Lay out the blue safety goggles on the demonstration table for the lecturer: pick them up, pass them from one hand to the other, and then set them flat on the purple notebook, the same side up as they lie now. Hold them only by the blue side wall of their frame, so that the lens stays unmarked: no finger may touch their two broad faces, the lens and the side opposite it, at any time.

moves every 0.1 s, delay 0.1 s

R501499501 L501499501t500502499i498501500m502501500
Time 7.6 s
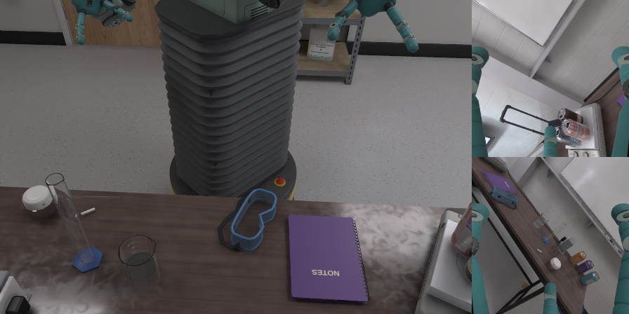C542 R407617518546507411415475454142t500418647i571541647m429541647e384659623 L560577426487507401410542515142t500582647i571459647m429459647e519524477

Lt500505498i496502501m504502501
Li484509505m516509505
Li484509505m516509505
Li484509504m516509504
Li484509503m516509503
Li484509502m516509502
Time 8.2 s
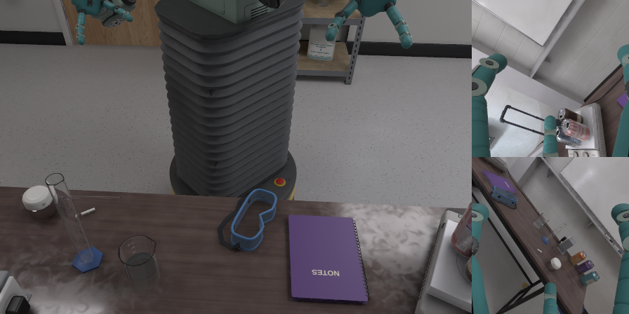C542 R407617518546507411415475454142t500418647i571541647m429541647e384659624 L560577426487507401410542515124t500587645i554469652m446469652e519524477

Li484509501m516509501
Li484509500m516509500
Li484509499m516509499
Li484509497m516509497
Lt500502499i488507497m514509496
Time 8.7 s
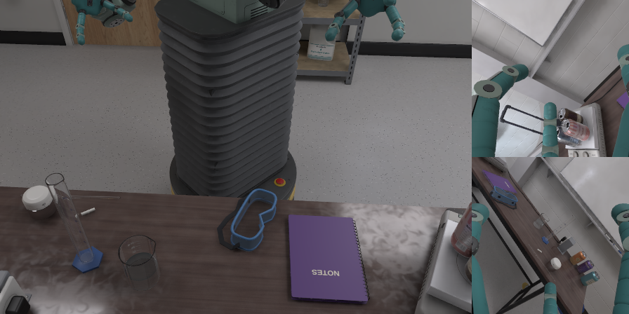C542 R407617518546507411415475454142t500418647i571541647m429541647e384659624 L560577426487507401410542515089t500587645i531482653m469482653e519524477

Lt500503499i492505497m511507496
Lt500503499i494504497m508505496
Lt500503499i495503497m506503497
hold
hold
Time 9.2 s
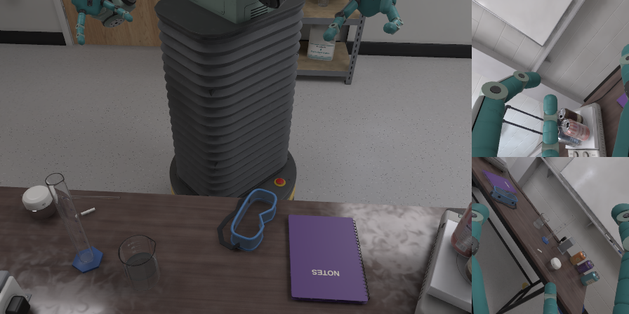C542 R407617518546507411415475454142t500418647i571541647m429541647e384659624 L560577426487507401410542515070t500591643i518490648m485491647e519524477

L501498502i499501499
L501497503
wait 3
L500500501
L496506499499502497500
L491513498499505493500
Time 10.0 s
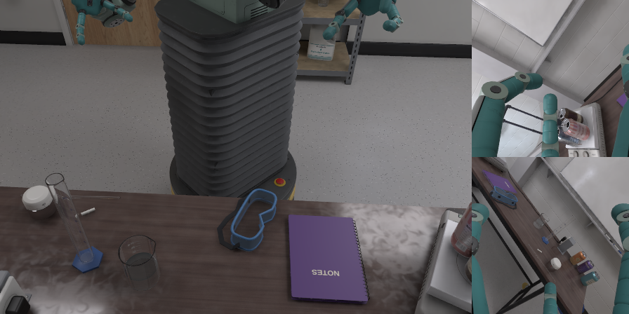C542 R407617518546507411415475454142t500418647i571541647m429541647e384659623 L560577427487507401410542515069t500592643i517491647m485491647e519524477

L486522496499509488500
L483527495498511485500
L481529495498513482500e527506493
L481529495497513481500e523511488
R500499501 L481528496497514480500e519512487
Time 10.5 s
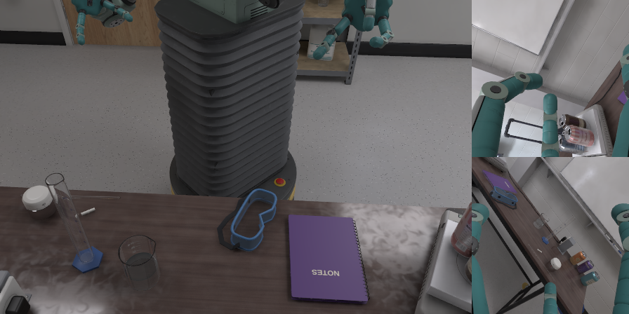C542 R407617518546507411415475454142t500418647i571541647m429541647e384659623 L554586425477508403420555523069t500592643i517491647m485491647e528524477

L481527495497514480500e517512487
L482526496498514480500e512513486
L483525496498514480500e505515482
L484524496498514480500e500515482
L484523496498514480500
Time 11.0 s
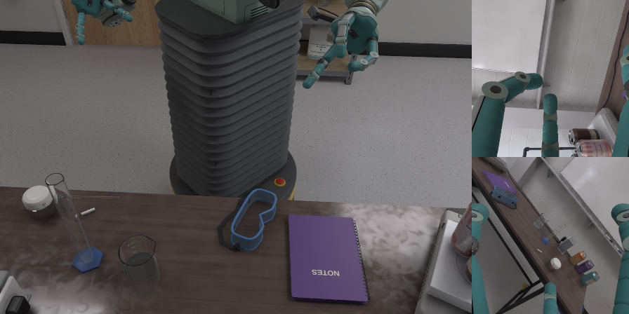C542 R407617518546507411415475454142t500418647i571541647m429541647e384659624 L546597423462513409444576534069t500592643i517491647m485491647e535529471

L484523496498514480500
L484522496497514480500
L485522496497515480500
L485521496498514480500
L486521496498514480500
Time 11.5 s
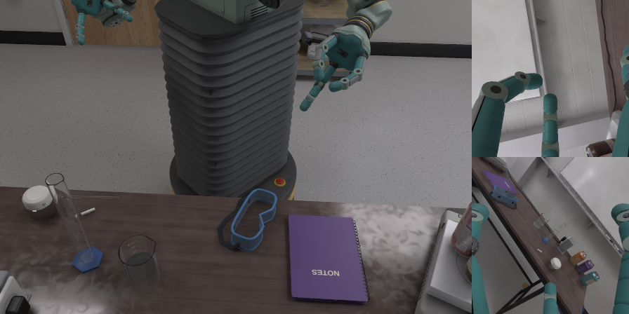C542 R407617518546507411415475454142t500418647i571541647m429541647e384659624 L539607421449522417475589539069t500592643i517491647m485491647e534534466

L485520496498514480500
L485520496497514480500
L485520497498514480500
L485520497497514480500
L485520497498514480500
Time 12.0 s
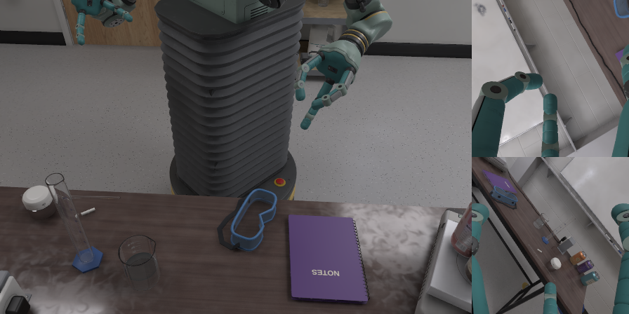C542 R407617518546507411415475454142t500418647i571541647m429541647e384659624 L533617419441534427508593537069t500592643i517491647m485491647e529538461

L485519496497514480500
L485519496498514480500
L485519496498514480500
L485520496498514480500
L485520496497514480500
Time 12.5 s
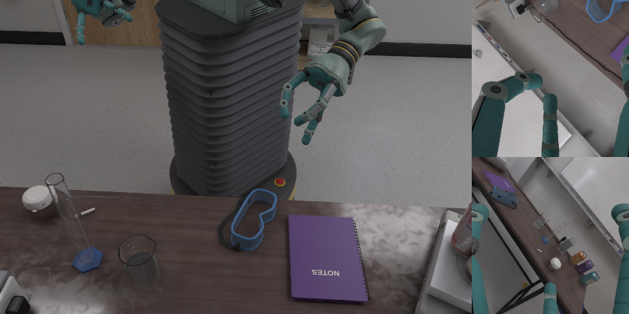C542 R407617518546507411415475454142t500418647i571541647m429541647e384659624 L527626417440549437540587529069t500592643i517491647m485491647e518543457

L485520496497514480500
L484520496497514480500
L484520497498514480500
L483521496498514480500
L483521496497514480500
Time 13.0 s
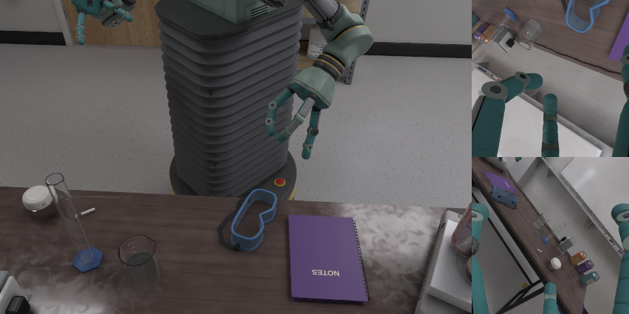C542 R407617518546507411415475454142t500418647i571541647m429541647e384659624 L520635416444563446567573515069t500592643i517491647m485491647e504549455

L483521496497513480500e456523502
L483522496497513480500
L483522496498514480500
L482523496498514480500
L481524496497514480500
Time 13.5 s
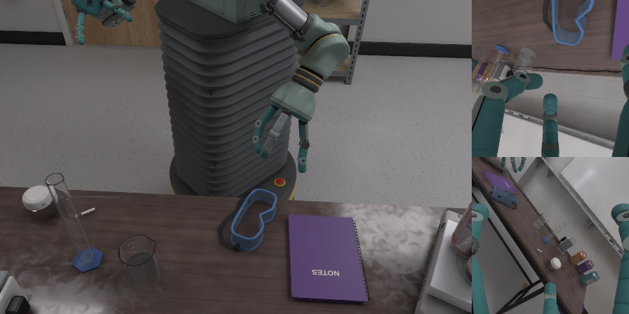C542 R407617518546507411415475454142t500418647i571541647m429541647e384659624 L513644414454576454586551498069t500592643i517491647m485491647e487558456

L481525496497514480500
L481526495497514480500
L480527494497514480500
L480529494497513480500
L481530494498512481500e461544521
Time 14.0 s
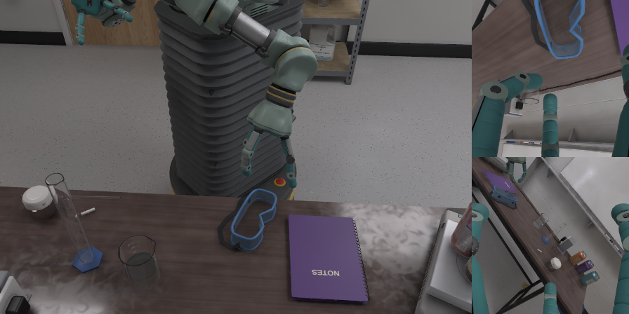C542 R407617518546507411415475454142t500418647i571541647m429541647e384659624 L506655412468585458594525478069t500592643i517491647m485491647e469573461

L483529493498511484500
L486527493498510486500
L490524492499507490500
L493520493499505493500
L497513495
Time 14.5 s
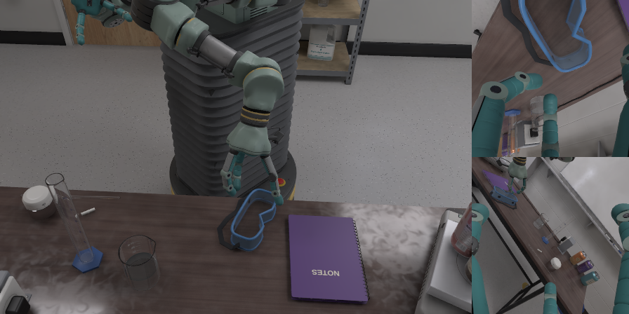C542 R407617519546507411415475454142t500418647i571541647m429541647e384659624 L499667409481590460593503463069t500592643i517491647m485491647e456589468

L499507498
hold
hold
hold
L500505497
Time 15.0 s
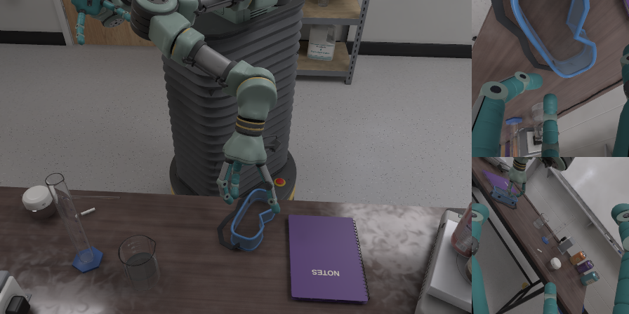C542 R407617519546507411415475454142t500418647i571541647m429541647e384659624 L498671407483590460592500461069t500592643i517491647m485491647e455593469

L499511494
L498519491
L498523489
L497524489
L497523490e503521497
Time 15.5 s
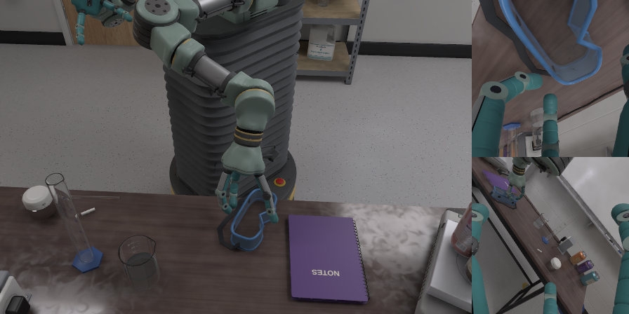C542 R407617518546507411415475454142t500418647i571541647m429541647e384659624 L497677404483590460592500461069t500592643i517491647m485491647e456598468

L498520491e504518497
L500517493e505515496
L503511493
L504508495
L504504497
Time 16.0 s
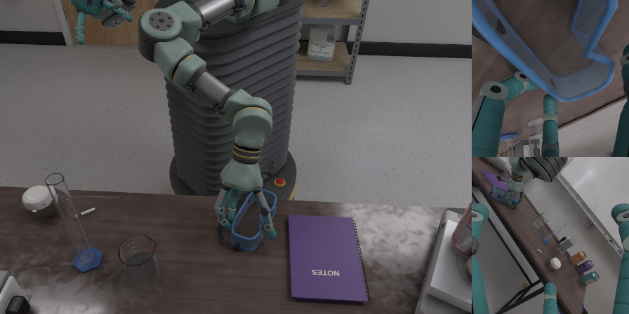C542 R407617519546507411415475454142t500418647i571541647m429541647e384659624 L497685401483590460592500461069t500592643i517491647m485491647e457605466

hold
hold
hold
Lt500493502
Lt500492503
Lt500492503
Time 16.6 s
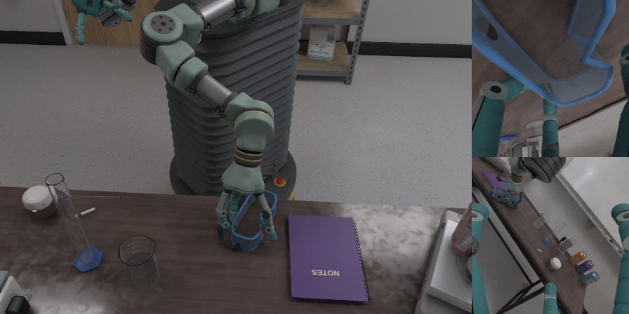C542 R407617519546507411415475454142t500418647i571541647m429541647e384659624 L497686400483590460592500461067t500588644i517491647m485491647e458606466

Lt500489503
Lt500490502
Lt500491501
Lt500491501
Lt500490500
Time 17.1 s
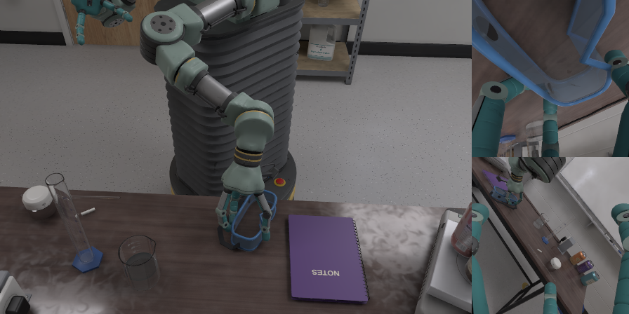C542 R407617518546507411415475454142t500418647i571541647m429541647e384659624 L498686400483590460592500461057t500574648i517491647m485491647e458606466

Lt500489500
Lt500489499
Lt500488499
Lt500485499i499503500m499502500
Lt500482498i499506499m499504499
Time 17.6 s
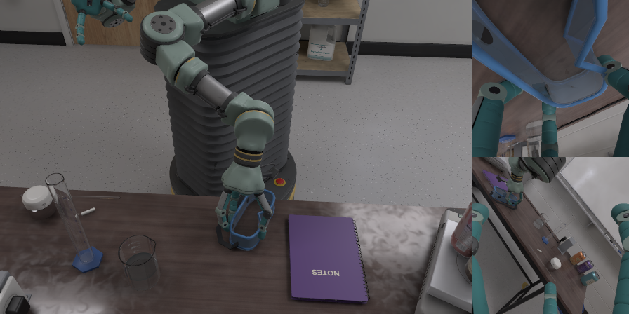C542 R407617519546507411415475454142t500418647i571541647m429541647e384659624 L498686400483590460592500461052t500563647i517488647m485489647e458606466

Lt500478498i499509499m499507499
Lt500475497i500513498m500511498
hold
L500500500
Lt500496502i500506499m501505499
Lt500493503i501509498m502508499
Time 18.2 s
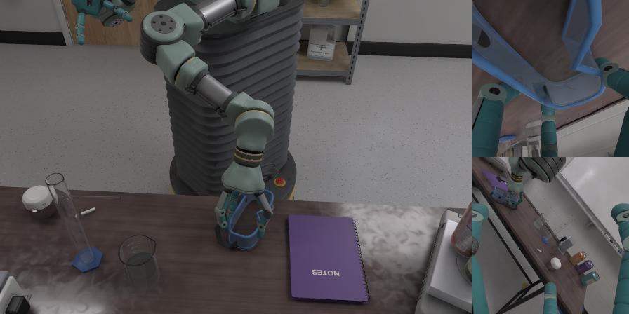C542 R407617519546507411415475454142t500418647i571541647m429541647e384659624 L497686400483590460592500461051t500559645i516486647m484488647e458606465

Lt500489503i501513497m503511498
L501499500t500482502i500513496m503513497
Lt500476500i499514496m503514496
Lt500473498i498514496m503515495
L498499500500499500500
L492500501500497500500
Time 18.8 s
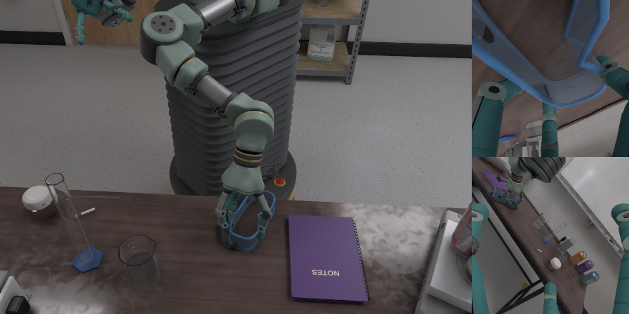C542 R407617518546507411415475454142t500418647i571541647m429541647e384659624 L497686400483590460592500461051t500562648i517489647m485490647e458606465

L484500501500495501500
L476501501500493501500t500491499i499503500m500503499
L469500502500490501500t500486498i498505500m499504499
L462500502500488500500t500483498i498507500m499506498
L457500503500486500500t500478497i498510499m500508497
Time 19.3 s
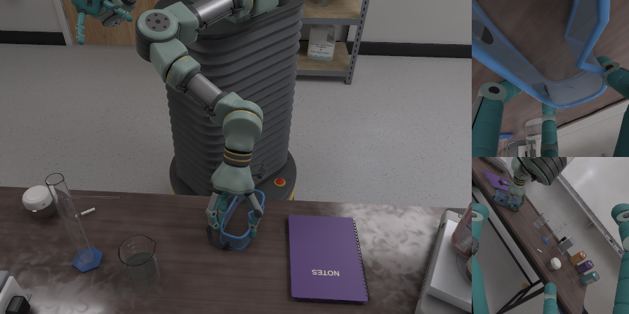C542 R407617519546507411415475454142t500418647i571541647m429541647e384659624 L491686400485590459595501468051t500562646i517488647m485489647e454607470

L455500503500485500500t500475498i499513499m502511497e475499534
L454500503500484500500t500474498i499514497m503514496e478498532
L453499503500484500500e481499530
L453500503499484499500e483498528
L454499503499485499500t500495502i502505499m503504500e485500527
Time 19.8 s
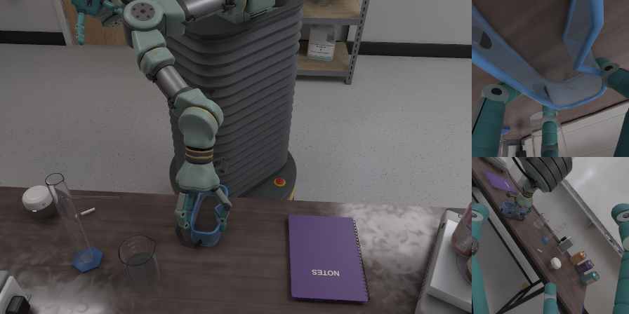C542 R407617519546507411415475454142t500418647i571541647m429541647e384659624 L473686401493590457599502488051t500560645i515487647m483489647e445606483

L457500504499485500500t500492503i503508498m504506499
L461499504500486500500t500487504i505510497m506508499
L466500503500488500500t500483503i504511497m506510498
L471500503500490500500t500477501i503512497m506511497
L475501502500491500500t500473498i499513497m503514496
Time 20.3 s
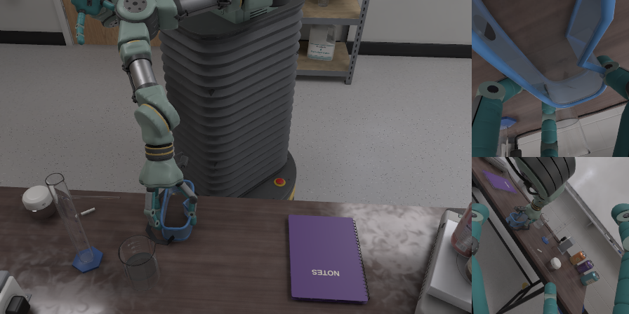C542 R407617519546507411415475454142t500418647i571541647m429541647e384659624 L456686403503590456600501508052t500562648i519489646m487489648e440606492

L480501502500492500500
L486501502
Lt500494498i496503500m497504498
L499501501501499500500t500491497i493505500m494506498
Lt500488497i494505501m492508498
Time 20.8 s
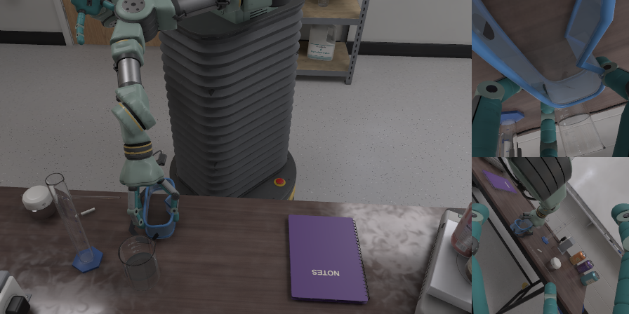C542 R407617519546507411415475454142t500418647i571541647m429541647e384659624 L448686404507590456599501517051t500561647i519488647m487488647e439608495

Lt500482497i495508500m494510497
Lt500478499i498512499m499512497
Lt500479500i501513497m505514496
hold
L502498500
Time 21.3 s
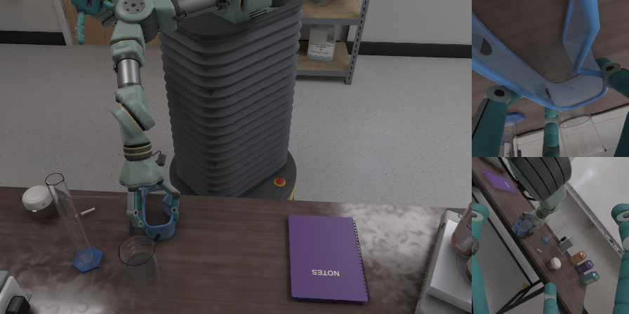C542 R407617519546507411415475454142t500418647i571541647m429541647e384659624 L448686404507590457598501518051t500560645i512487648m479490647e439608495

hold
L503498500t500491503i506505499
Lt500487504i508507498
Lt500487504i511508498
Lt500481502i509508498
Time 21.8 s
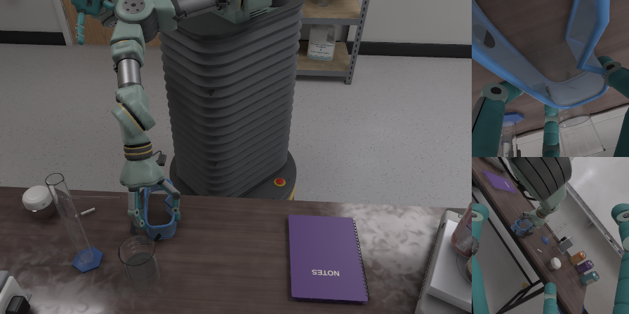C542 R407617519546507411415475454142t500418647i571541647m429541647e384659624 L448686403507590457598501518052t500563646i516489647m482491647e439608495

L501499500t500475500i506510499
Lt500490502m499500500
Lt500503501i500510500m498502500
Lt500503501i497511500m497504500
Lt500504501i497509501m496506500
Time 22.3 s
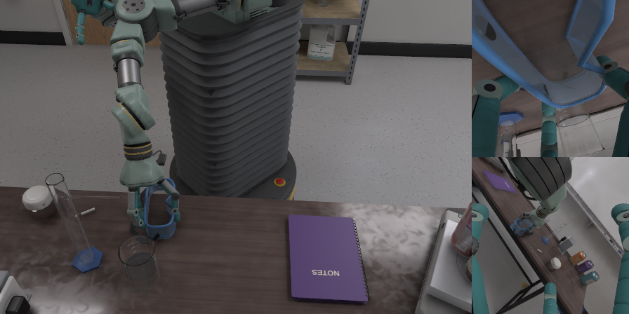C542 R407617519546507411415475454142t500418647i571541647m429541647e384659624 L448686403507590457598501518056t500563648i522489647m484489647e439608495

Lt500504500i494506500m497506499
Lt500504501i492504499m499505500
Lt500504500i492500497m502502499
Lt500504500i495495497m506498499
Lt500508498i503496499m504496500
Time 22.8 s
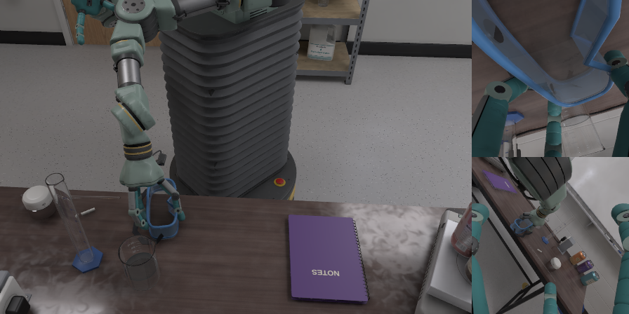C542 R407617519546507411415475454142t500418647i571541647m429541647e384659624 L448686403507590457598501518059t500575648i516493648m480495647e439608495

Lt500509497i507496500m504494500
Lt500508497i506499501m500497500
Lt500506498i502500500m499499500
Lt500504499m497500500
Lt500504499
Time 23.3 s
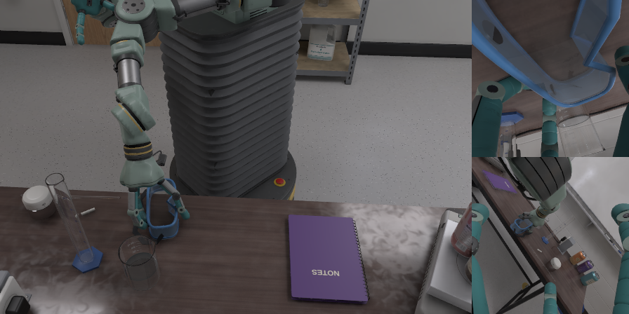C542 R407617519546507411415475454142t500418647i571541647m429541647e384659624 L448686403507590457598501518068t500585645i519489646m484490646e439608495

Lt500504498
Lt500504498
Lt500503499
Lt500501500
L501499501
hold
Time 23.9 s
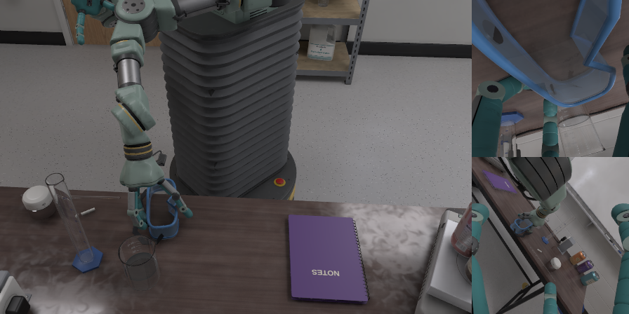C542 R407617519546507411415475454142t500418647i571541647m429541647e384659624 L448686403507590457598501518073t500592643i519489646m482489647e439608495

hold
Rt500495498i497498500m503498500 L501499500
Ri484491505m516491505
Ri484491505m516491505
Ri484491504m516491504
Ri484491503m516491503
Ri484491502m516491502
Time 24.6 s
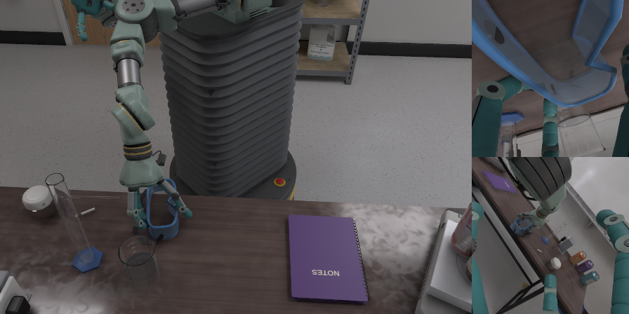C542 R407617519546507411415475454128t500413645i556532651m444532651e384659624 L448686403507590457598501518073t500591643i519489646m482489647e439608495

Ri484491501m516491501
Ri484491500m516491500
Ri484491499m516491499
Rt500499499i484491497m516491497
Rt500498499i485491496m515491496
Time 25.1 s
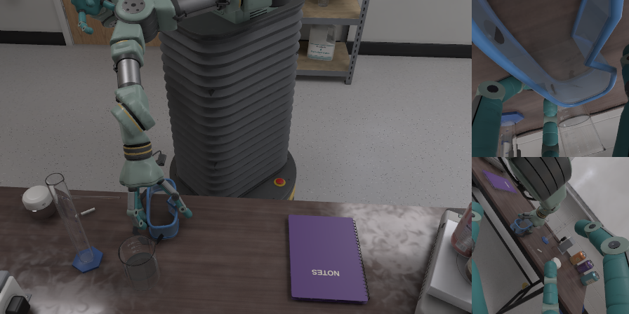C542 R407617519546507411415475454093t500413645i533519653m467519653e384659624 L448686403507590457598501518073t500591643i519489646m482489647e439608495

Rt500497499i486492496m515491496
Rt500497499i489494496m512493496
Rt500498499
Rt500498499
R502498500
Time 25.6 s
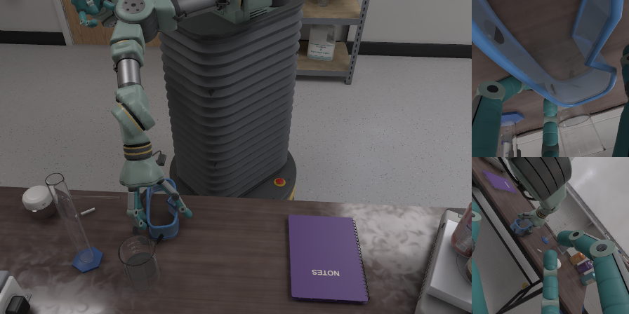C542 R407617519546507411415475454066t500410643i514509647m486508647e384659624 L448686403507590457598501518073t500591643i519489646m482489647e439608495

R503497500t500499500
hold
hold
hold
hold
R506504490502501500500 L498492503e500485497
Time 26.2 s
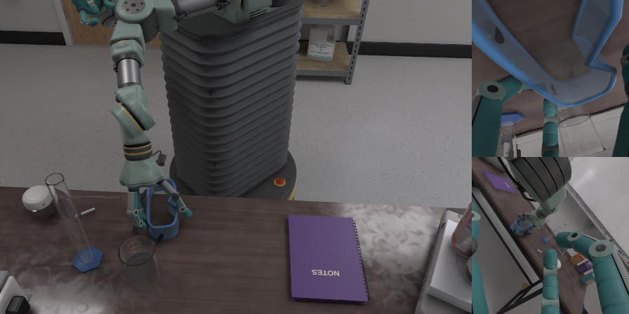C542 R407617519546507411415475454065t500408643i513508647m488507647e383659623 L448686403507590457598501518073t500591643i519489646m482489647e439608495

R511510479504502500500 L496483506e499471498
R518518464507504500500e501505467 L496469510501499502500e499454500
R523523455509506500500e502507456 L500461513503498503500e501447499
R526528448512508500500e503508446 L507459511508495507500e508447490
R527528444514509501500e506505440 L514461506512493511500
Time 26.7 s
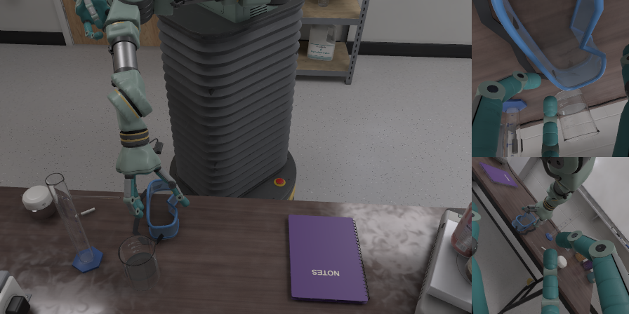C542 R412623507542514410413478456065t500408643i513508647m488507647e384660616 L447677407506591458598502519073t500591643i519489646m482489647e439596495

R528529442516510501500e509501436 L520466500516491514500
R529530441517510501500e512498433 L523471496517490515500
R529530441518511500500e514494432 L523475495518490516500
R528530442519511500500e517491432 L522477494517490516500
R527529442519512500500e520487432 L522478494517490516500
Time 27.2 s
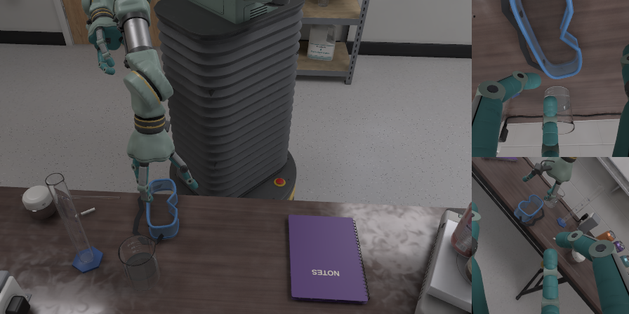C542 R422637483530534411408488464065t500408643i513508647m488507647e387661590 L454665407492597478593515533073t500591643i519489646m482489647e447578484

R528529442519511500500e514475434 L522478494517490516500
R528529442519511501500e503458437 L522479494518490516500
R527530442518511501500e500447438 L523479494518490516500
R526530442517511501500e510449439 L523479494517490515500
R526531443516510500500e523456440 L523479495516490515500
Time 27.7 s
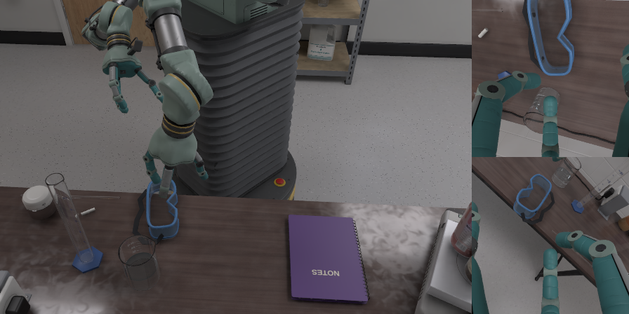C542 R433650459517557419403496476065t500408643i513508647m488507647e391650564 L462657404472596500583524550073t500591643i519489646m482489647e463568468

R525530445515509500500e531459443 L522479495515491514500
R523530449514508500500e534458447 L522480495513492512500
R519529456511507500500e533462455 L519482496511493510500
R515527463508505500500e532469464 L516484497509495508500e526504484
R509525473505504500500e527480475 L511489499e515506489
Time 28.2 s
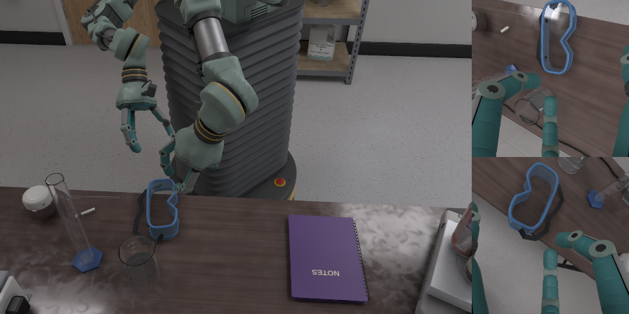C542 R442663438508572431401499488065t500408643i513508647m488507647e402632541 L470650402455588514572526565073t500591643i519489646m482489647e481565456

R505521482e521488482
R502514491e513495490 L502497501501499501500
R501507497501500499500 L500498502
hold
hold
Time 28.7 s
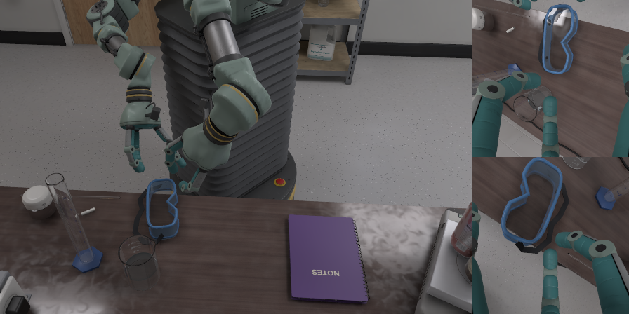C542 R443671431506574433400500490065t500408643i513508647m488507647e409627534 L472648401452586516569526567073t500591643i519489646m482489647e484565454

hold
hold
R500498502
hold
R499498503 L499498502
R498497503 L499498503
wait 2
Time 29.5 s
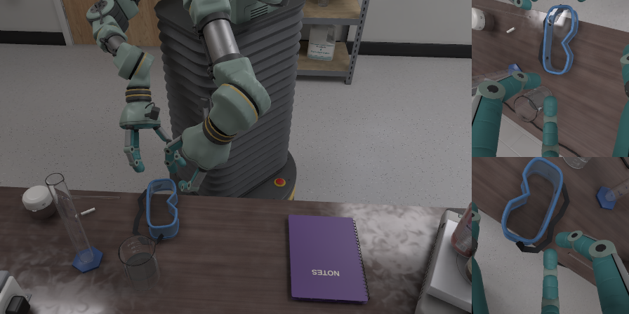C542 R443671431507574434400500490065t500408643i513508647m488507647e408626534 L472648402452586516569526567073t500591643i519489646m482489647e484565454

hold
R501505499e505500497
R501512496e508500496
R501520492e514504494
R501524490
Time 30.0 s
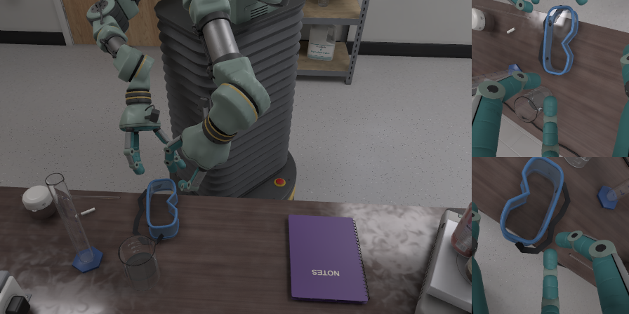C542 R443673431507575434400500490065t500408643i513508647m488507647e409626534 L472648402452586516569526567073t500591643i519489646m482489647e484565454

R502525490
R502524490
R502521492
R503517494
R505512496
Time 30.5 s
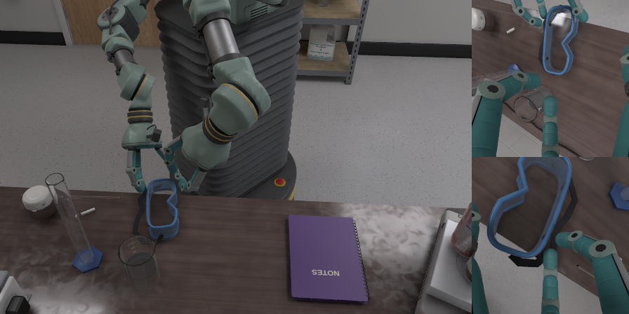C542 R443683426507575434400500490065t500408643i513508647m488507647e416630532 L472648402452586516569526567073t500591643i519489646m482489647e484565454

R506507498
R505503500
hold
hold
hold
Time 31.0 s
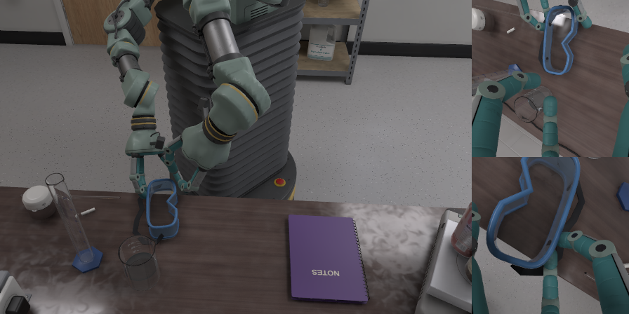C542 R445686425507574434400500490065t500408643i513508647m488507647e420632531 L472648402452586516569526567073t500591643i519489646m482489647e484565454

Rt500507502
hold
Rt500507502
Rt500510503
Rt500511502
Rt500511502
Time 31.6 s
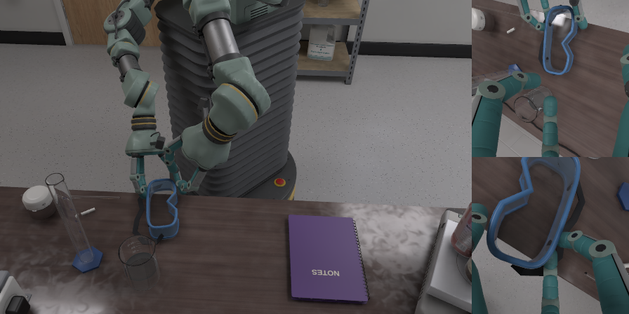C542 R445686425507574434400500490058t500420646i513508647m488507647e420632531 L472648402452586516569526567073t500591643i519489646m482489647e484565454

Rt500510501
Rt500511500
Rt500512500i500499500m501498500
Rt500513499i500497499m501496499
Rt500516499i500495499m501494499
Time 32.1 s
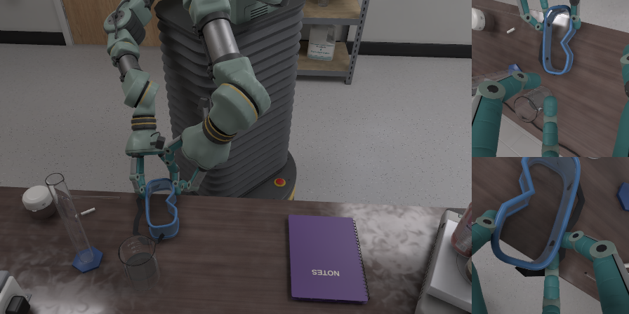C542 R445686425507574434400500490050t500433647i514510647m488509647e420632531 L472648402452586516569526567073t500591643i519489646m482489647e484565454

Rt500518499i499493498m500491498
Rt500522498i498490497m500488497
Rt500525498i497488496m500486496
Li498501500m505503500
hold
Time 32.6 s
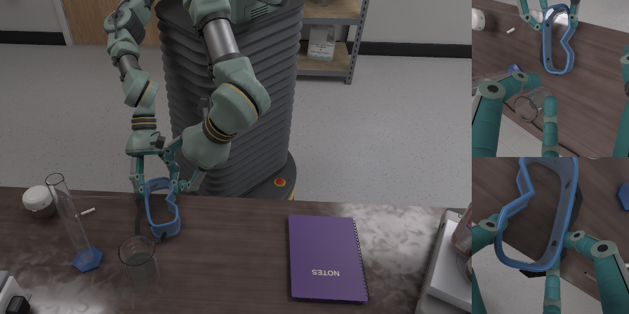C542 R445686425507574434400500490047t500439645i515511648m489511647e420631531 L472648402452586516569526567073t500591643i519489646m482490647e484565454

Rt500505503i498494498m499492499
Rt500509504i496491497m499488498
Rt500510504i495488496m500486497
Rt500513504i494486495m501486496
Rt500519502i494484494m502485495
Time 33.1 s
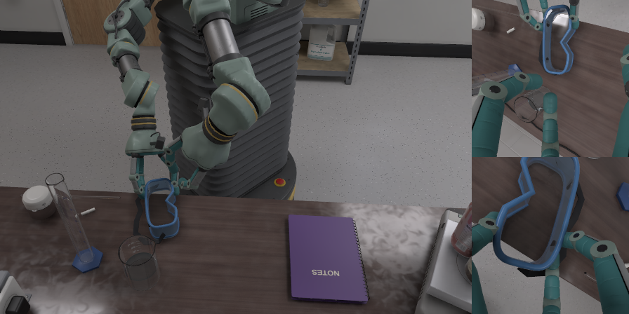C542 R445686425507574434400500490049t500435647i514510647m488510647e420632531 L472648402452586516569526567068t500591643i517490646m487492647e484565454

Rt500525501i494483494m503485495
hold
hold
Rt500510498i499497499m500496499
Ri499496498m500494499
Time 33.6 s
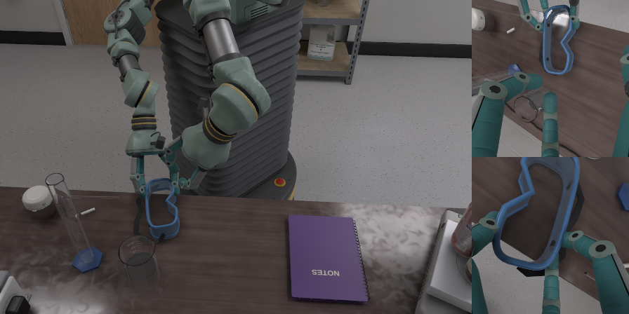C542 R445686425507574434400500490048t500435648i514509648m488509647e420632531 L472648402452586516569526567068t500591643i517490646m487492647e484565454

Rt500511497i499494497m500491498
Rt500517497i499492496m500488497
R500497502t500521499i498490496m501486497
R500490502t500522501i497488496
R500481501 L500497501
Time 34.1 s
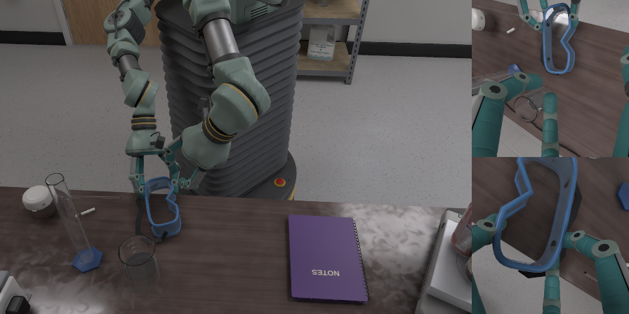C542 R445686425506575434400500490047t500438644i514510646m488510647e420632531 L472648402452586516569526567068t500591643i517490646m487492647e484565454

R498469500498496502500 L497492498
R496461499497491505500t500507503i498495500m500494498 L494485495
R492457499496486508500t500511504i497493499m500491497 L490478492
R490457497495483509500t500510505i496490499m500488496 L488473490
R488459496495481509500t500514504i495488497m502486495 L486470489
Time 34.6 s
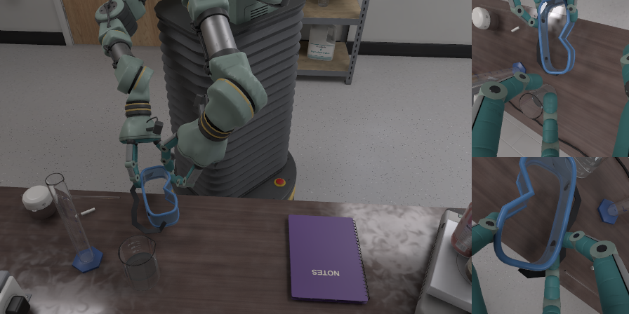C542 R444674424509573432402494481049t500436647i514511648m488511647e416625530 L470643400452586516569526567068t500591643i517490646m487492647e484565454

R488461495495481509500t500519502i496485495m504484494 L484470488
R486463495495481510500t500525499i497485494m506483494 L481475491
R486465495495482509500 L479481495
R487468495495484508500 L479489500
R488470496496486507500t500510498i501496498m502495499 L480494503
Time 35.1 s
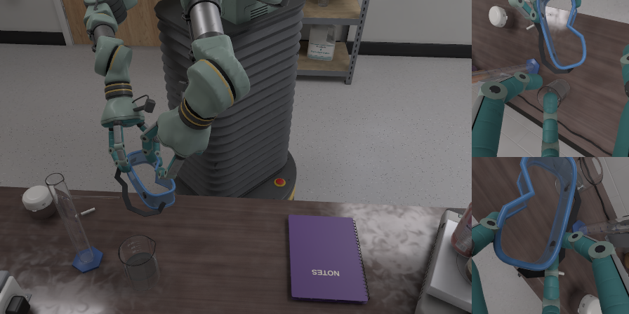C542 R439659421517571431412480457048t500437647i513510648m487510647e410616530 L462634395452586516569526567068t500591643i517490646m487492647e484564454

R490473497497489506500t500513497i502494497m503493498 L482500505
R491476497497491505500t500515497i503493497m504490497 L486503507
R494483498t500518498i501490496m504486495 L491504506
R497490500t500519501i498487496m504484495 L496502505
Rt500515503i495484495m504484494
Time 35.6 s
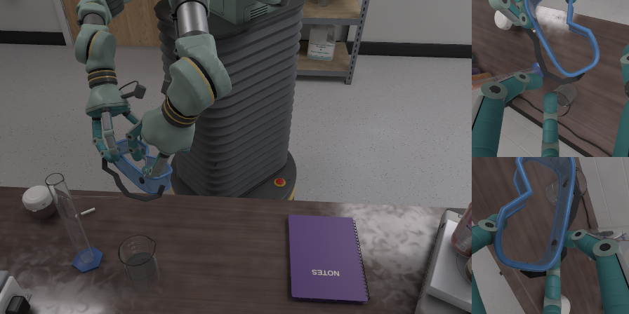C542 R435650419522569431420472446048t500439644i516510647m490511647e410610530 L456635397452586516569526567068t500591643i517490646m487492647e480565456

hold
hold
Rt500508501i496499499m497496500
Rt500514502i494499499m496494500
Rt500519502i491498498m494492500
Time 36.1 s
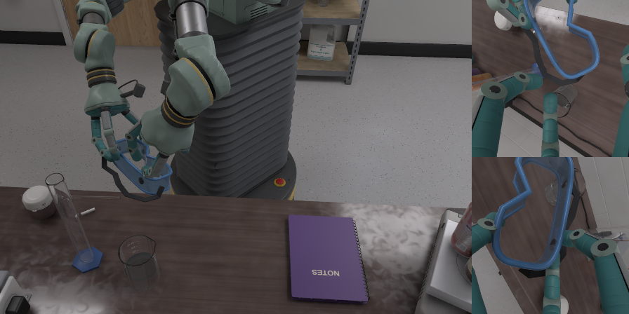C542 R435650419522569431421471446049t500436646i515510647m489510647e410609530 L456635397452586516569526567068t500591643i517490646m487492647e480565456

R501499503t500520502i491494498m496488499
Rt500521501i493488496m501486497
Ri496484495m506483494
R500498503
hold
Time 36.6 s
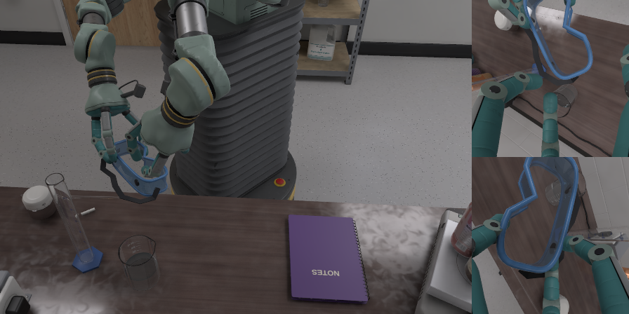C542 R435650419522569431421471446048t500440647i510513648m484512649e410609530 L456635397452586516569526567068t500591643i517490646m487492647e480565456

hold
hold
L497505502501500499500
L493512502502500499500
L488520502504501498500
L485524503505501498500
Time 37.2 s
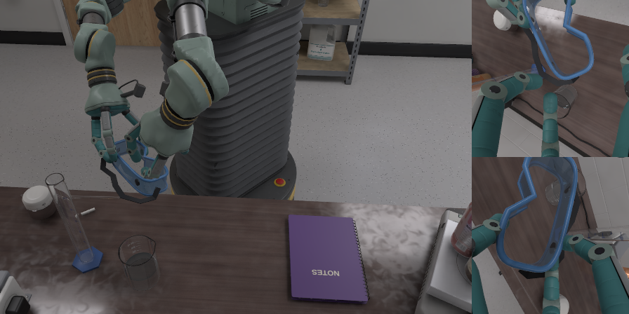C542 R435650419522569431421471446048t500440647i510513648m484511649e409609530 L455636397453586517569525568068t500591643i517490646m487492647e479567456

L485526504
L486525506503500499500
L489522507
L491518509501500500500
L496513509
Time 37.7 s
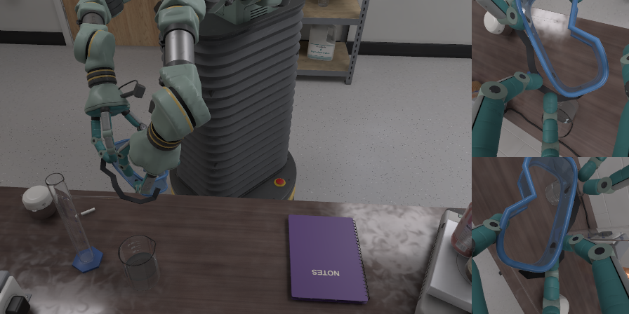C542 R435650419522569431421472446048t500440647i510513648m484511649e409609530 L450647398455586522570520568068t500591643i517490646m487492647e477576454

L499509509
hold
hold
hold
hold
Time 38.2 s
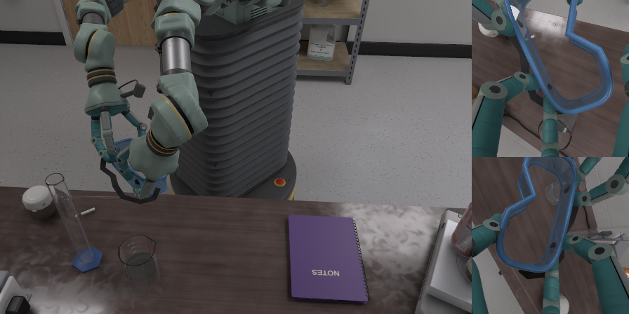C542 R435650419522569431421472446048t500440647i511513648m484511649e409609530 L449651400454586522570519568068t500591643i517490646m487492647e475578455

L501498502t500492502
Lt500491503
Lt500490503
Lt500488503
Lt500488502m499500500
Lt500489501
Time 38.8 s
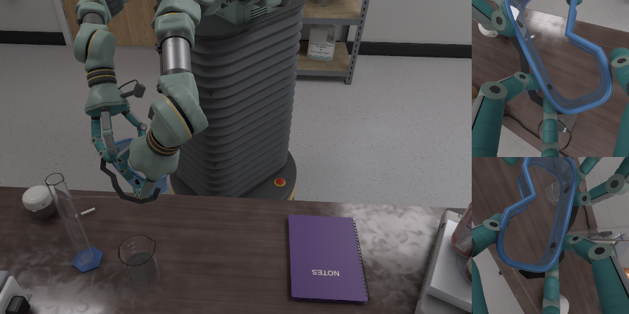C542 R435650419522569431421472446048t500440647i511513648m484511648e409609530 L449651400455586522570519568059t500577647i517490646m487492647e475578455

Lt500489500
Rt500503499i504493498 Lt500487500m500501500
Rt500505498i508490498 Lt500484500i500502501m500503501
Rt500507497i509491498 Lt500480500i499503501m500504501
Rt500513498i508491498 Lt500477499i498505500m500507500
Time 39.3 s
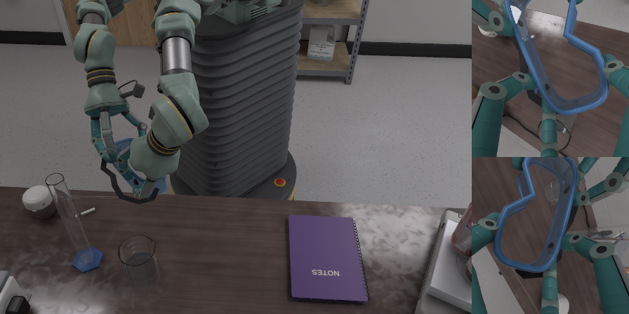C542 R434650419521569431420472447050t500436646i513511647m483508648e410609530 L449651401454586522570519568052t500565647i518489647m487490647e475578455

Rt500517500i506490498 Lt500474498i497507498m500509498
Rt500520502i503488499 Lt500472497i496510496m500512496
hold
Rt500492500i505503500m504501497 Lt500495501i499505498m500506498
Rt500488499i507503499m504501497 Lt500492502i499508497m501510497
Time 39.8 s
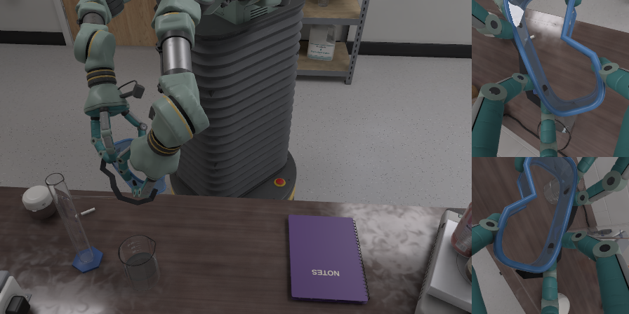C542 R434650419521569431419472448051t500438646i515512647m483509649e410609530 L449651401454586522570520569050t500559646i517486648m486488648e474577455

Rt500484497m503502497 Lt500489502i499512496m502514496
Rt500486497i507502498m504499497 Lt500482501i498514495m503515495
R501499503t500492499i501500499m503497497 Lt500476500i497515494m504516494
Ri498499500m502494498 Lt500473499i495516495m505516494
Rt500497501i496498501m501492500
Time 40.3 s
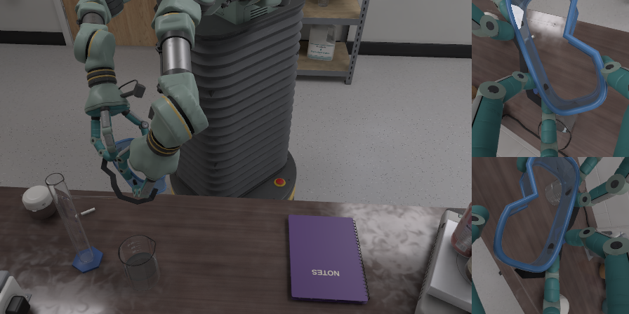C542 R435650419522569431420472446067t500419643i522515645m487511645e409609530 L449651400455586523571519568051t500562647i518489647m487490647e475578455

Rt500496500m500490501
Rt500495500m502490501
Rt500494498m502493501
Rt500493498m503497500
Rt500493497m503502498
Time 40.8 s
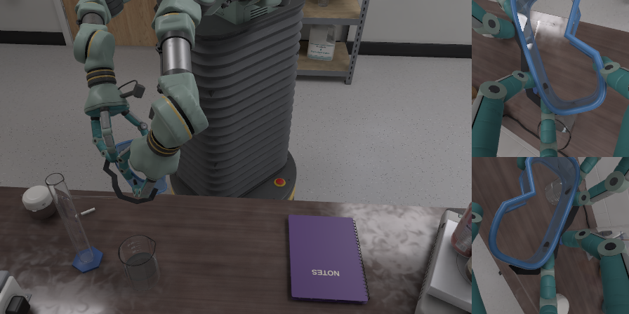C542 R434650419522569431421471446068t500413643i518513646m484504648e409609530 L449651400455586523571519568050t500561646i519489648m488489647e475578455

Rt500494498m501507498
Rt500494497m498511499
R501497502t500494497m498511498
R497492504t500495497m498504499
R494486506m500496499
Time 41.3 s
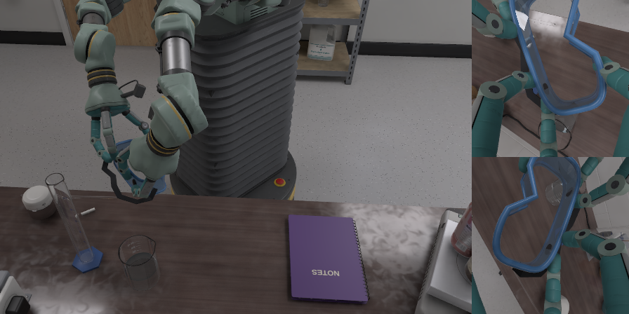C542 R435650419522569431421472446079t500403639i518513646m484516646e409609530 L449651400455586523571519568050t500561646i519489648m488489647e475578455

R492476511t500500501m501493501
R492469516t500504504i501499501 L502498502
R492462524t500506505m501497501 L510500502500496500500
R492461530t500506504m501498500e471481516 L520502501501492500500
R492464535t500505502i500499500e469485519 L532504500501487500500
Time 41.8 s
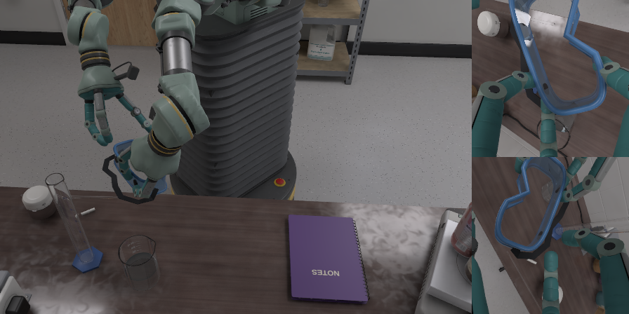C542 R432640424522569431420471446075t500405641i519513647m485510647e403604533 L450651400454586522569519569050t500561646i519489648m488489647e475577455

R492470535t500503501i500499500e470487521 L540506499501483501500
R493477532e475491518 L545507499502480501500
R495483527 L547508499502478501500
R497489518 L546507499502477500500
L544507500502476500500
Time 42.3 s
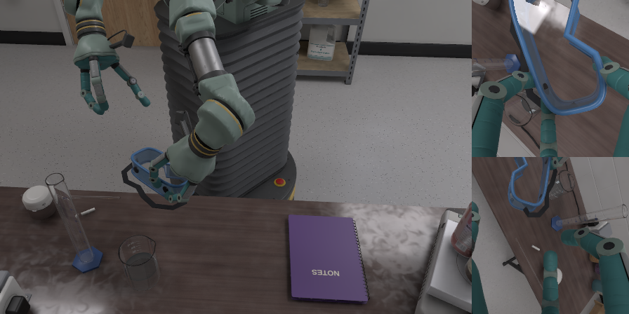C542 R429630436522569431420471447072t500409643i519512647m485509647e391598542 L466655399449585512550518585050t500561646i519489648m488489647e478574454

L542506500502476500500
L540506500502476501500
L539506500502476501500
L538506500502476501500
L537505500502476500500
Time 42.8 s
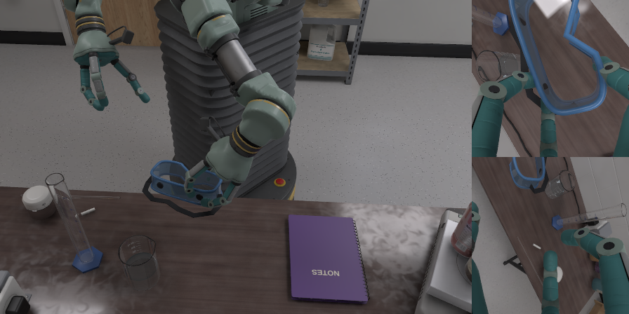C542 R429629437522569431421472446071t500409643i519512647m485509647e390598543 L483658397447585496518516597050t500561646i519489648m488489647e481574452

L536505500502476500500
L535505500502476500500
L535505501502476501500
L535505500502476501500
L535505500502476501500
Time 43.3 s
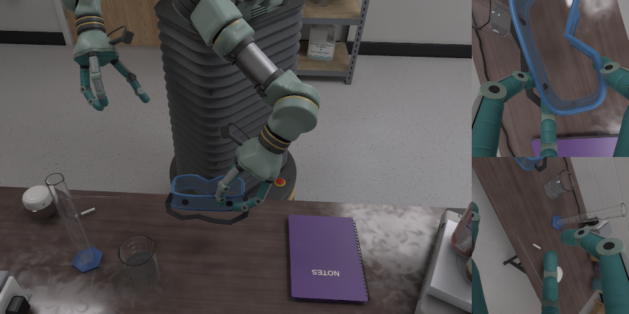C542 R429629437522569431421472446071t500409643i519512647m485509647e390598543 L497661396450585481485513598050t500561646i519489648m488489647e483576451

L535505500502476501500
L535505500502476501500
L535505500502476501500
L535505500502476500500
L535505500502475500500e505514495
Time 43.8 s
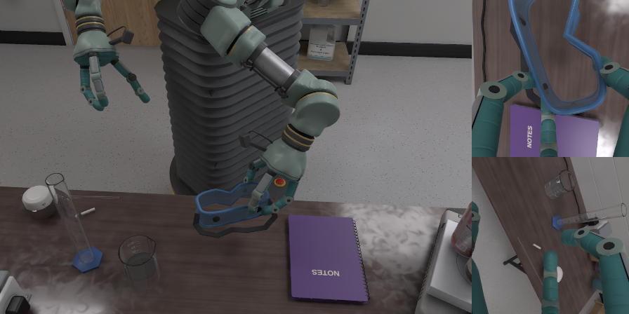C542 R429629437522569431421472446071t500409643i519512647m485509647e390598543 L511664395457585468453509588050t500561646i519489648m488489647e485580449

L535505500502476500500
L536505500502476501500
L538506499502476501500
L539506499502476501500
L539506499502476501500
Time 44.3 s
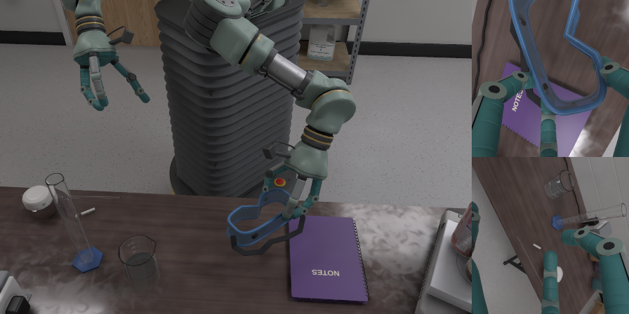C542 R429629437522569431421472446071t500409643i519512647m485509647e390598543 L526667394469586459426506567050t500561646i519489648m488489647e487585446

L541507499502476500500
L542508499502476500500
L542510499501477500500
L540512499501479501500
L535515499501482501500
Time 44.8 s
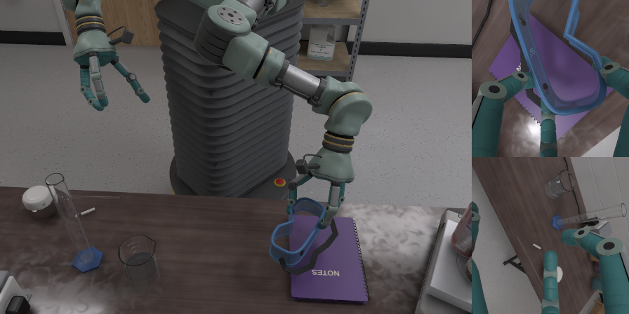C542 R429629437522569431421472446071t500409643i519512647m485509647e390598543 L543671392484587454408504540050t500561646i519489648m488489647e492593444

L529517499501485501500
L519519500501489500500e509519497
L511518501e504517499
L504512501
hold
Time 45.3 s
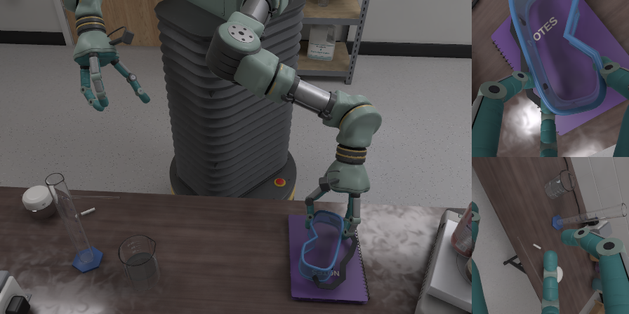C542 R429629437522569431421472446071t500409643i519512647m485509647e390598543 L553679392491588453403503523050t500561646i519489648m488489647e497600442

L500500501
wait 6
L500499502
L500501502
L500503502
L500505501
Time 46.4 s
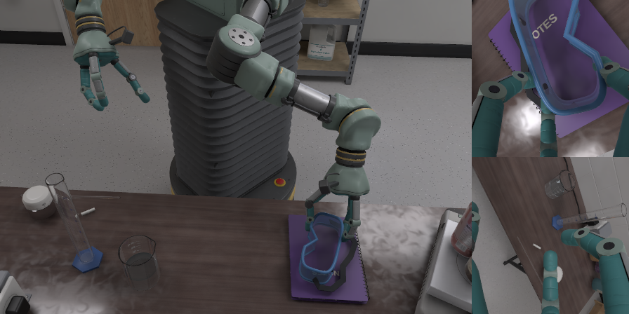C542 R429629437522569431421472446071t500409643i519512647m485509647e390598543 L553680392491588453403503523050t500561646i519489648m488489647e497602442

L500505501
L500505501
L500503502
hold
hold
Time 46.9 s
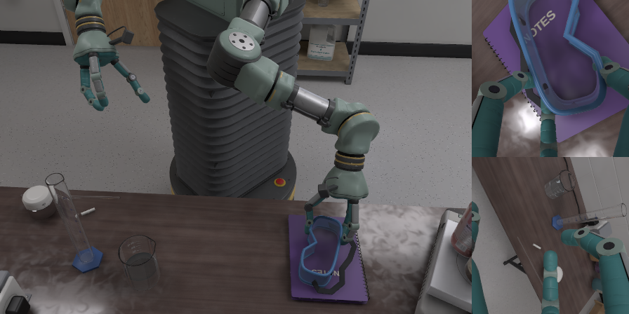C542 R429629437522569431421472446071t500409643i519512647m485509647e390598543 L553683391491588453403503523050t500561646i519489648m488489647e497604442

hold
Lt500509500i502499500m500500501
Lt500504501i504498500m500500501
Lt500503502i505497500m500501500
Lt500501502
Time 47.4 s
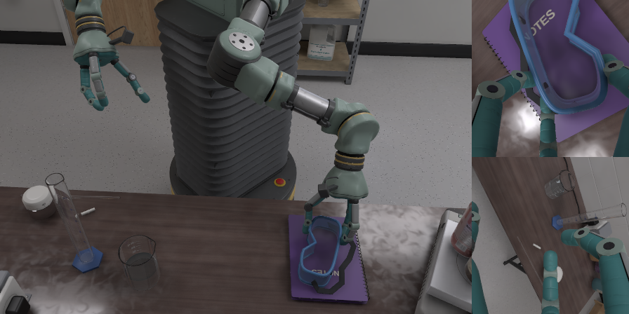C542 R429629437522569431421472446071t500409643i519512647m485509647e390598543 L553683392491588453403503523056t500567647i521488648m488488647e497604442

Lt500500502i501500500m499501498
Lt500503501i498501500
Lt500506500m498502498
Lt500510498m499502500
Lt500511497m501500501
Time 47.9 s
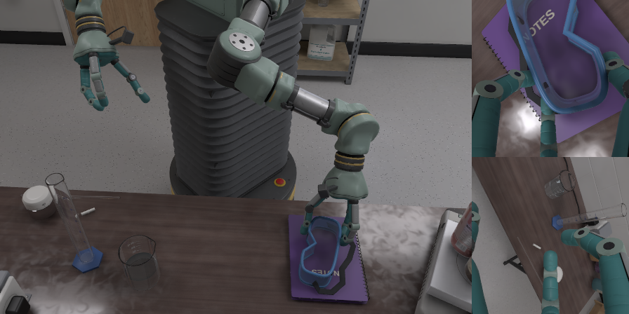C542 R429629437522569431421472446071t500409643i519512647m485509647e390598543 L553683392491588453403503523060t500572649i522487648m487489645e497604442

Lt500510497i499501500
L500498501t500507498m501499501
Lt500505499m499501500
Lt500504499i500500499m498502500
Lt500504499m498502500
L502495502t500505498m498501500
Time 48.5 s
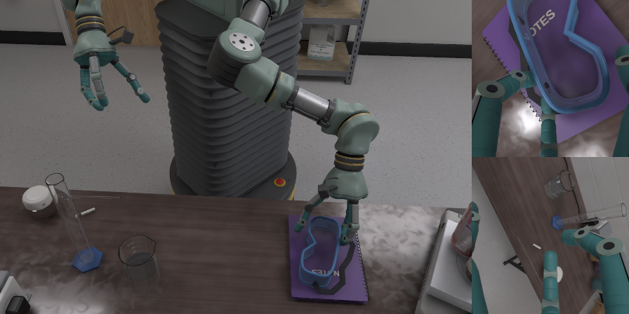C542 R429629437522569431421472446071t500409643i519512647m485509647e390598543 L553683392491588453403503523068t500586645i521488647m487490646e497604442

L505490504t500505498
L508482507
L509473512
L509465518
L509460525
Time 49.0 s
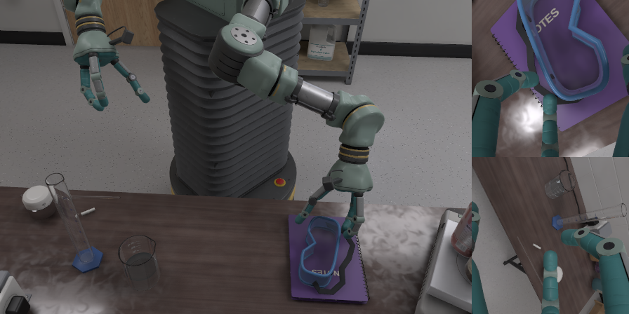C542 R429629437522569431421472446071t500409643i519512647m485509647e390598543 L555678394491588453403503523072t500591643i521488647m485491646e498601441

L510461530
L511466533
L511474531
L510480528
L507486521
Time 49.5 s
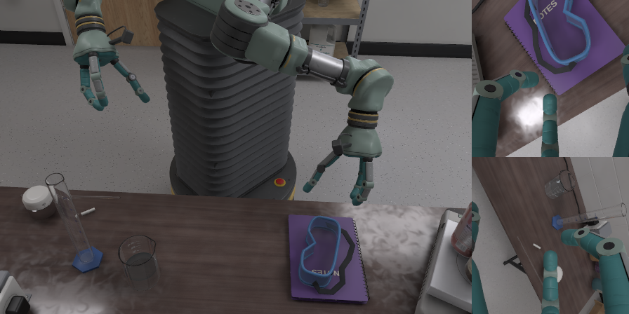C542 R429629437522569431421472446071t500409643i519512647m485509647e390598543 L560665405491588453403503523072t500591643i521488647m485491646e500588442

L504491513
hold
hold
hold
hold
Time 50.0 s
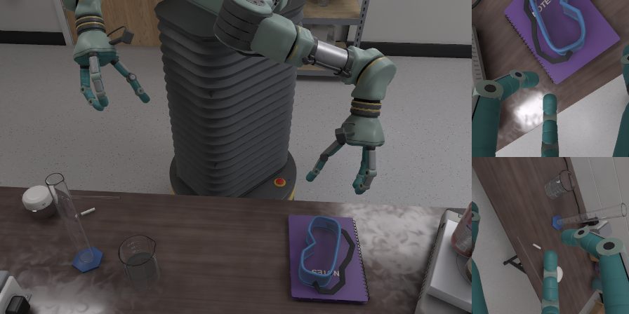C542 R429629437522569431421472446071t500409643i519512647m485509647e390598543 L561662409491588453403503523072t500591643i521488647m485491646e502584442

hold
hold
hold
hold
hold
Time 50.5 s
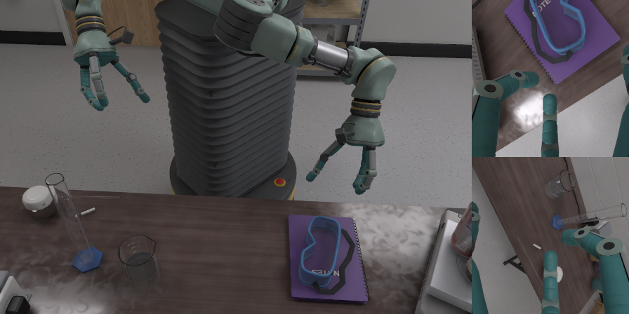C542 R429629437522569431421472446071t500409643i519512647m485509647e390598543 L561662409491588453403503523072t500591643i521488647m485491646e502584442

done
